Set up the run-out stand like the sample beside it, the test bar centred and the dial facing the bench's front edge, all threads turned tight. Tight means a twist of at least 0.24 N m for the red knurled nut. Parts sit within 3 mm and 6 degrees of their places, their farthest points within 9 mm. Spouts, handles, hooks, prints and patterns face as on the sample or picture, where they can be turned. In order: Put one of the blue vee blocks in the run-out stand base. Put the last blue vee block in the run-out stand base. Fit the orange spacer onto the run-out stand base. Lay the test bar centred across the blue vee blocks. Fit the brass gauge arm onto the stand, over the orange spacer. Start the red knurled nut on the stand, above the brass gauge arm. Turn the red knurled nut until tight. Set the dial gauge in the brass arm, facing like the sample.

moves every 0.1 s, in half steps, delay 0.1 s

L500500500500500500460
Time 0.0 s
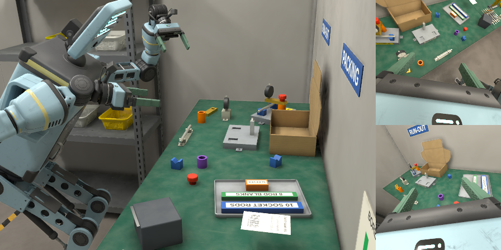C521 R470589531589524538539501408110e364591461 L484577669538568438416497446110e441610724

L506496494500498500460e500492502
L513492483500496500460e500482502
L530486463502492502471e504462500
L550482442502488504500e512442491
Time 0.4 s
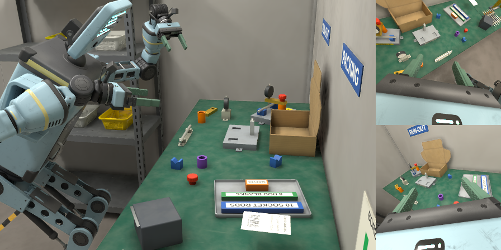C521 R470588531589524538539501408110e364591461 L487576667539569439417497444066e441608725

L563484425502484504500e531444465
L572488413504482502500e544456442
L572502405504482502500
L566518403504480502500
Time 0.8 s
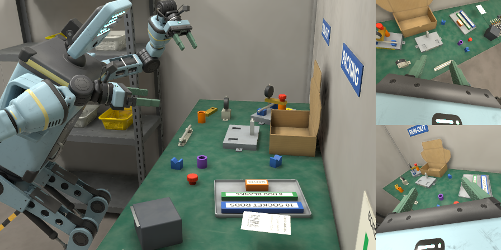C521 R470589531589524538539501408110e364591461 L500573650544571445424496435058e447597718

L554538404502478502500
L536560408502478502500
L513582421502480502500
L489596440502480502500
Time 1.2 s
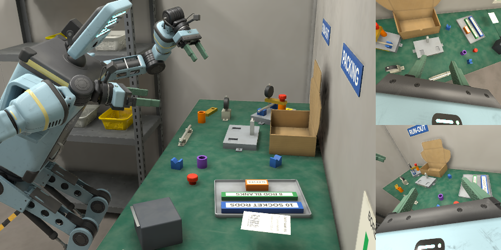C521 R470589531589524538539501408110e364591461 L510583630550574454435496424058e455596704

L470604459504478502500
L457606476502478502500
L448606490502476502500
L444606500502476502500
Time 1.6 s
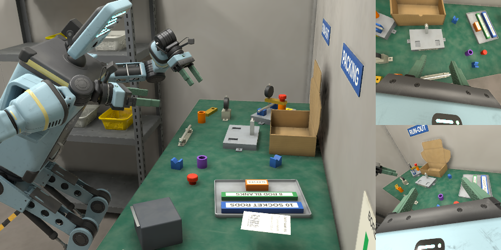C521 R470589531589524539539501408110e364591461 L503605622555575464449497414058e455607702

L442604506502476502500
L441602515502474502500
L439600523502470502500
L439600527502470504500e481532517
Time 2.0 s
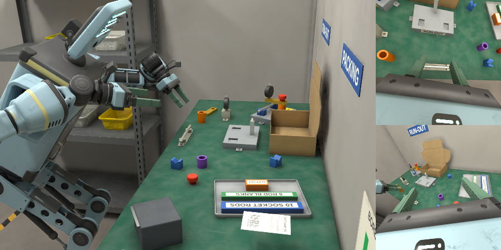C521 R470589531589524539539501408110e364591461 L490628625561576477467498406058e452619706

L441600531502468504500e483508525
L441598535502466502500e491488522
L442596539500462502500e497482514
L444596540500460504500e504480504
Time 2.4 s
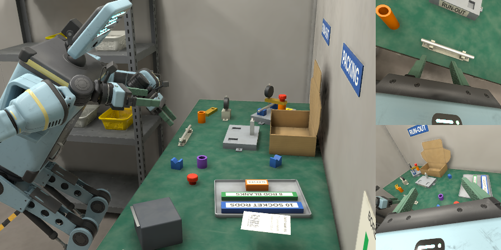C521 R470589531589524539539501408110e364591461 L477649631563577493491499400058e448622710

L446594544500458504500e508484494
L446594546500458504500e509494486
L448592548500456504500e509504482
L452590550500456504500e509506480
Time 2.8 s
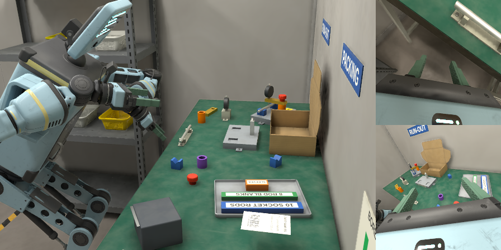C521 R470589531589524538539501408110e364591461 L465670641560579513522499402058e449620710

L460578546500460502500e509506480
L468562537500468502500e509502482
L477544525500476502500e509496486
L487526517500486502500e506494490
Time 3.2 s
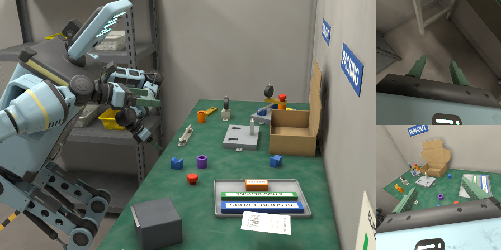C521 R470589531589524538539501408110e364591461 L457685650554579528547499412058e451621706

L494512508500494502500e504494496
Le502498498
hold
hold
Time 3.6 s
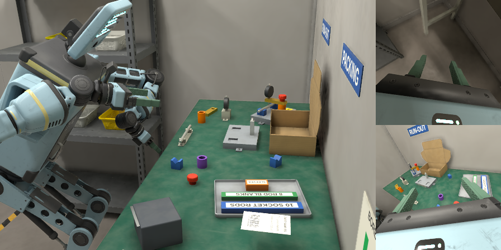C521 R470589531589524538539501408110e364591461 L456688652552580531551500414058e452620704

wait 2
R500496500 L500498500e494506504
R500488500e498486500 L500490500e484512511
R498478500e496476500 L500480500e479512515
R498470500e498468500 L500470500e477502515
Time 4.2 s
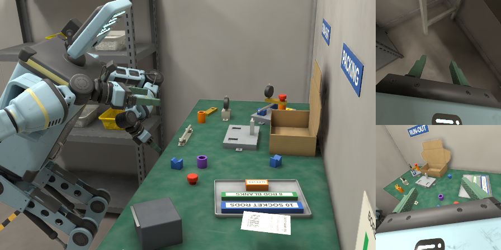C521 R470587531589524539539501408110e364590461 L456686652552580531551500414058e451621706

R500462500e500466500 L502460500e477492515
R500452500e504466500 L502452500e477488513
R500452500500500498500e504470498 L500454500e480484511
R500456500e504470498 L500456500500500498500e482480507
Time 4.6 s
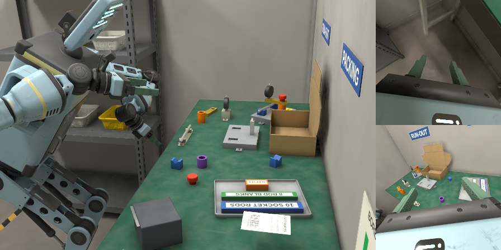C521 R470579531589524539539501408110e364583461 L457678652552580531551500414058e446620709

R500458500e502466500 L500458500e484476505
R500458500e502464500 L500460500e486474505
R500462500e502466500 L500462500e488472503
R500460500e502468500 L502460500e488472505
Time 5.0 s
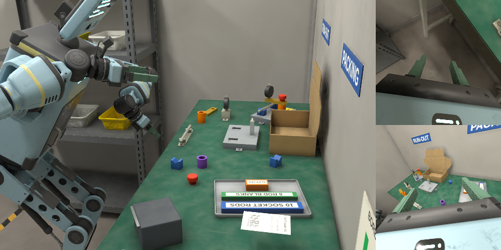C521 R469569531589523539539501408110e364576461 L457668652552579531551499414058e442615710

R500460500e502468500 L502460500e488472505
R498460500e502470500 L500460500e488472503
R498462500e502470500 L500462502e488470503
R500464500e500468500 L500466500e488470503
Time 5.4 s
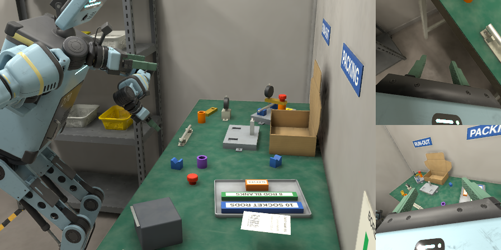C521 R469560531589523538539501408110e365569461 L457660652553579531551499414058e440609711

R500462500e502468500 L500462500e486468501
R500456500e502466500 L502456500e486466501
R500460500e500464500 L502460500500500498500e486464503
R500464500500500500500e500464500 L500462500e486464501
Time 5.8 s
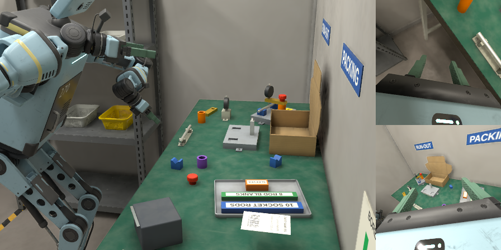C521 R469551531589523539539500408110e366562461 L457651652553579531551499414058e437602712

R498458500e500466500 L500460500e484462501
R498458500e502466500 L500460500e482462501
R498456500e502466500 L500458500e480460501
R500460500e502466502 L500458500e478460501
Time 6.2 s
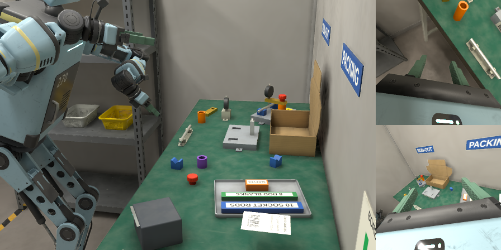C521 R469543531589522539540500408110e366554461 L457642652553579531551499414058e434594712

R500460500e504468502 L500458500e476460501
R500462502e504472502 L498462500e474460501
R502470502e504476504 L498468500e470462499
R504476500e502478504 L498476500500500502500e468464497
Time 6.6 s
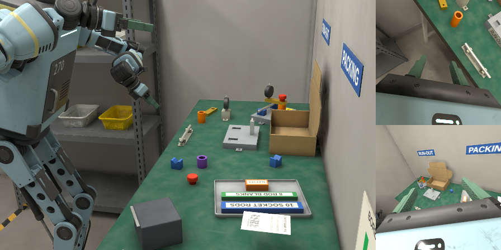C521 R469534531589523539540500408110e367548461 L457633652553579531551499414058e429585712

R504490500500500502500e502490504 L496488500e472482499
R504502500500500504500e506504504 L494500500500500502500e478504499
R504508500 L496506502e490514500
L502498500500500500500
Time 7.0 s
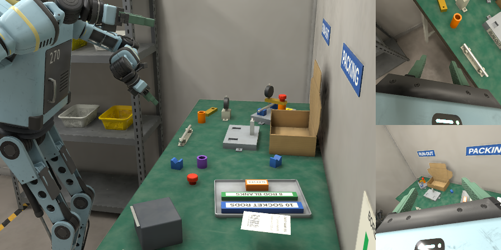C521 R470532531589524539539501408110e367545462 L456631652552580531551500414058e423581712

hold
hold
L498496494498504502500
L493498486498510506500e510486498
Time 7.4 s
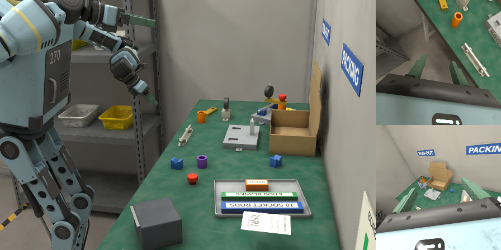C521 R470532531589524539539501408110e368546462 L456631652552580531551500414058e423582712

L485500473498518510500e520476493
L476502461498526510500e524470489
L464504461498532506500e524468491
L457504466498532498500e522468491
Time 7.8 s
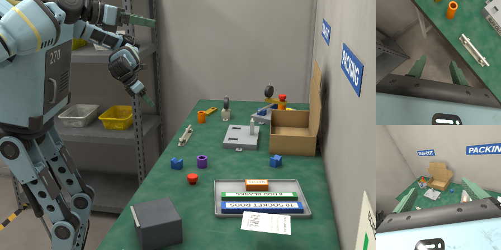C521 R470532531589524539539501408110e368546462 L453631646550583524540502408058e426578710

L459506478498524492500e520476489
L469502487500518490500e516480489
L480502495502510492500e512486489
L490498496500506494500e510488492
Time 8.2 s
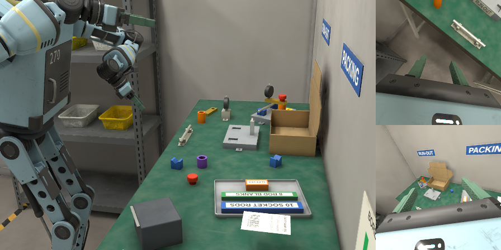C521 R470532531589524539539501408110e368546462 L445632641557581513521500402058e430572708

Le506492496
hold
hold
hold
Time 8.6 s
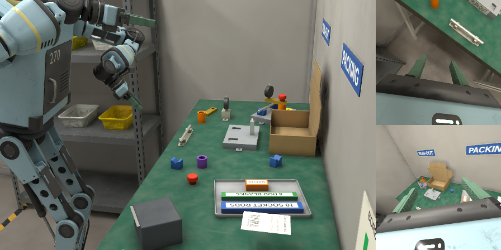C521 R470531531589524539539501408110e368546462 L443632641559580511519500402058e431571707

hold
B503500501
B513501503
B526502506
B539503510
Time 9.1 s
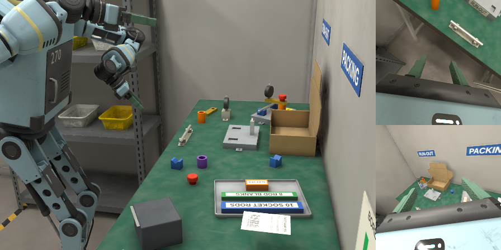C521 R472531532589523539540501408110e370546462 L445632641560579511519500402058e433571707

B550504513
B557505514
B561506515
B562506516
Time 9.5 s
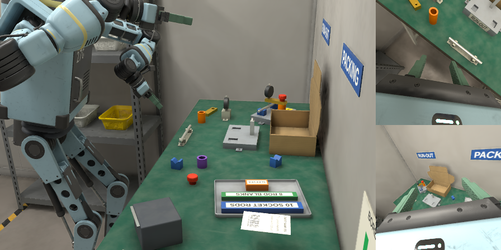C521 R499531537587524542543501410110e396546463 L467632646559580514523500403058e450571711

B559505515
R500500500 B553504513
B544504511
B532503509
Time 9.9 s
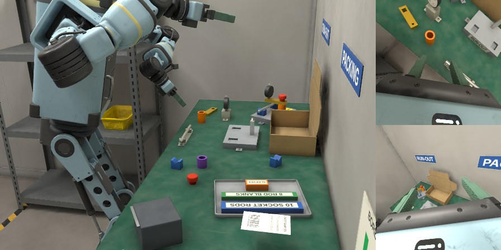C521 R527532545585524546547501412110e428546467 L491633652558580516527500404058e471571716

B519502505
hold
hold
R498512498498500504460 L506498508500496502500 B500500500
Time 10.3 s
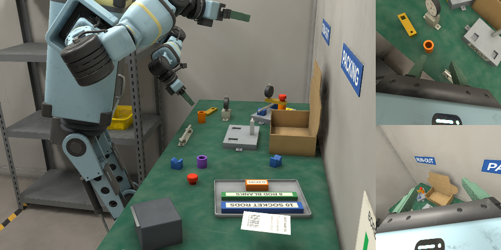C521 R535532547585524547548501413110e440546468 L497632654558580517529500404058e478571719

R510532499494498508460 L521502523502492504500
R528562502489496515460 L543506547503486510500
R532588502487496523460 L554506567505480512500
R530604502485494525467 L559502584504476508500
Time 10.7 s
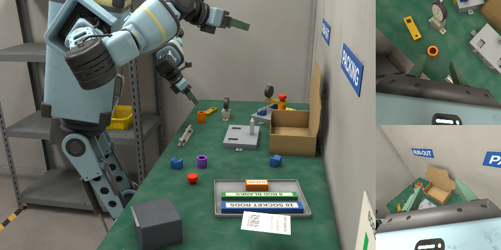C521 R538541547581534547550501413073e442548469 L503633661552582523536503407058e477569722

R530612502482494527500 L561502594502474502500e473468545
R534618506482494527500 L560500598500476498500
R536618506485494523500 L559498596500480492500
R534620506487492521500 L545496581499482490500
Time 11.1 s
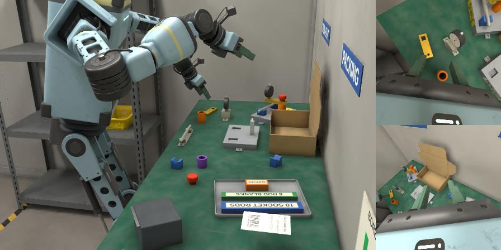C521 R545566548571554545554500416047e451557473 L517633681546583533552505415058e471562732

R532616508489492519500 L532494562499486490500
R534616508489492515500 L520494541498492492500
R536616508491494514500e530538530 L511498523500496494500
R535616510493494510500 L506500508500498498500
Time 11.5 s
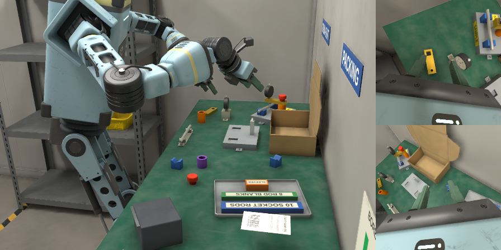C521 R553591549560566544558501419047e458567480 L523633693548580536560500420058e465560738

R535614510494492508500 L502500502
R535614510496492506500
R535614510496492504500
R537612510496492502500
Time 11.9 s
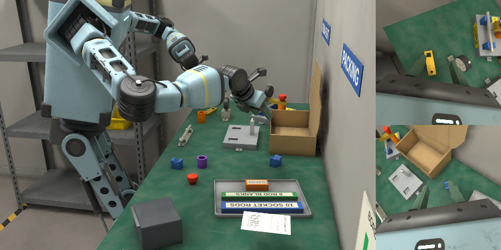C521 R561617551554572545563501422047e464576488 L523632694548580536560500420058e465560738

R537604510498492502500
R532586506498492500500
R526564504498494500500
R518540501
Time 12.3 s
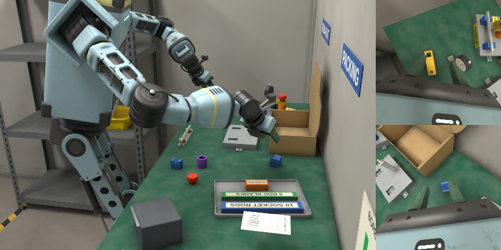C521 R568638552551573546567500426047e470584498 L523633694548580536560500420058e465560738

R512522501
hold
R500502500
hold
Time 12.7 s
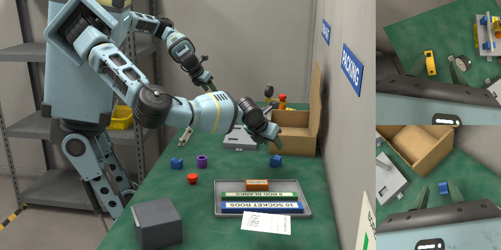C521 R570642552550573546568500426047e472587503 L523633694548580536560500420058e465560738

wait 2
R500504494
R501512488500502498500
R503526488502504498500
R506534492
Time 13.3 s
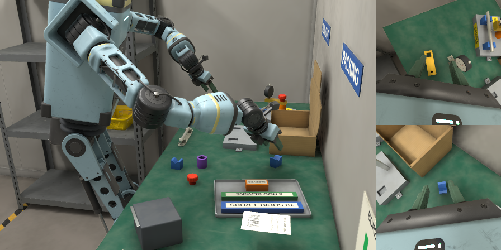C521 R570643551551573546567500426047e472587502 L523633694548580536560500420058e465560738

R510538503
R513538511
R513538513
R511534511
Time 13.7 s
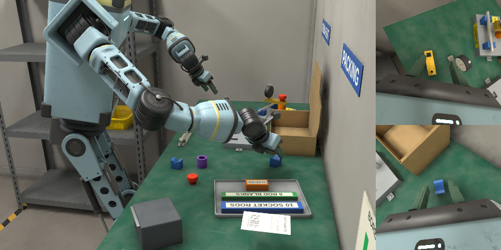C521 R572652551552572546566500425047e473590507 L523633694548580536560500420058e465560738

R508526508
R506516506
R504506502
R502502500
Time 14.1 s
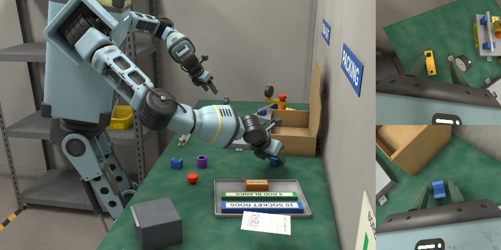C521 R574657553552572545566500425047e475592513 L523633694548580536560500420058e465560738

hold
R500500500500500500469
hold
hold
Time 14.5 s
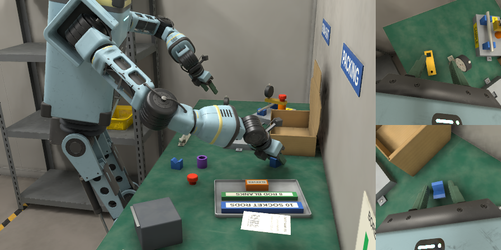C521 R574658553552572545566500425041e475592513 L523633694548580536560500420058e465560738

hold
hold
hold
R500494500
R498486500500502500500
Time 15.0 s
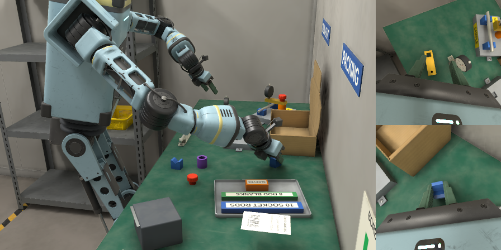C521 R574658553552572545566500425025e475592513 L523633694548580536560500420058e465560738

R496468502500506502500
R492454508500510506500
R479438523499516510500
R465432544499522514500e492486473
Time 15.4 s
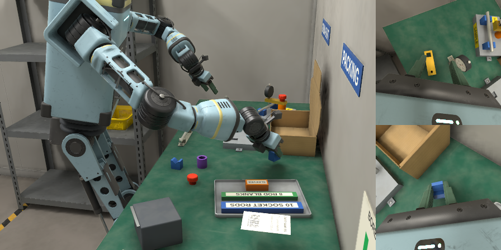C521 R573650554552574543562502421025e475590509 L523632694548580536560500420058e465560738

R458436566497526514500e496498494
R453446581497528514500
R452458593497528512500
R454470599497530510500
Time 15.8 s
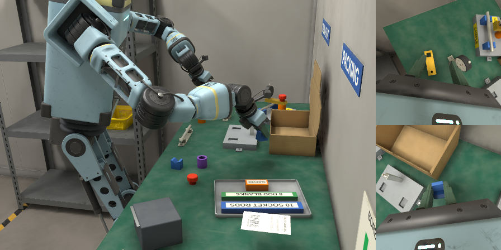C521 R563637570551580532546506411025e474589507 L523633694548580536560500420058e465560738

R456480602496530508500
R456488602496530504500
R458496602496532500500
R462504604494534496500e518522597
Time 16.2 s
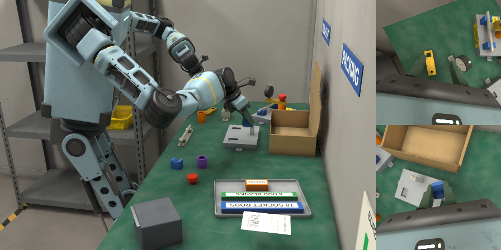C521 R554634592552583518525505403025e478594520 L523633694548580536560500420058e465560738

R470514604494534492500e530500598
R478520603495534488500e546470597
R490528596497534486500e552448601
R499534586497534484500e541446613
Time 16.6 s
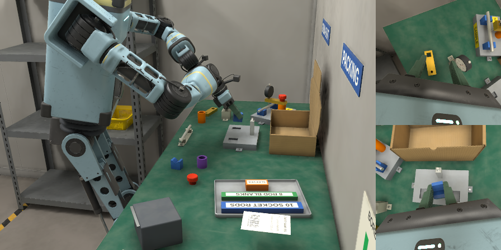C521 R548638614560580501500501400025e484594541 L523633694548580536560500420058e465560738

R506536566499528484500e520462605
R507536547499522486500e501480586
R507526524501514490500e495490556
R501518510500508494500e496496528
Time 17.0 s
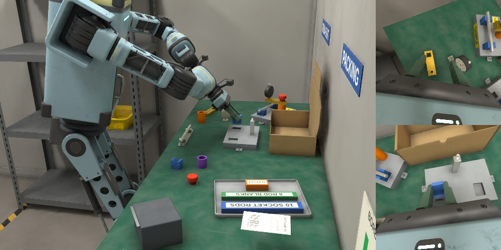C521 R549647628566574487481500402025e489585563 L523633694548580536560500420058e465560738

R500508500
hold
R500498500
hold
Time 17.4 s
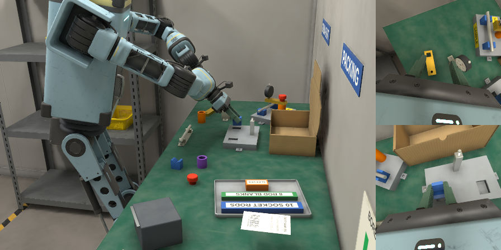C521 R549648628567573485479500402025e489585567 L523632694548580536560500420058e465560738

hold
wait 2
R500502500
R498506500502502502500
R498510502e502494506
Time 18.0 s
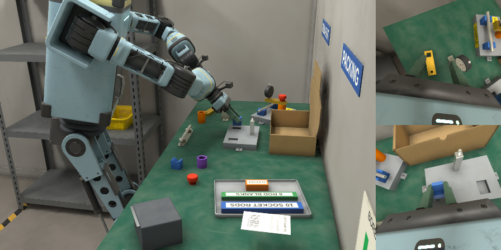C521 R549649628567573485478500402025e489585567 L523633694548580536560500420058e465560738

R498510504502500502500e504490506
R498510502e504492506
R496510502502500502500e502494504
R498510502e502494506
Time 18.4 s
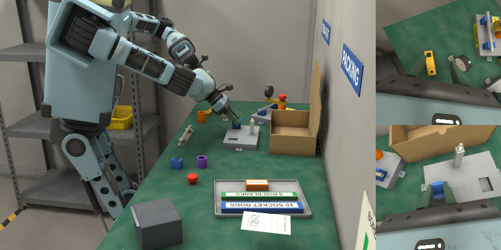C521 R548651628566574486478501402025e489584568 L523633694548580536560500420058e465560738

R500510502e502494508
R500510500e502496506
R500510500e502496506
R500510500e502496506
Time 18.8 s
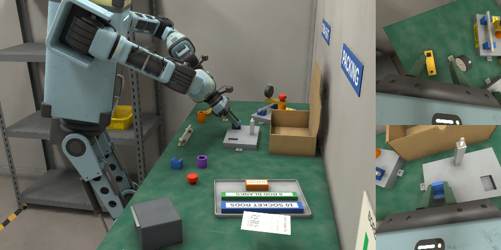C521 R548654629565575486478501402025e489583570 L523633694548580536560500420058e465560738

R500510500e502496508
R500510500e502494508
R500510500e502498506
R500500500e498504498
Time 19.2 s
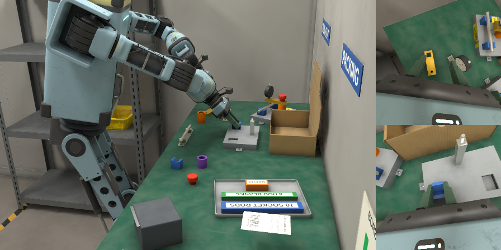C521 R548655629565575486478502403025e490581571 L523632694548580536560500420058e465560738

Re498508496
hold
hold
hold
hold
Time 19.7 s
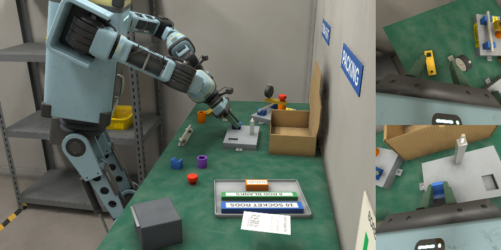C521 R548655629565575486478501403025e490582570 L523633694548580536560500420058e465560738

R500500500500500500517
hold
hold
hold
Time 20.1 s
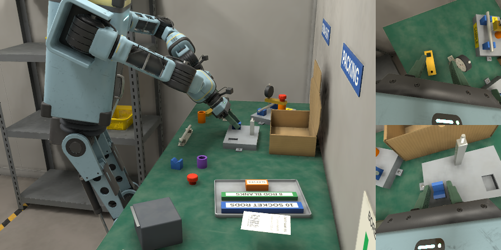C521 R548655629565575486478502403042e490582570 L523633694548580536560500420058e465560738

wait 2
R498494500
R494484502e510484497
R488470501e518468495
R484458501500498500500e525456489
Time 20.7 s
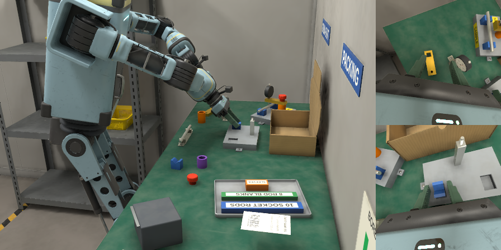C521 R547653629565575486478502402042e491581570 L523633694548580536560500420058e465560738

R480448495498490504500e532446470
R475442483498478508516e535446444
R470442460497466512500e535444408
R468446436497458514500
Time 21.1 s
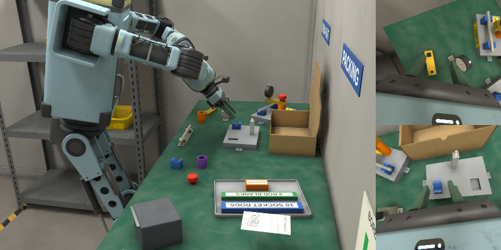C521 R542641627564577494489500401053e497570563 L523633694548580536560500420058e465560738

R461462420497456514500
R453476413497456512500
R445492413499456512500
R441500412499456512500e473466374
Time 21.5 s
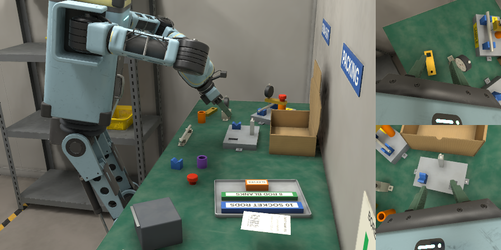C521 R533633610556582512522500402058e500559536 L523633694548580536560500420058e465560738

R437508412501458510500e463468382
R435514414502460508500e453476387
R431520416502460506500
R429520416502460506500e424504389
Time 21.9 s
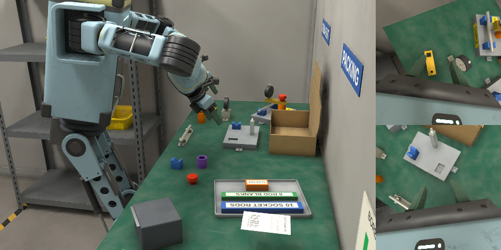C521 R519634592545584529551503414058e493553510 L523633694548580536560500420058e465560738

R427522416502462504500e406518390
R429524418502462502500e394520398
R429524418502464500500e387512409
R427524416502464498500e386502423
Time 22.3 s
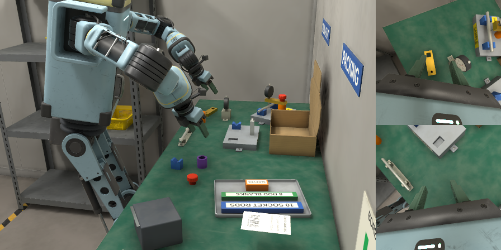C521 R504638574534584542573505432058e473556487 L523632694548580536560500420058e465560738

R427524418500466496500e394490436
R430522424500468496500e405482452
R442520436500472496500e422484467
R457518451500478496500
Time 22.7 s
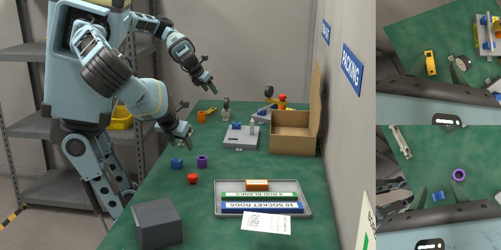C521 R489642556527582550587502450058e450554473 L523632694548580536560500420058e465560738

R472518470500486498500
R487510485500492498500
R494506494
hold
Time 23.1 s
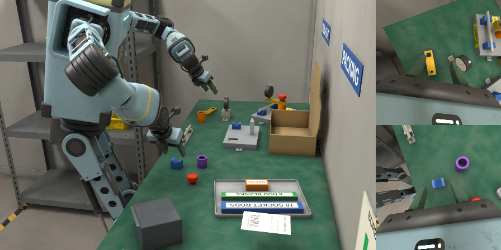C521 R483645551524582553591500459058e442552470 L523633694548580536560500420058e465560738

hold
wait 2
R502506506
R503514512502502500500
R505524516
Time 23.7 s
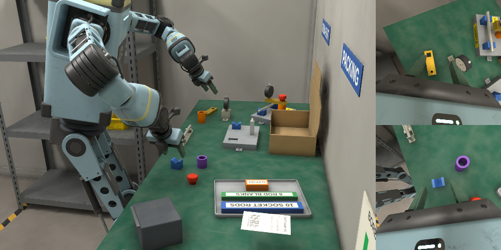C521 R483646551524582552591500458058e443552470 L523633694548580536560500420058e465560738

R507534518
R507540516
R507538514
R505528510
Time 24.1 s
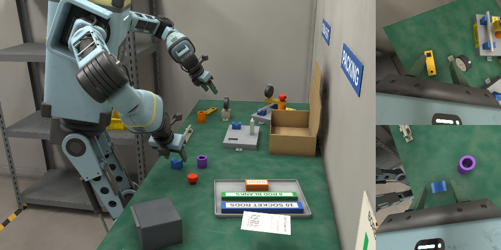C521 R484653554524581553591501458058e448558473 L523633694548580536560500420058e465560738

R502518506
hold
hold
hold
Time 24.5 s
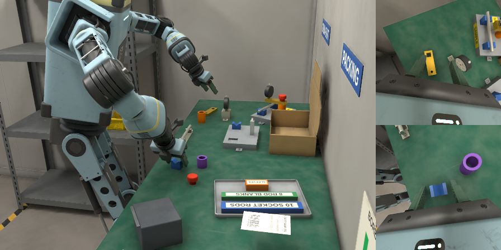C521 R485657556524581553591501458058e450561474 L523633694548580536560500420058e465560738

R500500500502500500469
hold
R500502498
hold
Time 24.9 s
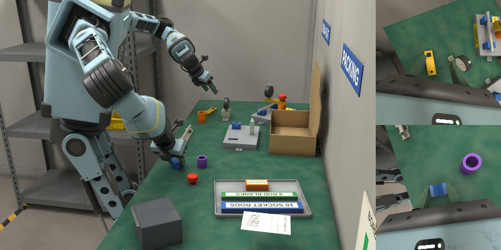C521 R485657556524581554591501458036e450561474 L523633694548580536560500420058e465560738

hold
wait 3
R500496500 L493500488498500502500
R502486500 L486502471496502504500
R508468504500500498500 L471504446496502506500
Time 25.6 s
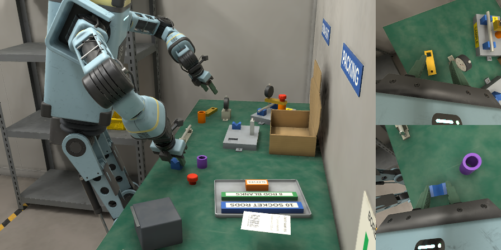C521 R485657556524581554591501458036e450561474 L523633693548580536560500420058e465560738

R515456511498498498500 L458510425496502506500
R542448531498494498500 L455522413
R569450548498492496500 L461532414500502498500e542542438
R586462563498492496500 L470538428504500496500e538540438
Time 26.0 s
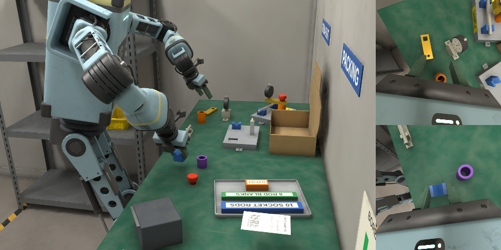C521 R489649559524581553591500459036e452558474 L515635678546583533559499419058e470566731

R590476571498492496500 L477536451506498494500e525538447
R590488577498492498500 L486526471e516522465
R588498579498492500500 L493518488502500498500e511506481
R586506579500490500500 L498508498e506498492
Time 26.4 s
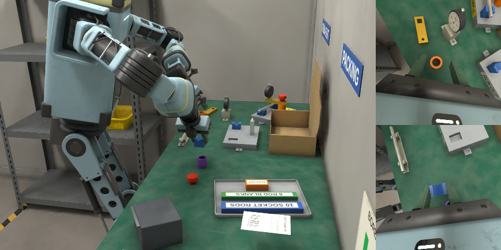C521 R508644574522581554594498465036e470558485 L510642666548580535559500420058e476573720

R584514579500490500500e577508589
R582520577500490502500e567514592 L500500500
R578520573500488502500
R567516560500490502500
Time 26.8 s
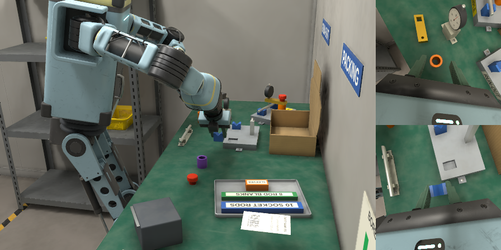C521 R527647591517582555596498472036e488559504 L509643666549580536559500419058e477573719

R550514543500494504500
R531510524500496502500
R517508511
R508504504
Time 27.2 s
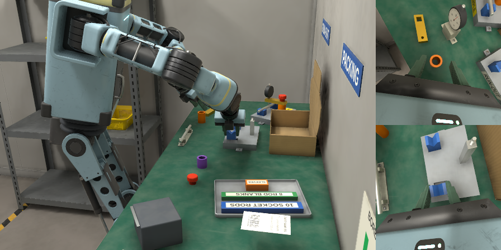C521 R539650601513582555597500478036e493564517 L509643666548580536559500419058e477573719

hold
hold
hold
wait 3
R500500502502500502500
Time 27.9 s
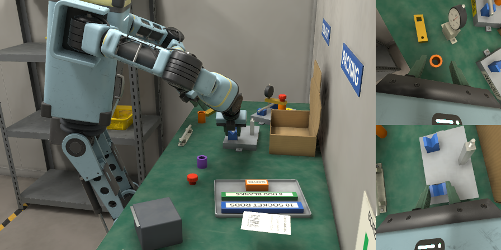C521 R540651601513582555597500478036e494565519 L509643666548580536559500419058e477573719

R502500506506504502500
R502502508
R502506504
R500508502
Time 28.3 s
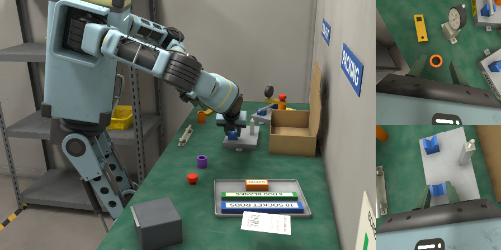C521 R540651602513581557597501476036e493567519 L509643666548580536559500419058e477573719

R498510502
R500510500
R500512500
R500510500
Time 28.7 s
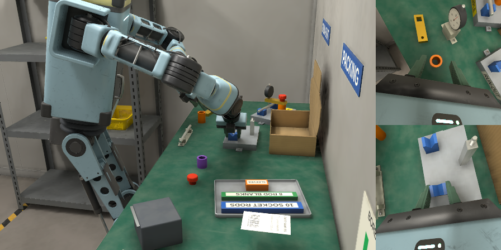C521 R540654602513581557597501476036e493568520 L509643666548580536559500419058e477573719

R500498500
hold
R500498500
hold
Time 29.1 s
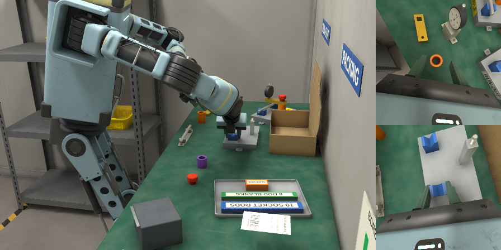C521 R540654602513581557597501476036e493568520 L509643666548580536559500419058e477573719

hold
R500500500
R500500500500500500517
hold
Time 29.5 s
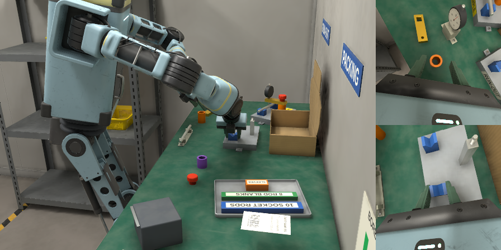C521 R540654602513581557597501476036e493568520 L509643666548580536559500419058e477573719

hold
R498502500
hold
hold
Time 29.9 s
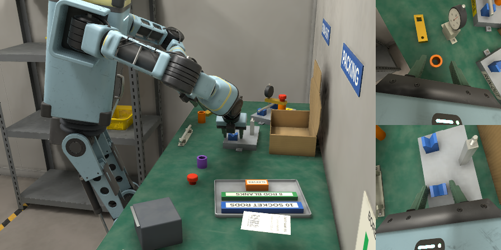C521 R540654603513581557597501476053e493568520 L509643666548580536559500419058e477573719

hold
R500494498 L500508502
R498486494 L500520504
R499472488 L502534508
R497460486 L505542510
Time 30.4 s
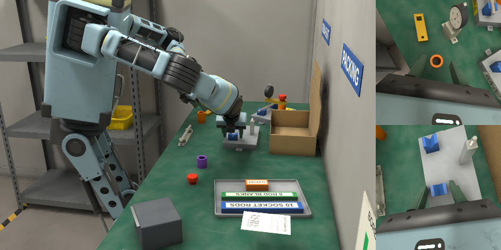C521 R540652602513581557597501476053e493567519 L509645666548580536559500420058e477574719

R493450480502500500500 L509544511
R484448473504500500477 L510542509
R467450456504498498500 L508530506
R451456445504498498500 L506518504498500500469
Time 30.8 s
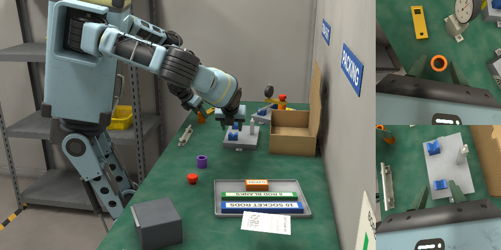C521 R538642598513580558597501476046e491561511 L511654669548580536559500420058e475578718

R451468445 L502510500
R463478456502498500500
R476488471
R487492483500500500500
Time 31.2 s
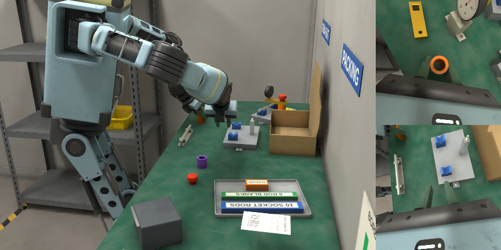C521 R528635587514579560597501477030e484556497 L512657669548580535559499420035e475579718

L502500500500500500492
hold
hold
R500500500
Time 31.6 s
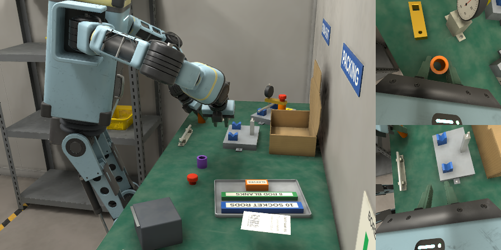C521 R527634585514579560597500477030e482555495 L512657669548580535559500420035e475579718

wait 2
L500496502
L500488500
L506472496500504500500e508480504
L515460489500510500500e514472503
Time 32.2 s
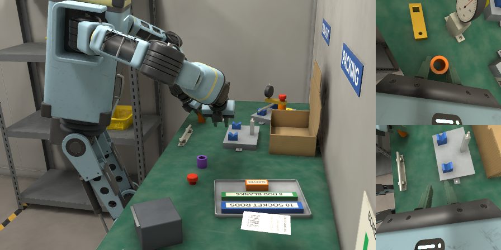C521 R527634585514579560597501477030e482555495 L512655669548580535559499419035e475578719

L534450472500516500500e520468493
L551446453500520500500e529468480
L566448434500524500500
L571458424500526500500
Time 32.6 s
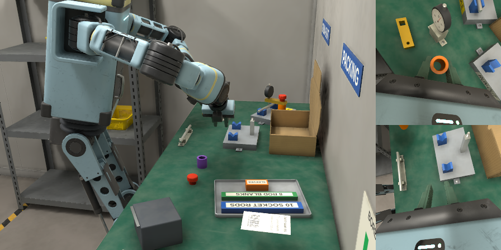C521 R527634585514579560597500477030e482555495 L521644661553580529548499412035e479571717

L571464420500526500500
L571468418500526500500
L569470414500526498500e534478440
L569472414500526498500e530476438
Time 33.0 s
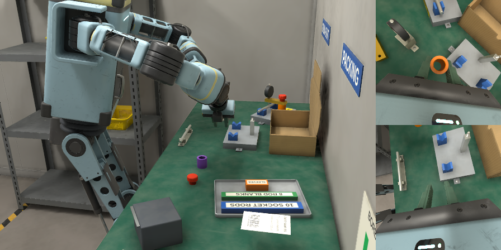C521 R527634585514579560597501477030e482555495 L536637644557580518530500405035e487567706

L565476412500528500500e526480435
L565476412500528500500
L563480414500528500500
L561480417500526500500
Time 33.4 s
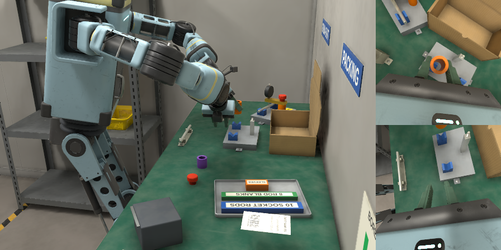C521 R527634585514579560597501477030e482555495 L550632625560580507510500401035e493563692

L550488431500522500500
L539494446498516500500
R500500500 L524500465498510500500
L513502483500506498500
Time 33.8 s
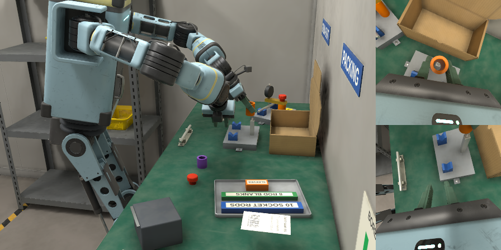C521 R527634584514579560597501477030e482555495 L560629611560580497496500400035e494562679

L504504494500504498500
hold
hold
hold
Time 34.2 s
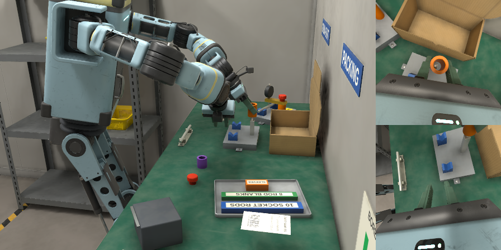C521 R527634584514579560597501477030e482555495 L561630609560580496493500400035e494562677

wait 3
L500502500
L502508502
L502514502500500502500
L502520504
L502522502
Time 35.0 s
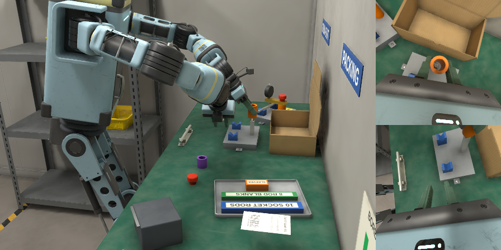C521 R527634584514579560597501477030e482555495 L562632610560580496494500400035e494563677

L500526500
L498536500
L500544500
L500550500e491522481
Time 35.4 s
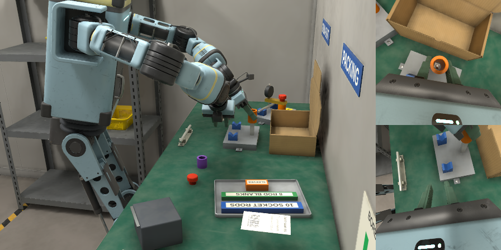C521 R527634584514579560597501477030e482555495 L562638610560580496494500400035e493567675

L500552500
L500542500
L498532500
L500518500
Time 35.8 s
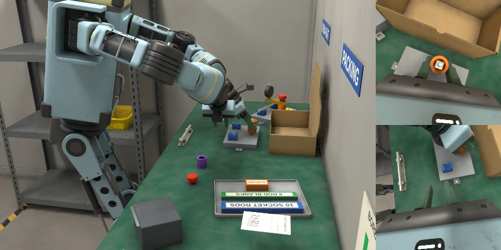C521 R527634584514579560597501477030e482555495 L562649610559580496494500400035e491572671

L500510500
L500504500
hold
hold
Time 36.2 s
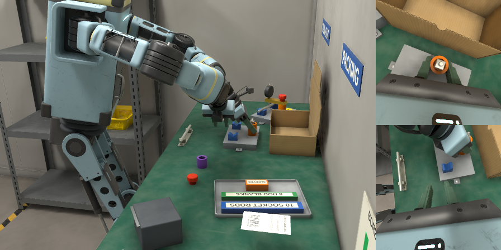C521 R527634584514579560597500477030e482555495 L562651610560580496494500400035e490574670

L500500500500500500500
hold
hold
hold
L500500500500500500518
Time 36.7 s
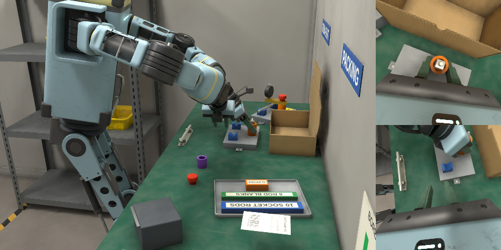C521 R527634584514579560597501477030e482555495 L562651610560580496494499400035e490574670

hold
hold
hold
hold
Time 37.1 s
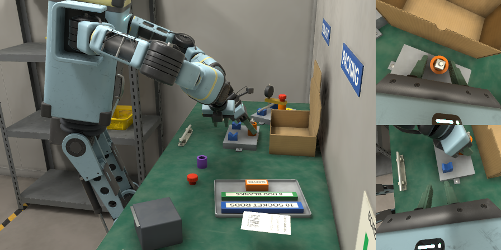C521 R527634584514579560597501477030e482555495 L562651610560580496494499400053e490574670

hold
L498496500
L494488502
L490472501
R498500502 L486458503500498500500
R492502508 L478448507502492500500
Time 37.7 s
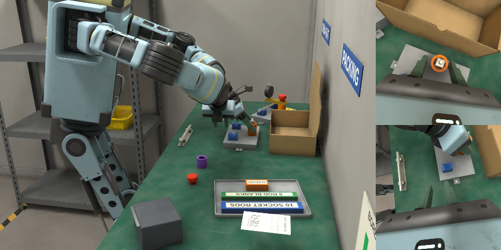C521 R527634584514579560597501477030e482555495 L561648610560580496494499400053e491572673

R481506515 L471444520502484500500
R464512530500498498500 L455448545502476502500
R447518547 L446458573502470502500
R436522558500498500500 L441474591502466500500e496482570
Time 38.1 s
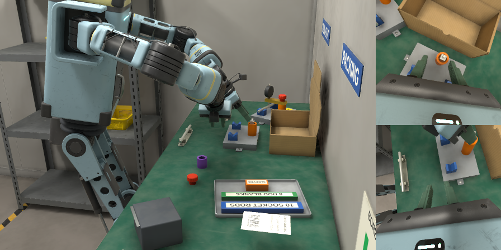C521 R522635588514579560597500478030e482555496 L554636615560580503504501400053e493566681

R434520566 L440486599502464498500
R434520568500500498500 L442496603504464500500
R436522568 L444506603504464500500
R438520566 L448508605502464500500
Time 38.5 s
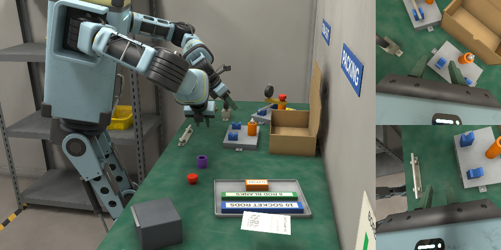C521 R508639602512579561598500479030e485563502 L541632635557580519529502404053e491564696

R438518563500502498500 L450512607502464500500e474504565
R447514553 L452516607502464498500e472504562
R460512538500502500500 L454520607502464498500e466508562
R475510523500502500500 L458522608500464498500e462510562
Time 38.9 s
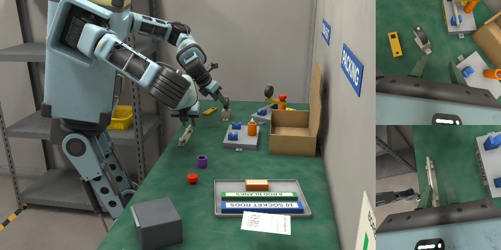C521 R495643615513579560598500479030e484576509 L530634658551579535553502416053e485566710

R487508513 L464522606500464498500e460506560
L468528604500464498500e459508554
L476528599500466498500e459506548
L483530581500474498500e468506534
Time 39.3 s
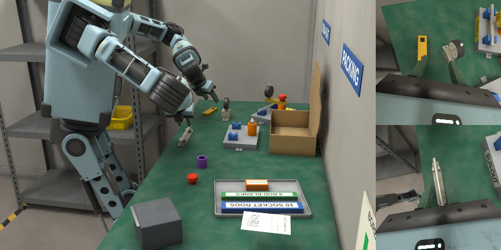C521 R491645619514579560597500478030e484580512 L522639681541578547574501433053e476567723

L491530560500480498500
L496522536500486500500
R500500500 L499514518500492500500
L500508506
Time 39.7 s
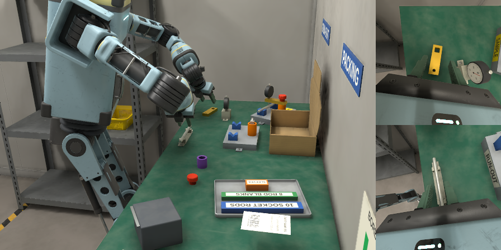C521 R491645619514579560598500478030e484580512 L520645695534578553584500446053e471569729

hold
hold
hold
hold
R500508504
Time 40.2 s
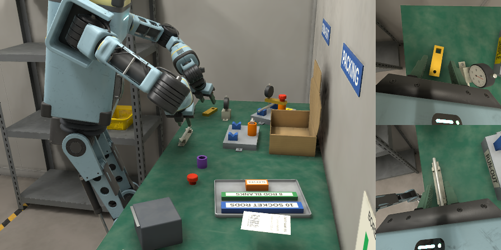C521 R491645619514579560598500478030e484580512 L520646696533578553585500447053e471569729

R499516510500502500500
R499528516
R501538520
R501544520
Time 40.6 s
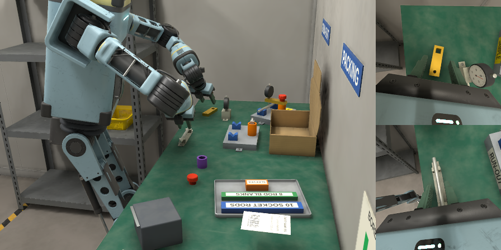C521 R491650621514579560597500477030e483583514 L520646696533578553585500447053e471569729

R503542516e499518522
R501530510
R502518506
hold
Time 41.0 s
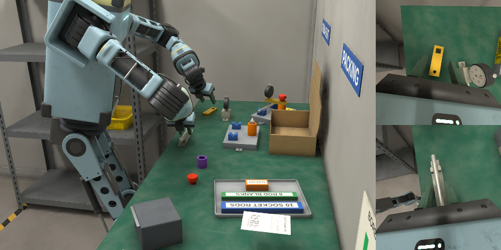C521 R491657624514579560597500477030e483587519 L520646696533578553585500447053e471569729

hold
R502500500500500500470
hold
hold
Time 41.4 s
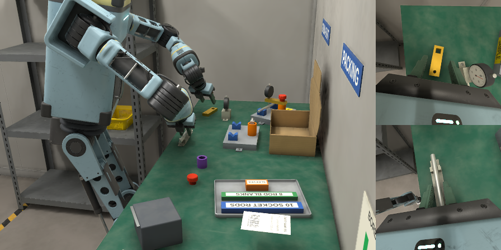C521 R492658624514579560597500477018e482588520 L520646696533578553585500447053e471569729

R498500500
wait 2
R498494500
R498488500
R502474500
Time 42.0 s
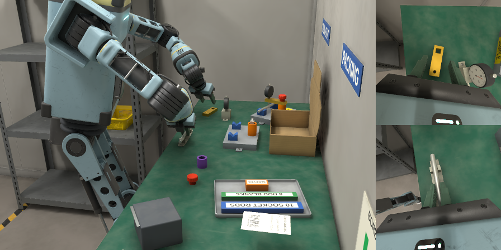C521 R491658624514579560597500477011e482588520 L520646696533578553585500447053e471569729

R510462501500502502500
R534452498
R558450493498500502500e536444500
R583458487496500502500e540432502
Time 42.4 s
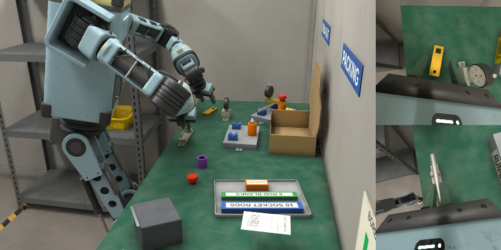C521 R495650624514579560597501476011e485583519 L520646696533578553585500447053e471569729

R599472480e534434506
R608486476e527442510
R608498476
R607504482500498500500
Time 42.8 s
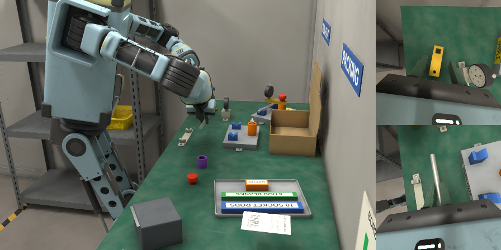C521 R515644620514580559597501476011e492569520 L520646696533578553585500447053e471569729

R603506488502498500500
R584510495502498500500
R562514498502498498500
R538512500502498498500
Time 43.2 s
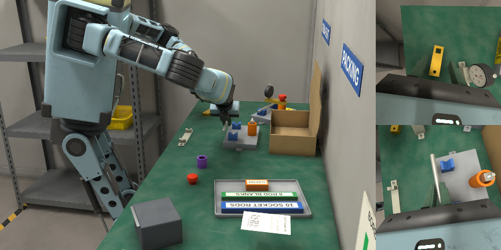C521 R537646617514579559597501477011e495567526 L520646696533578553585500447053e471569729

R518510501
R508504500
hold
hold
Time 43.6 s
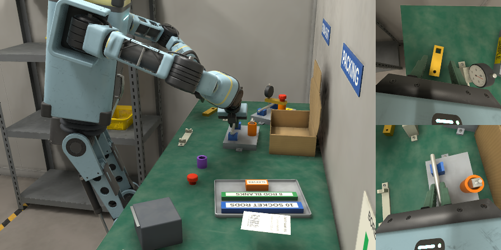C521 R543648617514579560597500477011e495570529 L520646696533578553585500447053e471569729

L500500500
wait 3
R500502500502500500500
R502504498504502498500
R504508498506504498500
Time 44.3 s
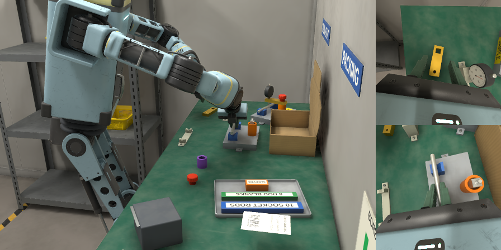C521 R543648617514579560597500477011e495571529 L520646696533578553585500447053e471569729

R504508500506504498500
R502512500
R502512500
R500508500
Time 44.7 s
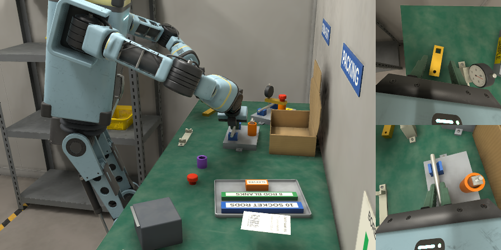C521 R543651617516576563597500475011e494573528 L520646696533578553585500447053e471569729

R498506500
R498506500502500500500
hold
hold
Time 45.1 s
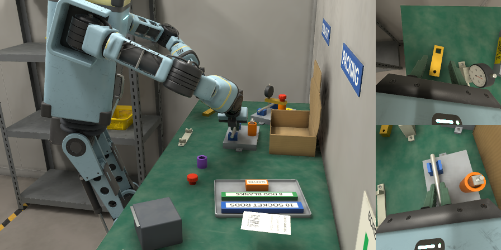C521 R544651617516577562597500475011e494573529 L520646696533578553585500447053e471569729

R500500500500500500500
hold
hold
hold
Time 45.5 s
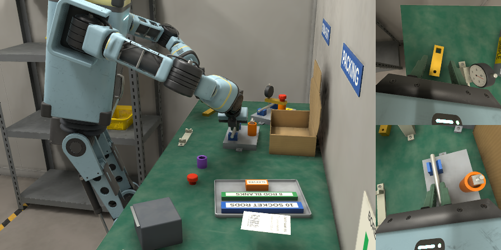C521 R544651617516577561597500475011e494573529 L520646696533578553585500447053e471569729

R500500500500500500514
hold
hold
hold
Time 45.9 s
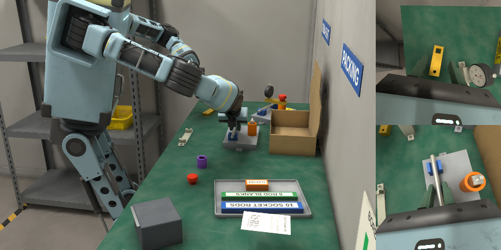C521 R544651617516577561597500475025e494573529 L520646696533578553585500447053e471569729

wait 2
R498496498502500500500 L502508502
R496490496504500500500 L502520504500498500500
R497476490 L504532508
R495462482 L505542510
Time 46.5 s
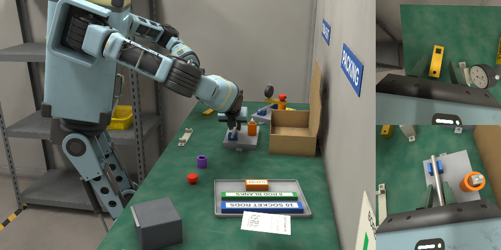C521 R543650616516576563597500475025e494573528 L520648696533578554585500447053e471570728

R490452471496496498500 L507544512
R485450455492492496533 L507542512500500502500
R472458430490486493500 L505530510
R461470410486482493500 L504520506500500500469
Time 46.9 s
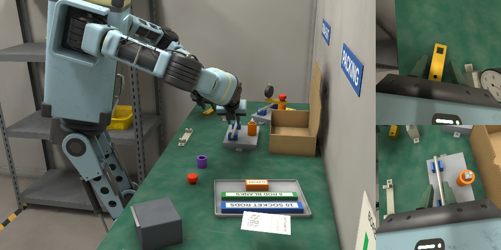C521 R541641610516577561597498478031e494566519 L522657699532578554585501448053e470574726

R452486397484480493500
R450494397482478493500 L500502500
R448506395480478495500e460472434
R450510397480478495500e457472439
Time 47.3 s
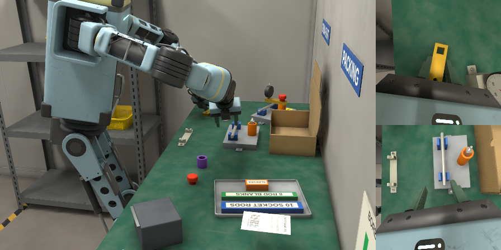C521 R531636590512583554599490492058e486559502 L522660700532578554585501448031e470575726

R448516397478476495500e455476443
R448516397474476496500
R448516397472478498500
R448512399472478498500
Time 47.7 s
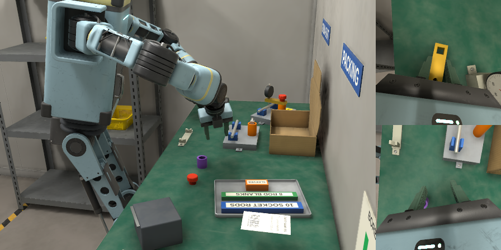C521 R520639567508591541598486512058e477553490 L522660700532578554585501448031e470575726

R446514399472476498500
R448512401470476500500
R450512403470478502500
R453512407472478502500e463486476
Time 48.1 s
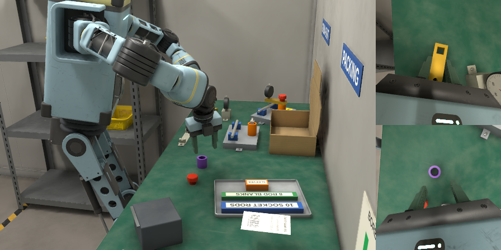C521 R508642545504597522594489531058e466550481 L522660700532578554585501448031e470575726

R461514422476482503500
R469512442480486501500
R482512463486492501500
R491510481492494502500
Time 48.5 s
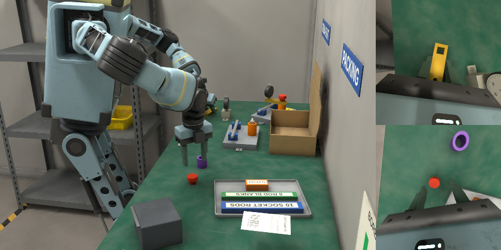C521 R499645529501600505589497545058e459548476 L522660700532578554585501448031e470575726

R496506492
hold
hold
hold
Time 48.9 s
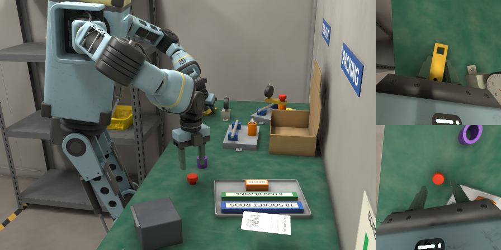C521 R498646526500600501588499548058e458549476 L522660700532578554585501448031e470575726

hold
L500494500
L500486498500502500500
L500466492498508500500
L497450480498514502500e501468518
L491438449498524504500e510466509
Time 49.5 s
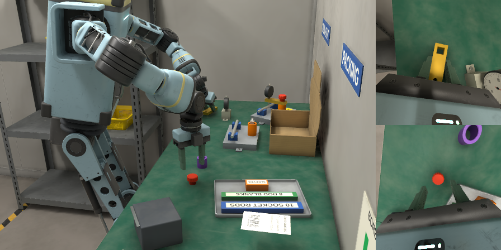C521 R498646526500600501588499548058e458549476 L522657699533578552584501446031e470574727

L487436417498532506500e518474495
L490442395498536506500e527482480
L495450385496538504500e534488464
L501454382496538502500e539490454
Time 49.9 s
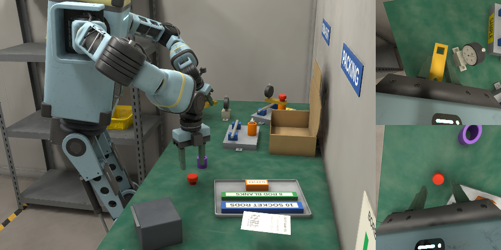C521 R498646526500600501588499548058e458549476 L520644683541581543570502428031e473568727

L505460380496538502500e541492446
L513466379496538502500e544492440
L525466379498540500500e542488436
L537472382498540498500e538488434
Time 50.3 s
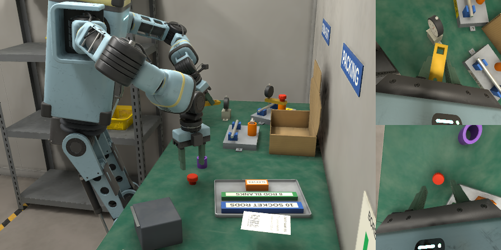C521 R498646526500600501588499548058e458549476 L521635658550582527547501411031e482566715

L549476387498540496500e532486434
L560486393498542496500e528486440
L572490400498544494500e523486443
L579500410498544494500e519490449
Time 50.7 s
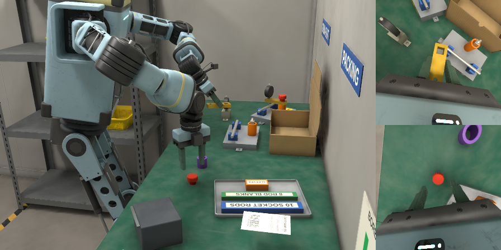C521 R498646526500600501588499548058e458548476 L531630633557581510517500402031e490563701

L581502421500544492500e513492453
L570506438500538492500e508496460
L555508457500530494500
L535510476500518496500
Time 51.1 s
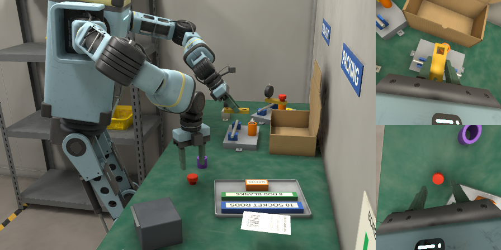C521 R498646526500600501588499548058e458548476 L547631615561578491486500401031e493561690

L521508489500510498500
L508504496
hold
hold
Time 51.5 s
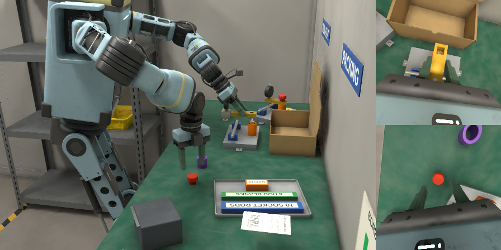C521 R498646526500600501588499548058e458548476 L552633611561578485477500403031e493562687

hold
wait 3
L500502500
L500506502
L502508502498500500500
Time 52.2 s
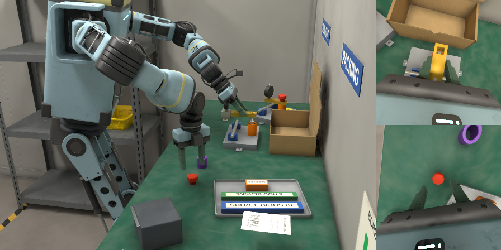C521 R498646526500600501588499548058e458548476 L552633611561578485477500403031e493562687

L502508502
L502510500
L500510500
L500510500
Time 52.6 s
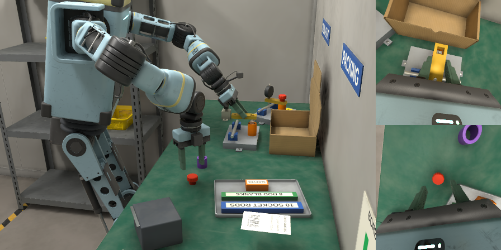C521 R498646526500600501588499548058e458548476 L553636612561578485477499403031e493564687

L500510500
L498510500
L498508500
L500508500
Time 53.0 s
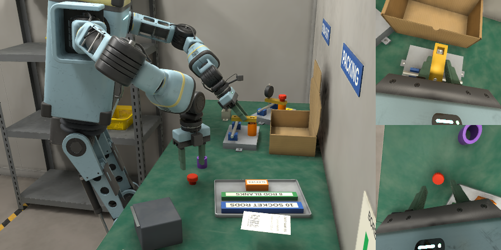C521 R498646526500600501588499548058e458548476 L553638612561577485477499403031e492566686

L500510500
L500510500
L498510500
L498510500
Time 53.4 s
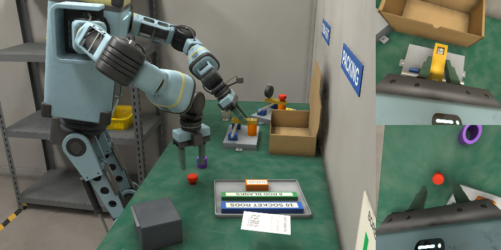C521 R498646526500600501588499548058e458548476 L553641612561577485477499403031e492567686

L498510500
hold
L500498500500500502500
hold
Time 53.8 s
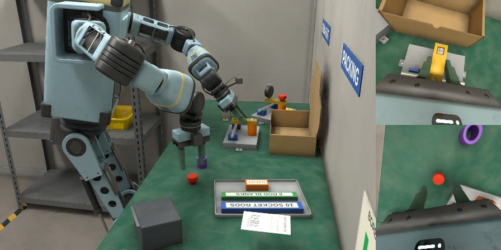C521 R498646526500600501588499548058e458548476 L553641612563576485477500403031e491568686

R502498500
hold
hold
hold
L500500500500500500518
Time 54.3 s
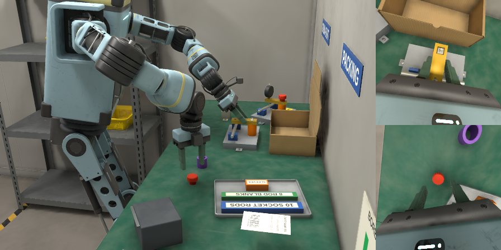C521 R498646526500600501588499548058e458548476 L553641612562577485477499403031e492568686

hold
hold
L498502500
hold
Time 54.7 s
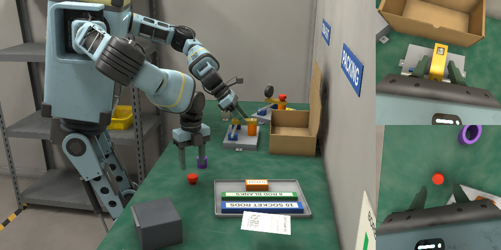C521 R498646526500600501588499548058e458548476 L553641612562577485477499403049e492568686

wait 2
R500508502 L498494502
R498518504 L494484502
R498530504 L490470503
R500540502 L486460505
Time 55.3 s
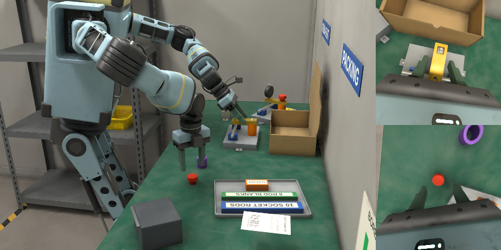C521 R498648526500600501588499548058e459549476 L552639612562577485477499403049e492567687

R500544502 L481452517502498500500
R502542502 L476450533504496498529
R502530500 L470454560506494496500e495464560
R500520500500500500466 L469460586506494496500e485464577
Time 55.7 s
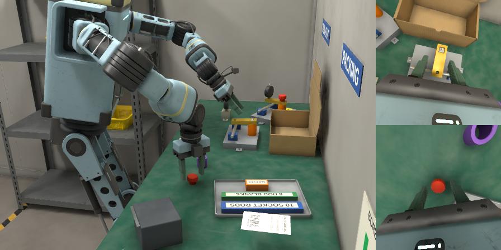C521 R498657527500600501588499548058e463553479 L548630616562577487478501402058e492562693

L474470605506494496500e475470589
L479482611506494496500e467476590
L485490613e459480592
R500500500 L489498612e451484591
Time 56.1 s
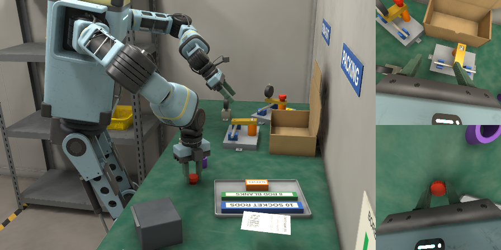C521 R498660527500600501588500548035e464554480 L542623637565575493483506402078e487555711

L489508612500502502500e443488587
L490516610498504502500e437490582
L490526604496506502500e434494574
L488532595494506504500e434498564
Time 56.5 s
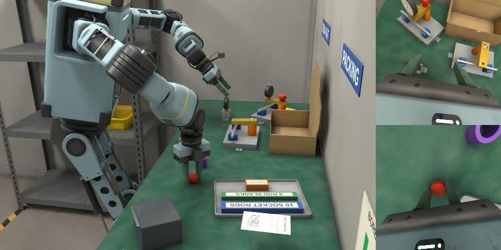C521 R498660527500600501588499548035e464554480 L540624661565576492482506402078e475552730

L489532580494506504500e445498547
L491530558496506504500e462500532
L494522534498504502500e479502517
L499516518
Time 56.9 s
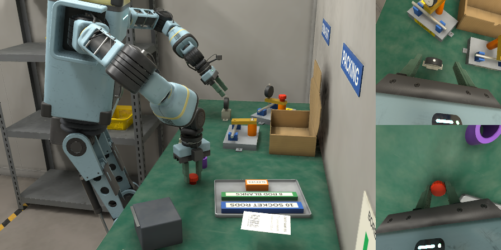C521 R498660527500600501588499548035e464554480 L538631678563577486477501403078e463552741

L502506506498500500500
hold
hold
hold
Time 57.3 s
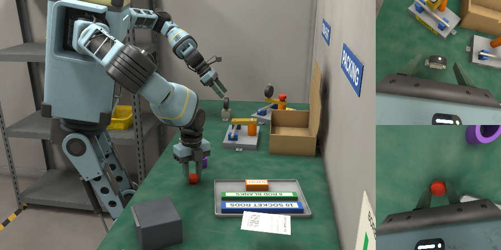C521 R498660527500600501588499548035e464554480 L538633680562577485476500403078e462552742

hold
R500496500
R500486502
R506470506500494500500
R515458515498488500500
R534448534496482498500
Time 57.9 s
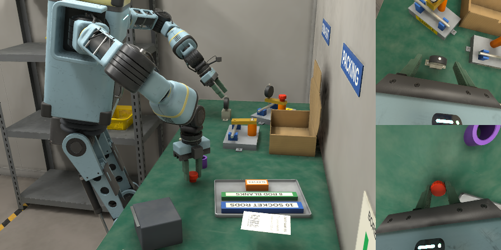C521 R498657527500600501587499549035e463553479 L538633680562577485476500403078e462552742

R551444555496476498500e550478531
R564446570496472500500
R570452576496470502500
R571458580496470500500 L500500500
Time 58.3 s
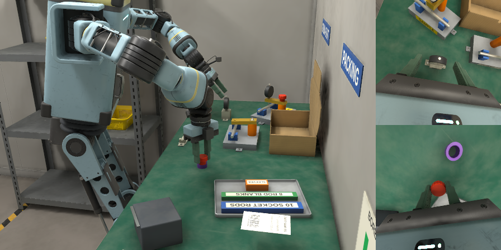C521 R508645538501600499577500563035e472549485 L538633680562577485476500403078e462553742

R573464582496470500500
R573468584498468500500
R573472586498468500500
R571476588498470500500e555492589
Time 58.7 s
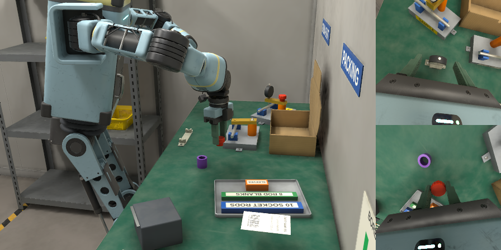C521 R524637556501600497561502580035e487547500 L538633680562577485476500403078e462553742

R571480590500470500500
R569482592500470502500
R565488594502470502500
R565488596502470500500
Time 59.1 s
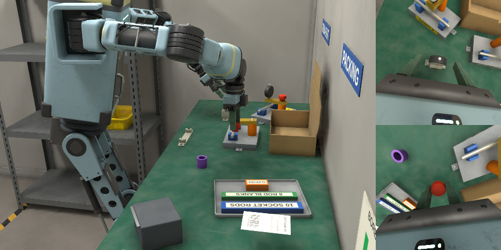C521 R539633575501600497541503591035e498547521 L538633680562577485476500403078e462552742

R560490598502470500500
R556492599502472500500
R551496595502474500500
R539500580502478500500
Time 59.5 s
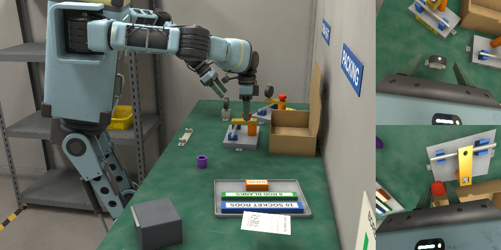C521 R553631596501600499520501598035e502551545 L538633680562577485476500403078e462552742

R526502564502482500500
R516504541502488500500
R509506521
R504504506
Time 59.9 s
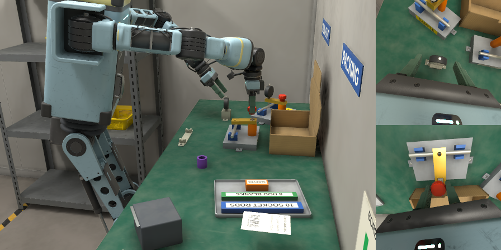C521 R559632611500600500506500600035e500555566 L538633680562577485476500403078e462552742

hold
R500500498500498500500
hold
R500500500500500500500
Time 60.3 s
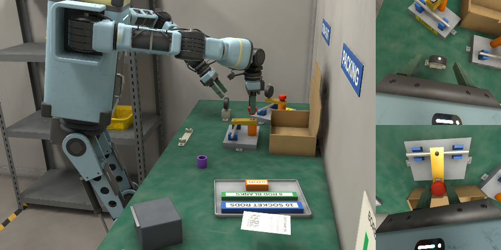C521 R559633611500600500505500600035e500556568 L538633680562577485476500403078e462552742

hold
R500500500
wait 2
R500502500
R500506500
R502510500502500500500
R502512500
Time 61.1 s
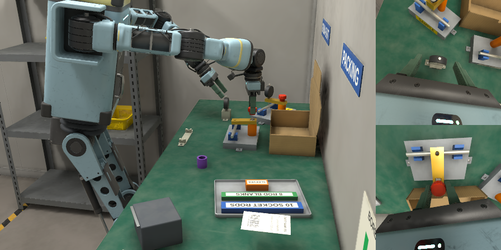C521 R559633611500600500505500600035e499556568 L538633680562577485476500403078e462552742

R502510500502500500500
R500510500502500500500
R500510500
R500512500
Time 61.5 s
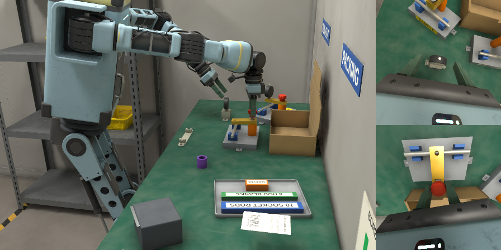C521 R560636611500600502505498600035e499558569 L538633680562577485476500403078e462552742

R500512500
R500510500
R500508500
R500500500
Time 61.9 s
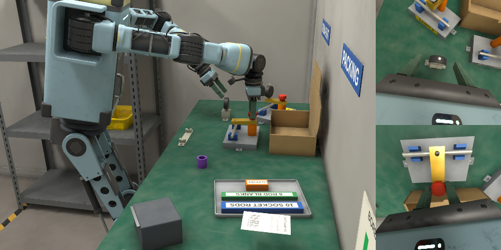C521 R560638611500600502505498600035e498559570 L537633680562577485476500403078e462552742

hold
hold
hold
hold
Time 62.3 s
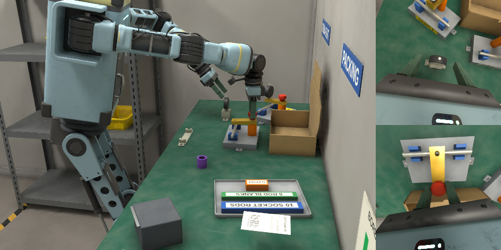C521 R560638611500600502505498600035e498559569 L537633680562577485476500403078e462553742

hold
R502500502500544500500
R502500502502588500500
R502500502502604498500
R500500502502606500500
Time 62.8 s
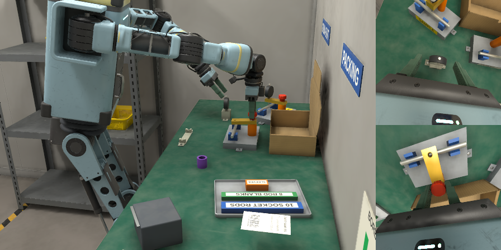C521 R560638611500600502536498593035e498560570 L537633680562577485476500403078e462553742

R500500502502606500500
R500500502502606498500
R500500502502606498500
R500500502502606498500
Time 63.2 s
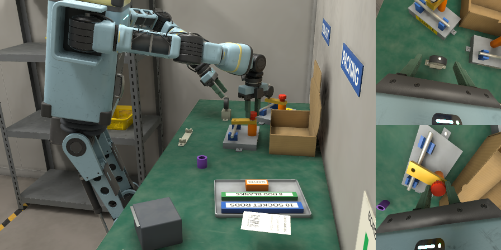C521 R560638611499600502592500540035e498559570 L538633680562577485476500403078e462552742

R500500502502606498500
R500502500502606498500
R500502500502604498500
R500502500500604498500
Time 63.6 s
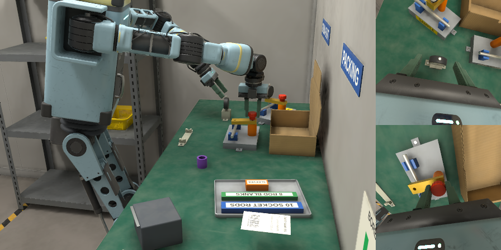C521 R560638611499600502593502463035e498559571 L538633680562577485476500403078e462552742

R500502500500606498500
R500502502500606498500
R498502502500606498500
R498502502500606498500
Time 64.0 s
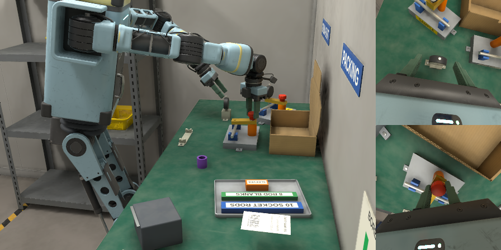C521 R560638611500600503539503408035e498559570 L538633680562577485476500403078e462552742

R498502502500606500500
R498502502500606500500
R498502502500606500500
R498502502500604500500
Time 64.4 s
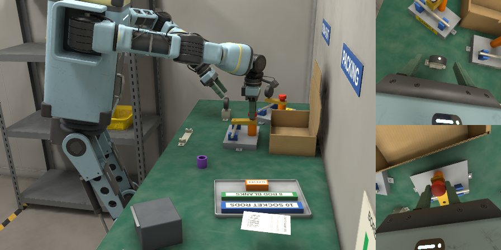C521 R560638611500600502462502407035e498559570 L537633680562577485476500403078e462553742

R498502502500604500500
R500502502500606500500
R500502502502606500500
R500502502502606500500
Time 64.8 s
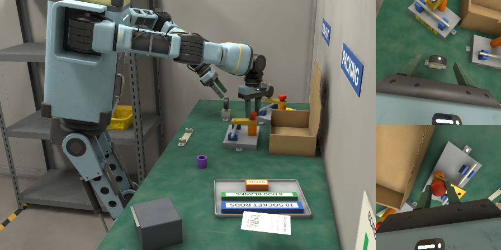C521 R560638611500600502408501461035e498559570 L537633680562577485476500403078e462553742

R500502504502606500500
R500504504500598500512
R500504504500562500500
R500502502500518500500
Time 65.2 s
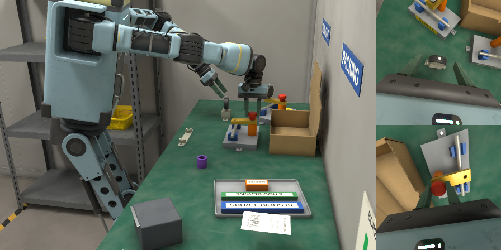C521 R560638611500600502407499536039e498559571 L537633680562577485476500403078e462552742

R502498498502462500500
R500498498502418500500
R500502500500400500500
R500500500498396500500
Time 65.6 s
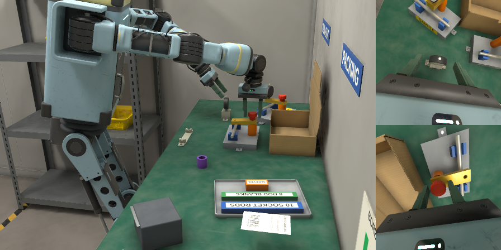C521 R560638611500600502401499517047e498559570 L538633680562577485476500403078e462552742

R500500502500396500500
R502500500500396500500
R500502498500396500500
R500500500500396500500
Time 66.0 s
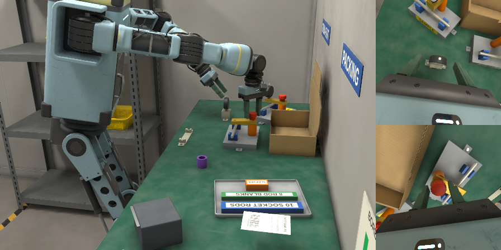C521 R560638611500600502418501443047e498560571 L538633680562577485476500403078e462552742

R500500500500396500500
R500500502500394500500
R500500500500394500500
R500500500498396500500
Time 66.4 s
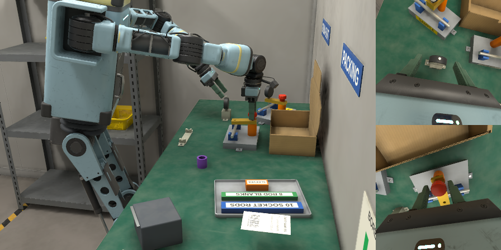C521 R560638611500600502482502402047e498560571 L538633680562577485476500403078e462552742

R500500498498396500500
R500500500500396500500
R500500500500396500500
R500500500500396500500
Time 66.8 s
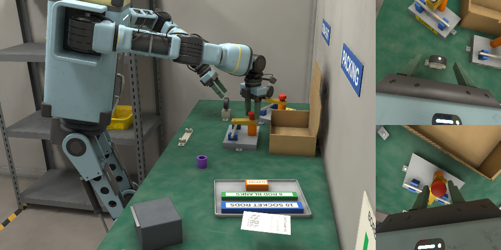C521 R560638611500600502556501417047e498560571 L538633680562577485476500403078e462552742

R500500500500396500500
R500500500500396500500
R500502500500396500500
R500502500498396500500
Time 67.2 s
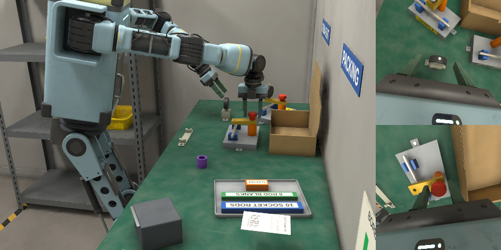C521 R560638611500600502598500480047e498560570 L538633680562577485476500403078e462552742

R500500500498396500500
R500500500500396502500
R500500498500396502500
R500500500500396500500
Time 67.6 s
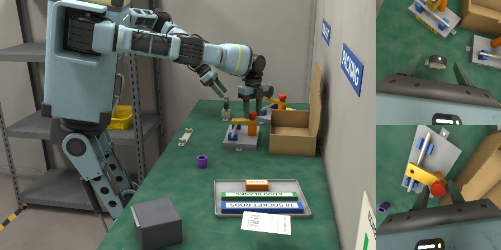C521 R560638611500600502584499555047e498560571 L538633680562577485476500403078e462552742

R500500500500396500500
R500500500500396500500
R498500502498396500500
R500500500498402500478
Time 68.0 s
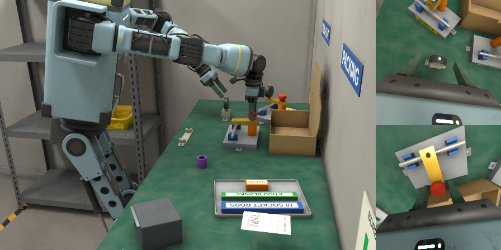C521 R560638611500600502521498598047e498561570 L538633680562577485476500403078e462552742

R500500500500438500500
R500500500500476500500
hold
hold
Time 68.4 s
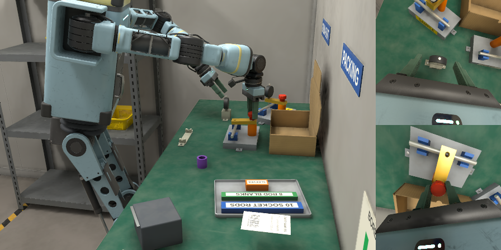C521 R560638611500600501474499597035e498560570 L538633680562577485476500403078e462552742

R500500502502544500500
R500500502502586500500
R500500502502604500500
R500500502502604500500
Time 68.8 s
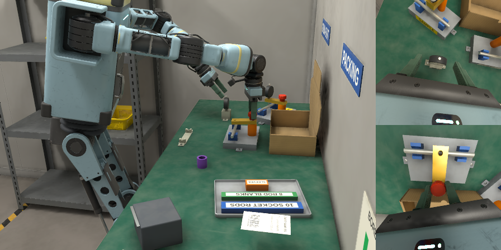C521 R560638611500600501505499600035e498561570 L538633680562577485476500403078e462553742

R500500502502604500500
R500500502502604498500
R500500502502604498500
R500500502502604498500
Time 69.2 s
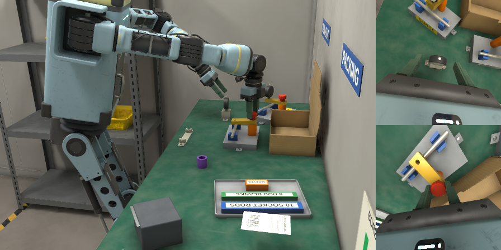C521 R560638611500600501574499568035e498561571 L538633680562577485476500403078e462552742

R500500502502604498500
R500500502502604498500e502492498
R500500502500604498500
R500500502500604498500
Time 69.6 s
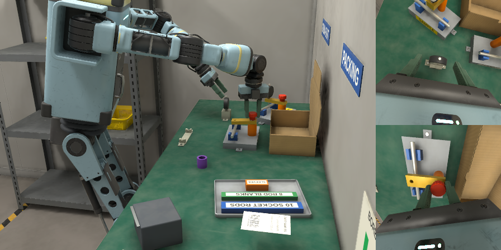C521 R560638611499600502600501497035e498560571 L538633680562577485476500403078e462552742

R500500502500604498500
R500500502500604498500
R500500502500604498500
R500500502500604498500
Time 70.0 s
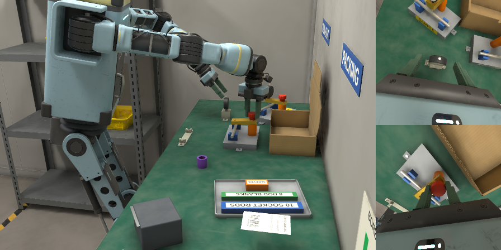C521 R560639611499600502569502428035e498560572 L538633680562577485476500403078e462552742

R500500502498604498500
R500500502498604498500
R500500502498604498500
R500500502498604498500
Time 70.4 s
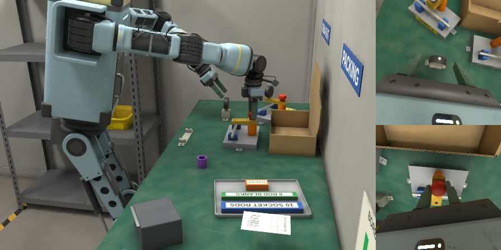C521 R560639611499600503498503400035e498560571 L538633680562577485476500403078e462552742

R500500502498604498500
R500500502498604500500
R500502502498604500500
R500502502498604500500
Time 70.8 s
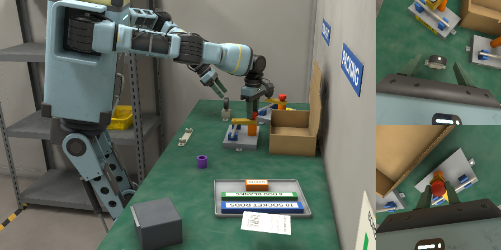C521 R560639611500600503429502430035e498560571 L537633680562577485476500403078e462552742

R500502502500604500500
R500502502500604500500
R500502502500604500500
R500502502500598500512
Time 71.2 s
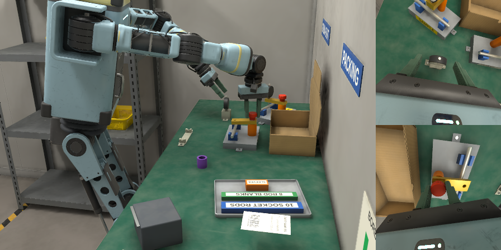C521 R560639611500600502400500500035e498559571 L537633680562577485476500403078e462552742

R500500502500562500500
R500500500500518500500
R502498498500462500500
R500500498500418500500
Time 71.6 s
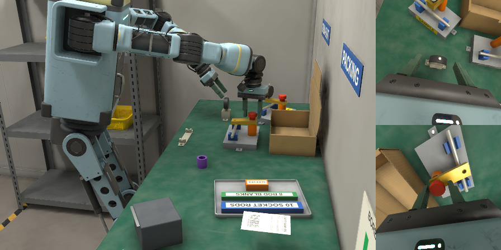C521 R560639611500600502411499545047e498559571 L538633680562577485476500403078e462552742

R500500500500398500500
R500500498500396500500
R500500500498396500500
R500500500498396500500
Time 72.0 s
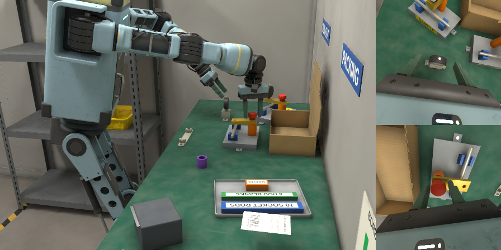C521 R560639611500600502402500478047e498560571 L538633680562577485476500403078e462552742

R500500502500396500500
R500500500500396500500
R500500500500396500500
R500500500500396500500
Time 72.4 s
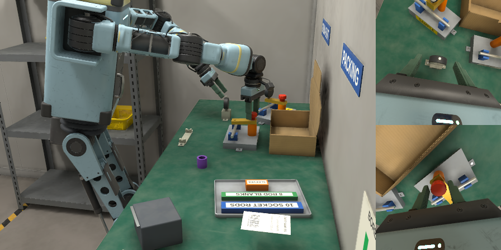C521 R560639611500600502446502416047e498560571 L538633680562577485476500403078e462552742

R500502500500396500500
R500502500500396500500
R500500500498396500500
R500500500498396500500
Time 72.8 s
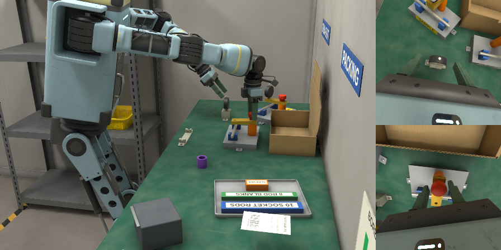C521 R560639611500600502520502402047e498560571 L538633680562577485476500403078e462552742

R500500500500396500500
R500500500500396500500
R502500500500394500500
R500500500500394500500
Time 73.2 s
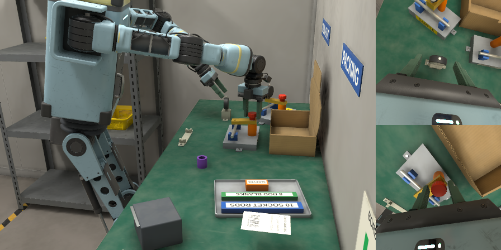C521 R560639611500600502583501444047e498560570 L538633680562577485476500403078e462552742

R500500500498396500500
R500500500498396500500
R500500500500396502500
R500500500500396502500
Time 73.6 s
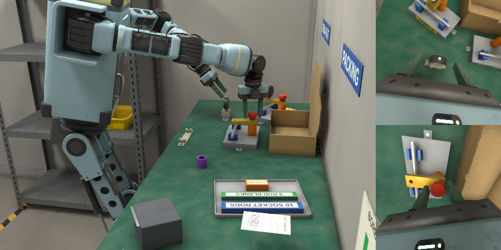C521 R560639611501600502598499519047e498560571 L538633680562577485476500403078e462552742

R500500500500396500500
R498500500500396500500
R500500500498396500500
R500500500498396500500
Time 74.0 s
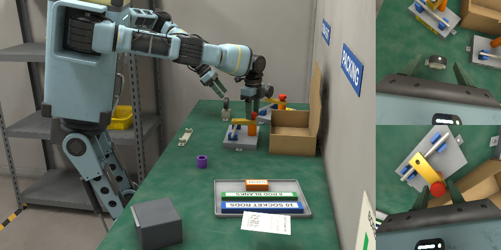C521 R560639611500600502557498582047e498560571 L538633680562577485476500403078e462552742

R500502500500396500500
R500500498500402500478
R500500500500438500500
R500500500500476500500
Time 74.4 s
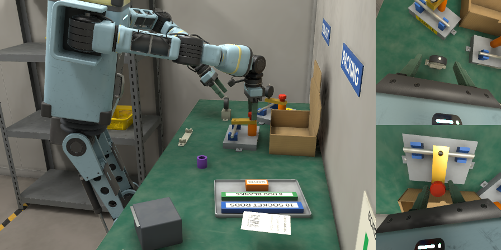C521 R560639611500600502484498599044e498561570 L538633680562577485476500403078e462552742

hold
hold
hold
hold
R500500502500544500500
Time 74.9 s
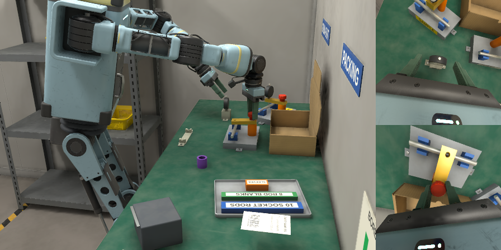C521 R560639611500600502474498597035e498561570 L538633680562577485476500403078e462552742

R500500502500588500500
R500500502500604500500
R500500502502604500500
R500500502502604500500
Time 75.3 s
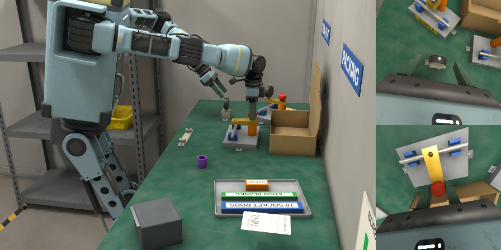C521 R560639611500600502533498594035e498561571 L537633680562577485476500403078e462552742

R500500502502604500500
R500500502502604500500
R500500502502604500500
R500500502502604498500
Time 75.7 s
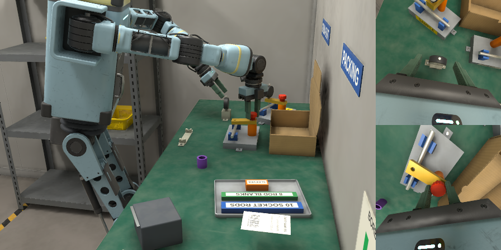C521 R560639611500600501590500544035e497561571 L538633680562577485476500403078e462552742

R500500502502604498500
R500500502502606498500
R500500502502606498500
R500500502500604498500e504492498
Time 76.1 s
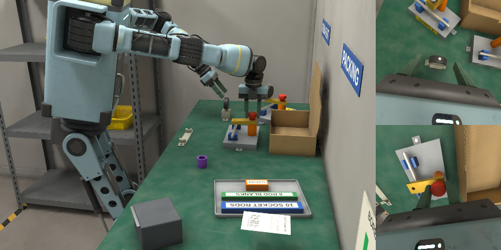C521 R560639611499600502595501468035e498561571 L538633680562577485476500403078e462552742

R500500502500604498500
R500500502500604498500
R500500502500604498500
R500500502500604498500
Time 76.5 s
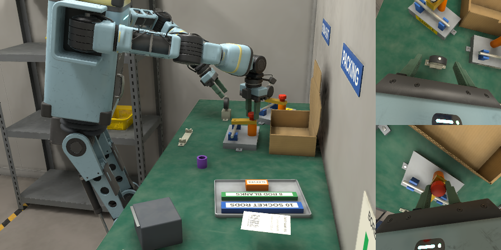C521 R560639611499600502545502411035e498560571 L538633680562577485476500403078e462553742

R500500502500604498500
R500500502500604498500
R500500502500604498500
R500500502500604498500
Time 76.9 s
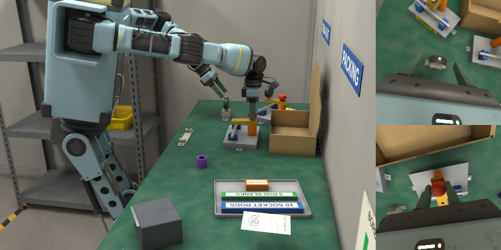C521 R560639611499600502469502405035e498560571 L538633680562577485476500403078e462553742

R500500502500604498500
R500500502500604498500
R500500502500604500500
R500500502500604500500
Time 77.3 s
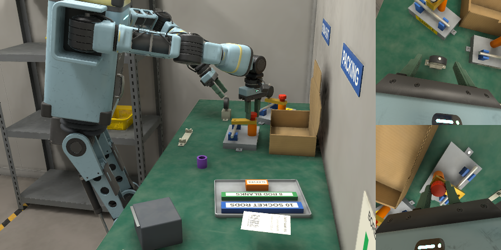C521 R560639611500600502411501454035e498559570 L538633680562577485476500403078e462553742

R500500502500604498500
R500500502500604500500
R500500502500598500511
R500500502500562498500
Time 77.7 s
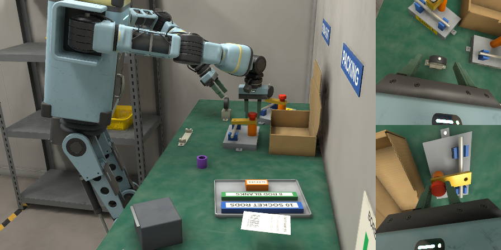C521 R560639611500600502404499529035e498559571 L538633680562577485476500403078e462553742

R500500500498516500500
R502500498498462500500
R500502500500418500500
R500500498500400500500
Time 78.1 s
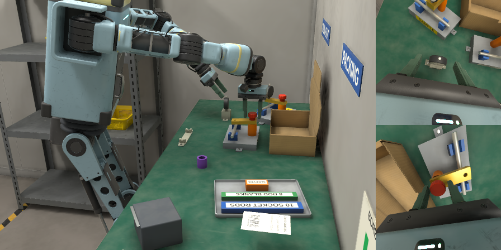C521 R560639611500600502403500526046e498560572 L538633680562577485476500403078e462553742

R500500498500396500500
R500500500500396500500
R500500500498396500500
R500500500498396500500
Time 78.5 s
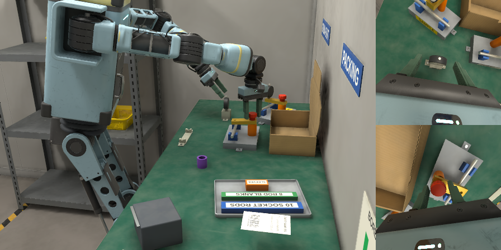C521 R560639611500600502413501451046e498560570 L538633680562577485476500403078e462553742

R500500502500396500500
R500500500500396500500
R500500500500396500500
R500500500498396500500
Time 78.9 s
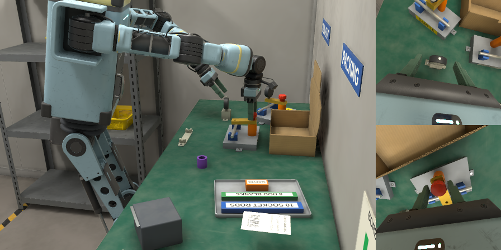C521 R560639611500600502472502404046e498560570 L538633680562577485476500403078e462553742

R500500500498396500500
R502500500500396500500
R502500500500396500500
R500500500500396500500
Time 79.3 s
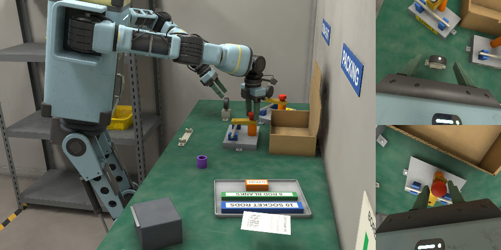C521 R560639611500600502547502412046e498560571 L538633680562577485476500403078e462553742

R500500500500396500500
R500500500498396500500
R500500500498394500500
R500500500500394502500
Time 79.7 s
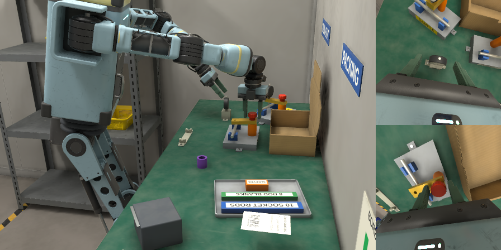C521 R560639611501600502596500470046e498560570 L538633680562577485476500403078e462553742

R500500500500396502500
R500500500500396500500
R500500500500396500500
R500500500500396500500
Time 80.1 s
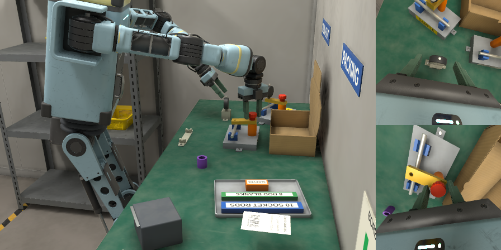C521 R560639611500600502589499546046e498561571 L538633680562577485476500403078e462553742

R498500500498396500500
R500500500498396500500
R500500500500396500500
R500502500500396500500
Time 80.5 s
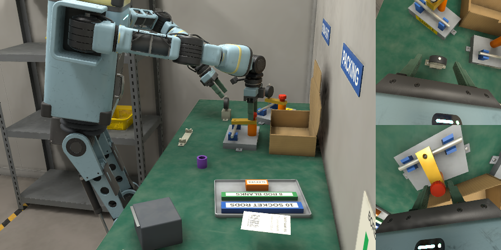C521 R560639611500600502531498595046e498561571 L538633680562577485476500403078e462553742

R500500498500404500479
R500500500500438500500
R500500500500476500500
hold
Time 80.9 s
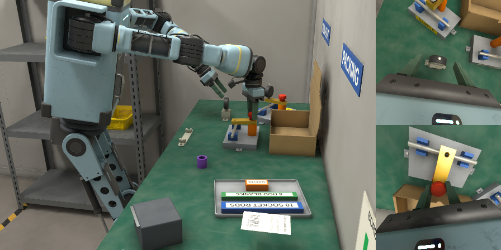C521 R560639611500600502475498597035e498561570 L537633680562577485476500403078e462553742

hold
R500500502500500500500
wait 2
R500500502500544500500
R500500502500586500500
R500500502500604500500
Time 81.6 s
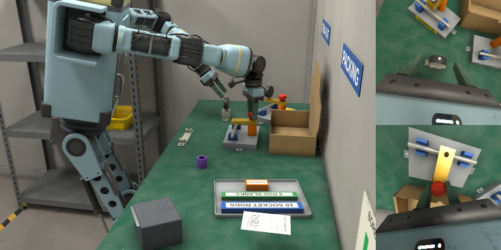C521 R560639611500600502486498599035e498561570 L537633680562577485476500403078e462553742

R500500502500606500500
R500500502500606500500
R500500502502606500500
R500500502502606500500
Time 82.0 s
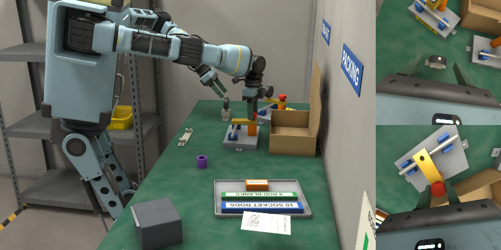C521 R560639611500600502558499581035e498561571 L537633680562577485476500403078e462553742

R500500502500606500500
R500500502502604500500
R500500502502604498500
R500500502502604498500
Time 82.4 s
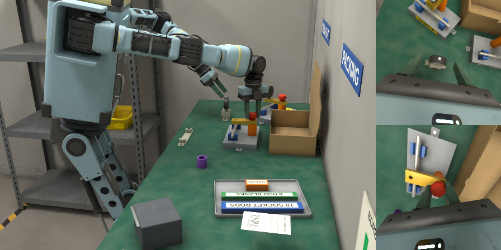C521 R560639611500600502599500516035e498561571 L538633680562577485476500403078e462553742

R500500502502604498500
R500500502500604498500
R500500502500604498500
R500500502500604498500
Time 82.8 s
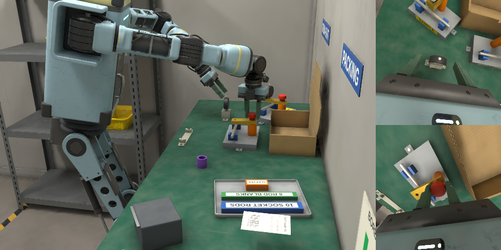C521 R560639611499600502582502442035e498561571 L538633680562577485476500403078e462553742

R500500502500604498500e502492498
R500500502500604498500
R500500502500604498500
R500500502500604498500
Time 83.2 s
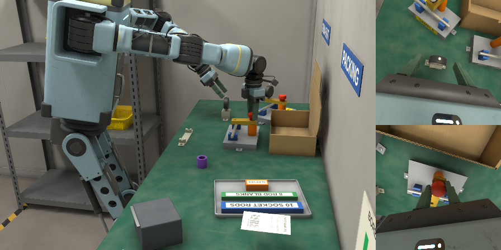C521 R560639611499600502518502402035e498560572 L538633680562577485476500403078e462552742

R500500502500604498500
R500500502500604498500
R500500502500604498500
R500500502500604498500
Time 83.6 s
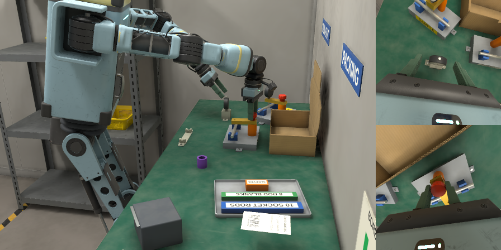C521 R560639611499600502443502418035e498560571 L538633680562577485476500403078e462553742

R500500502500604498500
R500500502500604498500
R500500502500604498500
R500500502500604498500
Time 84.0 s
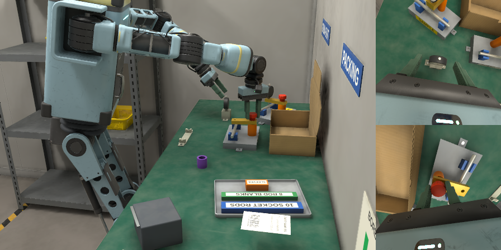C521 R560639611500600502402500481035e498560571 L538633680562577485476500403078e462553742

R500500502500598498512
R500500502500562498500
R502500500500518500500
R502500500500462500500
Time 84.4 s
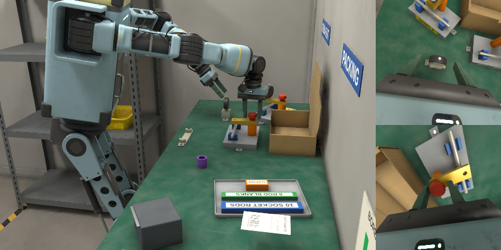C521 R560639611500600502410499544047e498560571 L537633680562577485476500403078e462553742

R500502500498418500500
R500500500498398500500
R500500500500396500500
R500500500500396500500
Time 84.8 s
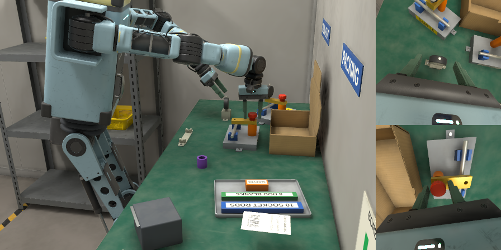C521 R560640611500600502400500497047e498560572 L538633680562577485476500403078e462553742

R502500498500396500500
R500500500500396500500
R500500500500396500500
R500500500500396500500
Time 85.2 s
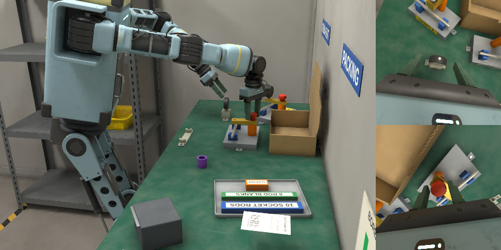C521 R560640611500600502430501428047e498560571 L538633680562577485476500403078e462553742

R500500500500396500500
R500500500500396500500
R500500500500396500500
R500500500498396500500
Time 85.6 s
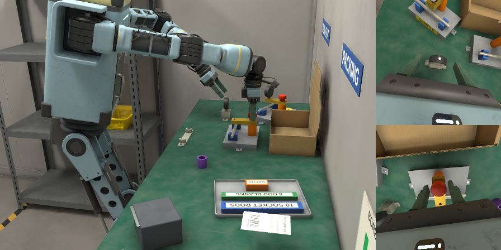C521 R560639611500600502501502400047e498560571 L538633680562577485476500403078e462553742

R500500500498396500500
R500500502500396500500
R500500500500396500500
R500500500500396500500
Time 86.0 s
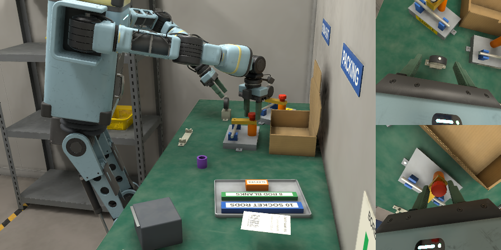C521 R560639611500600502571501429047e498561571 L538633680562577485476500403078e462553742

R502500500500396500500
R500500500500396500500
R500500500500396500500
R500500500500396500500
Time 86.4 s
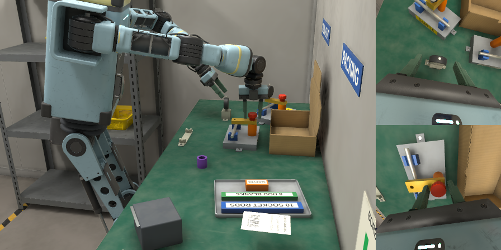C521 R560639611500600502600500499047e498561571 L538633680562577485476500403078e462553742

R500500500498396500500
R500502500498396500500
R500500500500396502500
R500500500500394502500
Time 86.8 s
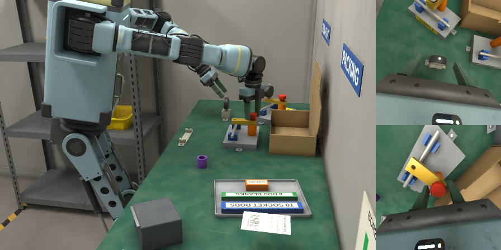C521 R560639611501600502572498570047e498561571 L538633680562577485476500403078e462553742

R500500500500394500500
R498500500500396500500
R500500500498404500478
R500500500498438500500
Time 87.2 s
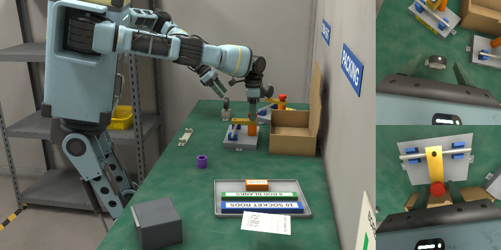C521 R560639611500600502502498600047e498561571 L538633680562577485476500403078e462553742

R500500500500476500500
hold
hold
hold
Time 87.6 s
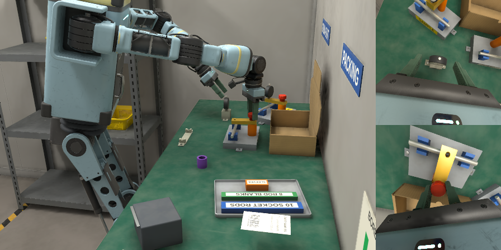C521 R560639611500600501474499597035e498561571 L538633680562577485476500403078e462553742

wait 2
R498500502502540500500
R498500502502582500500
R498500502502600500500
R500500502502602500500
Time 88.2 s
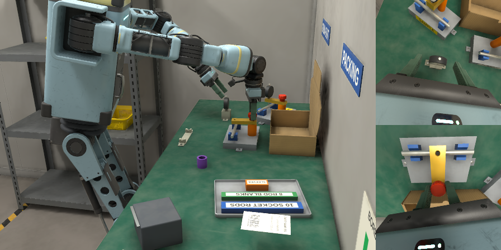C521 R560639611500600501512499599035e498561571 L538633680562577485476500403078e462553742

R500500504502602498500
R500500504502600498500
R500500504502600498500
R500500504502602498500
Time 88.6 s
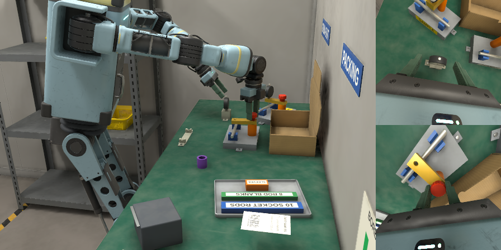C521 R560639611499600501576500565035e497561572 L538633680562577485476500403078e462553742

R500500504502602498500
R500500504502600498500
R500500504502600498500
R500500504500602496500
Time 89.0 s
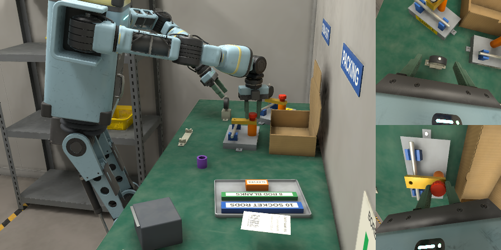C521 R560640611499600501600501496035e497561572 L538633680562577485476500403078e462553742

R500500504500602496500
R500500504500600496500
R502500504500600496500
R502500504500602496500
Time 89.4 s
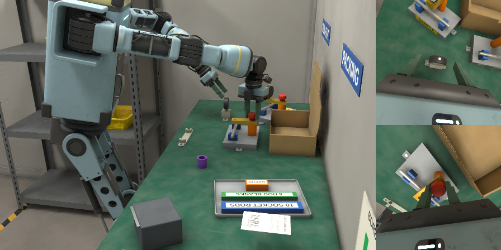C521 R560640611499600502571502430035e497561572 L538633680562577485476500403078e462553742

R502500502500602498500e502492500
R502500502498600498500
R502500502498592498500
R502500502498584498500
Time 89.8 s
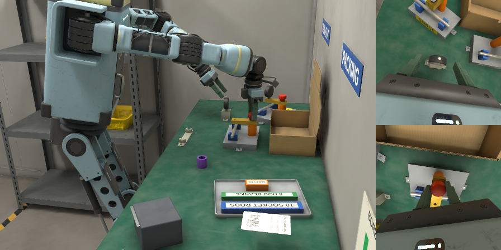C521 R560640611499600503505503400035e498560572 L537633680562577485476500403078e462552742

R500500502498582498500
R500502502498582498500
R500502502498580500500
R502502502498580500500
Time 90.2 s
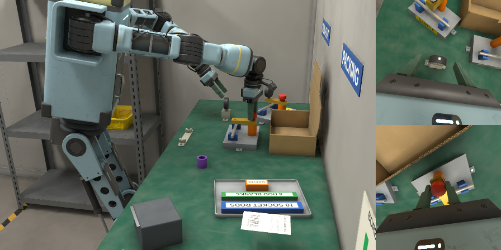C521 R560640611500600503447502415035e498560571 L538633680562577485476500403078e462553742

R500502502498580500500
R500502502498580500500
R500502502500582500500
R500502502500582500500
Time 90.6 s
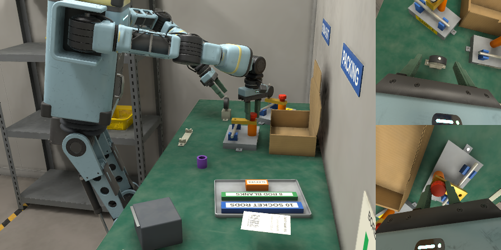C521 R560640611500600502409501459035e498560571 L537633680562577485476500403078e462553742

R500502502500582500500
R500500500500484500500
hold
hold
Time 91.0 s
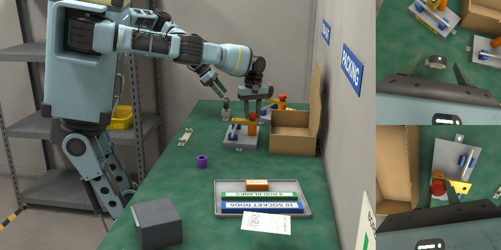C521 R560640611500600502403501476035e498560571 L537633680562577485476500403078e462553742

L500500500
hold
R500500498500500500500
R500500498500508500500
R500500498500516500500
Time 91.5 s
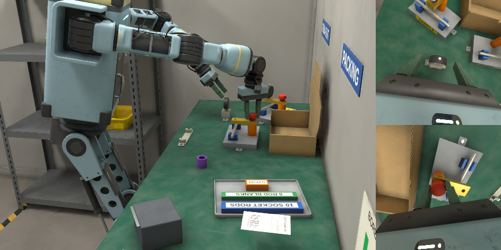C521 R560640611500600503403501474035e498560571 L538633680562577485476500403078e462553742

R500500498500520500500
R500500498500520500500
R500500498500516500500
hold
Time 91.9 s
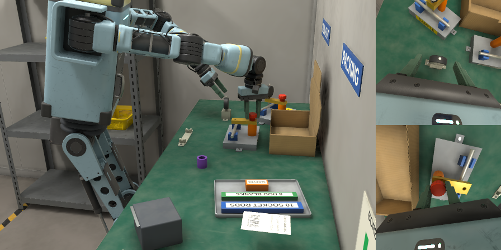C521 R560640611500600503401500484035e498560571 L538633680562577485476500403078e462553742

hold
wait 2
R500500500500500500500
hold
hold
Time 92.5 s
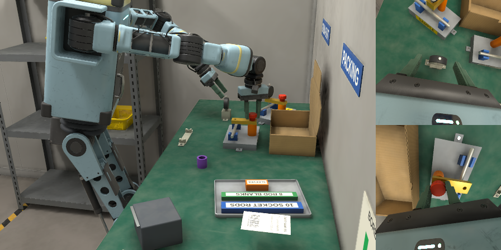C521 R560640611500600503401500485035e498560571 L538633680562577485476500403078e462553742

hold
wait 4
R500500500500500500518
hold
hold
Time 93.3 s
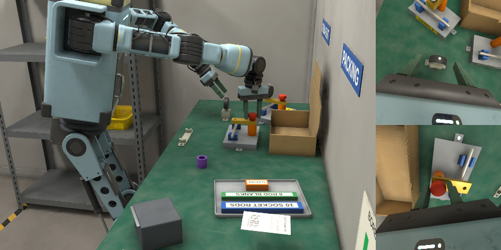C521 R560640611500600503401500485049e498560571 L537633680562577485476500403078e462553742

hold
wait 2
R500492500500502500500 L502508498
R500484498500504500500 L506520496
R500468498 L510532495
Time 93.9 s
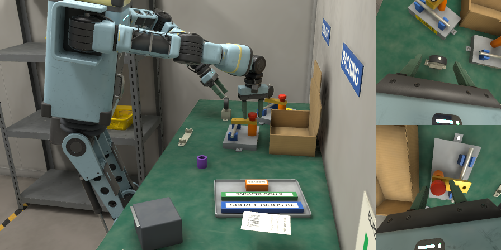C521 R560638611500600503401501486053e498560571 L538634680562577485476500403078e462553742

R500456496498500500500 L514540493
R501442488494490494500 L516544493500498500500
R496438474491478487500 L514542495
R491440453487470483500 L512530497e511514487
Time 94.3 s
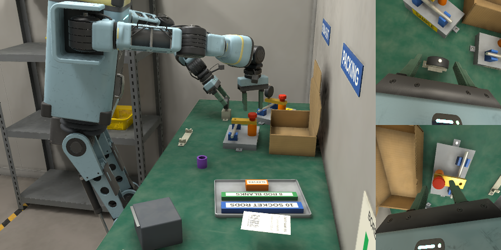C521 R560628610504600500402503482053e501553564 L541643679562577485477499403078e465558738

R488446439485466481500 L508518498500500500469e509506490
R480452427481460479500 L504510500e504504496
R473458414479456479500 Le500502498
R467466408479454479500
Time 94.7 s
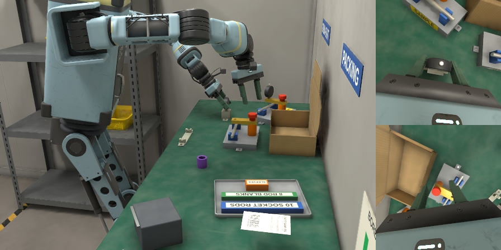C521 R556616596521597491412515455053e503538545 L543646678562577485477499403055e467561736

R465470406477454479500
R461478406475454481500
R459480405475454483500 L498502500500500500492
R455482407477454483500
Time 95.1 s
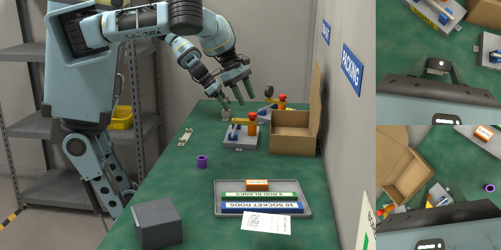C521 R548610576541590486436517425053e498527523 L542646678562577485477499403055e467561736

R453484409477452485500e446496395
R453486411477452487500e434520388 L500502500
R453490413479454487500e419540383
R460488426481460489500e416538399
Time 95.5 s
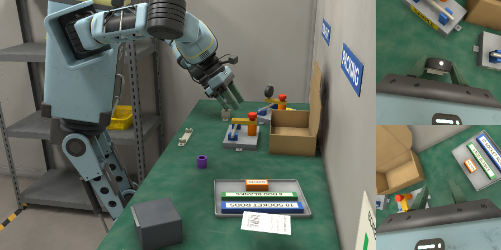C521 R538606556556582489469509405053e486526500 L542646678562577485477499403055e467561736

R467492440484468491500e422538421
R478494459488478493500e439528446
R487496475494486498500
R497496488
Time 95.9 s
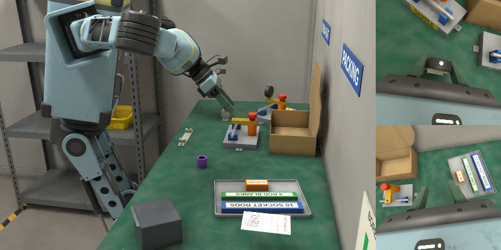C521 R532604544564577494491500400053e469534483 L542646678562577485477499403055e467561736

R498502496498498500500
hold
hold
R502500500
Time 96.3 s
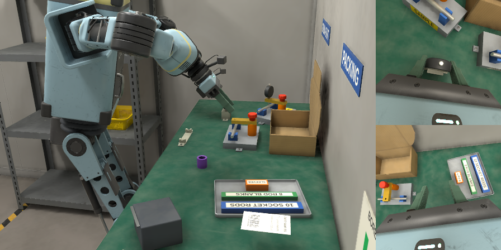C521 R532604543564577495493499400053e467534481 L542646678562577485477499403055e467561736

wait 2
L500500500
L500496500
L500488500
L500472500
L500460500
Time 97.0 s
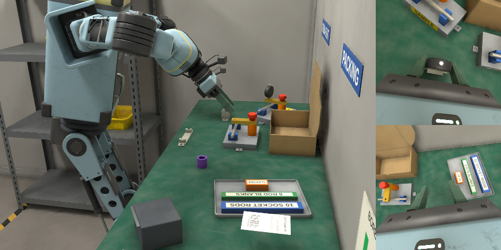C521 R532604543564577495493499400053e467534481 L542645678562577485477499403055e467560736

L500454498
L500452494e499470510
L504446474498502500500e510468501
L505444450e523472487
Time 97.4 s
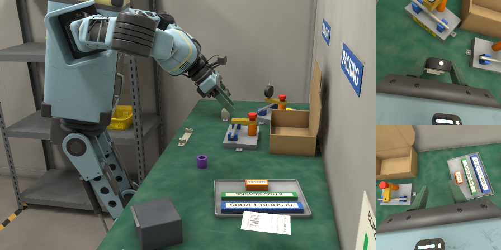C521 R532604543564577495493499400053e467534481 L542635677562577485477499403055e466555738

L509446420e538482468
L508456396500502500500e551492449
L507468384e558500435
L505480382e560506425
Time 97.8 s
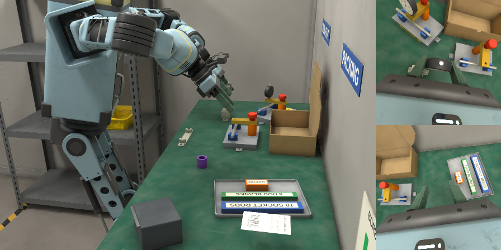C521 R532604543564577495493499400053e467534481 L544624659562577483476499403055e474551732

L503490382e559512417
L503492382e553512411
L501496384500500498500e546512406
L500500390e538514406
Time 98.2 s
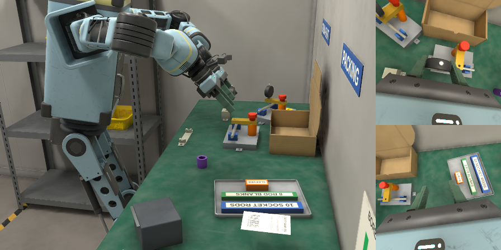C521 R532604543564577495493499400053e467534481 L544622633562577483476499403055e486553714

L499504408e529514418
L500504430502500500500
L500504458
L499504478
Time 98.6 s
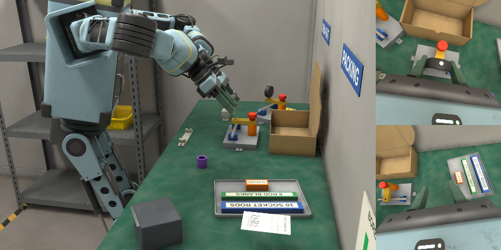C521 R532604543564577495493499400053e467535481 L544623615562577484476500403055e493556696

L498504492
L500502498
hold
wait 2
L500500500500498500500
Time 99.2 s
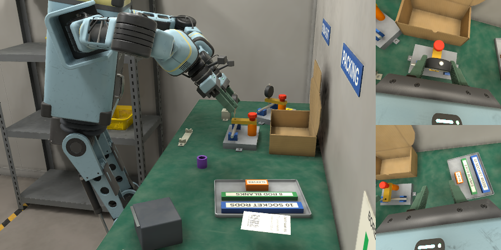C521 R532604543564577495493499400053e467534481 L544624613562577484476500403055e493557693

hold
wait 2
L500502500
L502506502
L504510502500498500500
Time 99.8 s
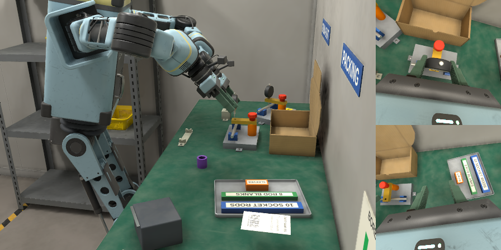C521 R532604543564577495493499400053e467534481 L544624613562577485477500403055e493557693

L504510502
L502510500
L502510500
L500510500
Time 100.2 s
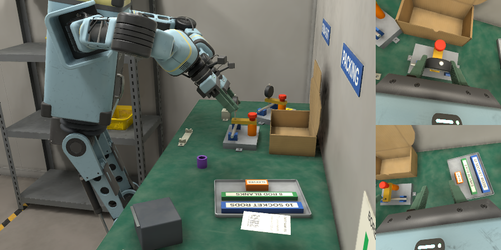C521 R532604543564577495493499400053e467534481 L545626614563577485477500403055e493558693

L498512500
L498512500
L500512500
L500510500
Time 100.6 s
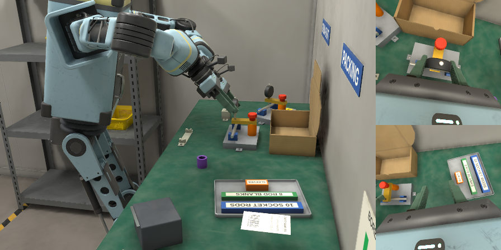C521 R532604543564577495493499400053e467534481 L545629614562577485477500403055e493560692

L500510500
L500510500
L500512500
L500512502
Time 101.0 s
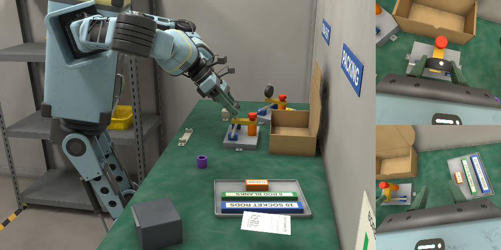C521 R532604543564577495493499400053e467534481 L545631613563577485477500403055e493562692

L500510500
L500510500
L500510500
L500512500
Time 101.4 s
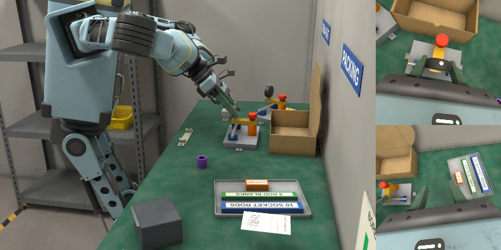C521 R532604543564577495493499400053e467534481 L545633613562577485477500403055e492563691

L500510500e500500496
hold
L500510500500500502500
L500500500
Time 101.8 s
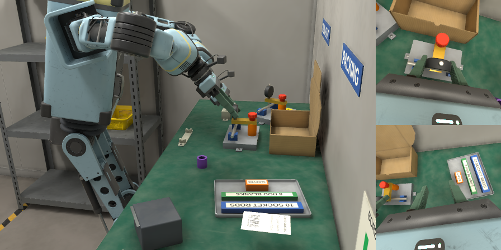C521 R531604543564577495493499400053e467534481 L545634613563576485477500403055e492563691

L500500500500500500500
hold
hold
hold
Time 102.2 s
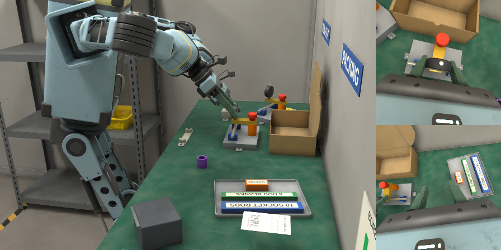C521 R532604543564577495493499400053e467534481 L545634613563577485477500403055e492563691

hold
L500502500500500502518
hold
hold
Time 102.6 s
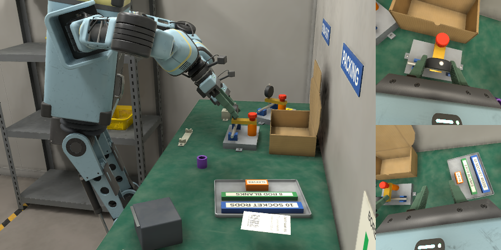C521 R532604543564577495493499400053e467534481 L545634613562577485478499403055e492563691

hold
hold
hold
L500498500
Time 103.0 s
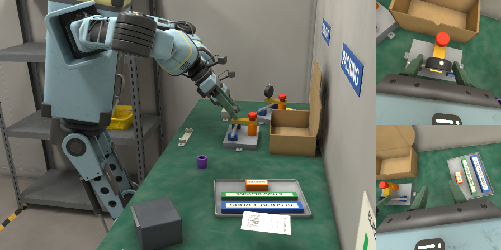C521 R532604543564577495493499400053e467534481 L545634614562577485478499403073e492563691

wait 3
L498494500
L494486502
L490472503
L484460505
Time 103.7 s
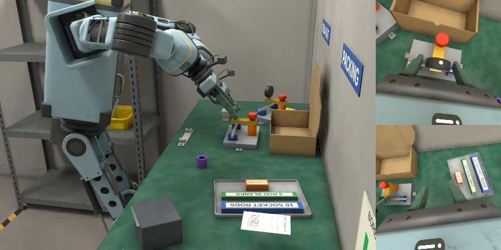C521 R532604543564577495493499400053e467534481 L544633614562577485477499403073e492562692

L477448509
L473442516
L467440542498498502500e491460554
L462442568e481456577
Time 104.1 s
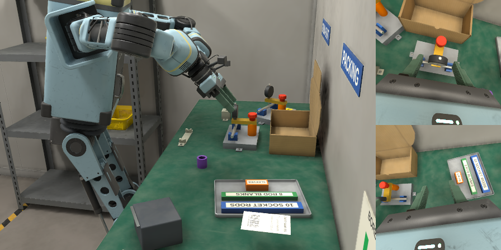C521 R532604543564577495493499400053e467534481 L540622616562577485477499403073e492557697

L461446586e471458590
L462454594e460464594
L468456596e450466593
L473462593502500500500e443470589
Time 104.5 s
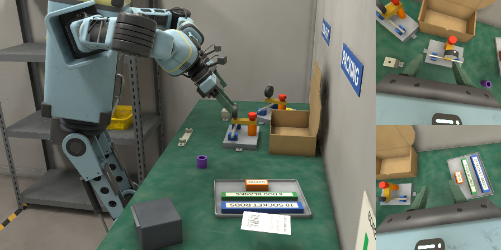C521 R532604543564577495493499400053e467535481 L532610633562577485478498402073e486548715

L477472579e448478573
L484480561e455484555
L492490540500500500500e470490536
L497492522
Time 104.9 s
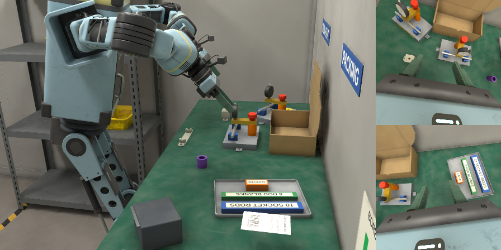C521 R532604543564577495493499400053e467534481 L527604650562577485478499402073e475543731

L497500510
hold
hold
hold
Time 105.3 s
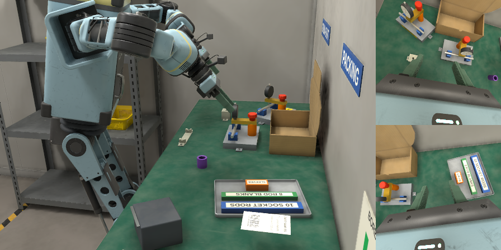C521 R532604543564577495493499400053e467534481 L526603653562577485478499402073e473542734

hold
hold
hold
hold
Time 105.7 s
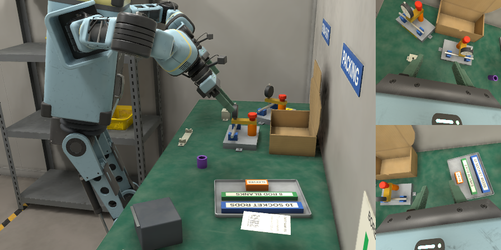C521 R532604543564577495493499400053e467534481 L526603653562577485478499402073e473542734

hold
hold
hold
hold
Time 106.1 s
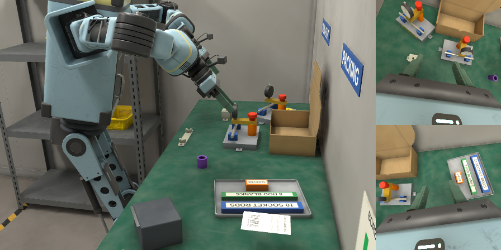C521 R532604543564577495493499400053e467534481 L526603653562577485478499402073e473542734

done
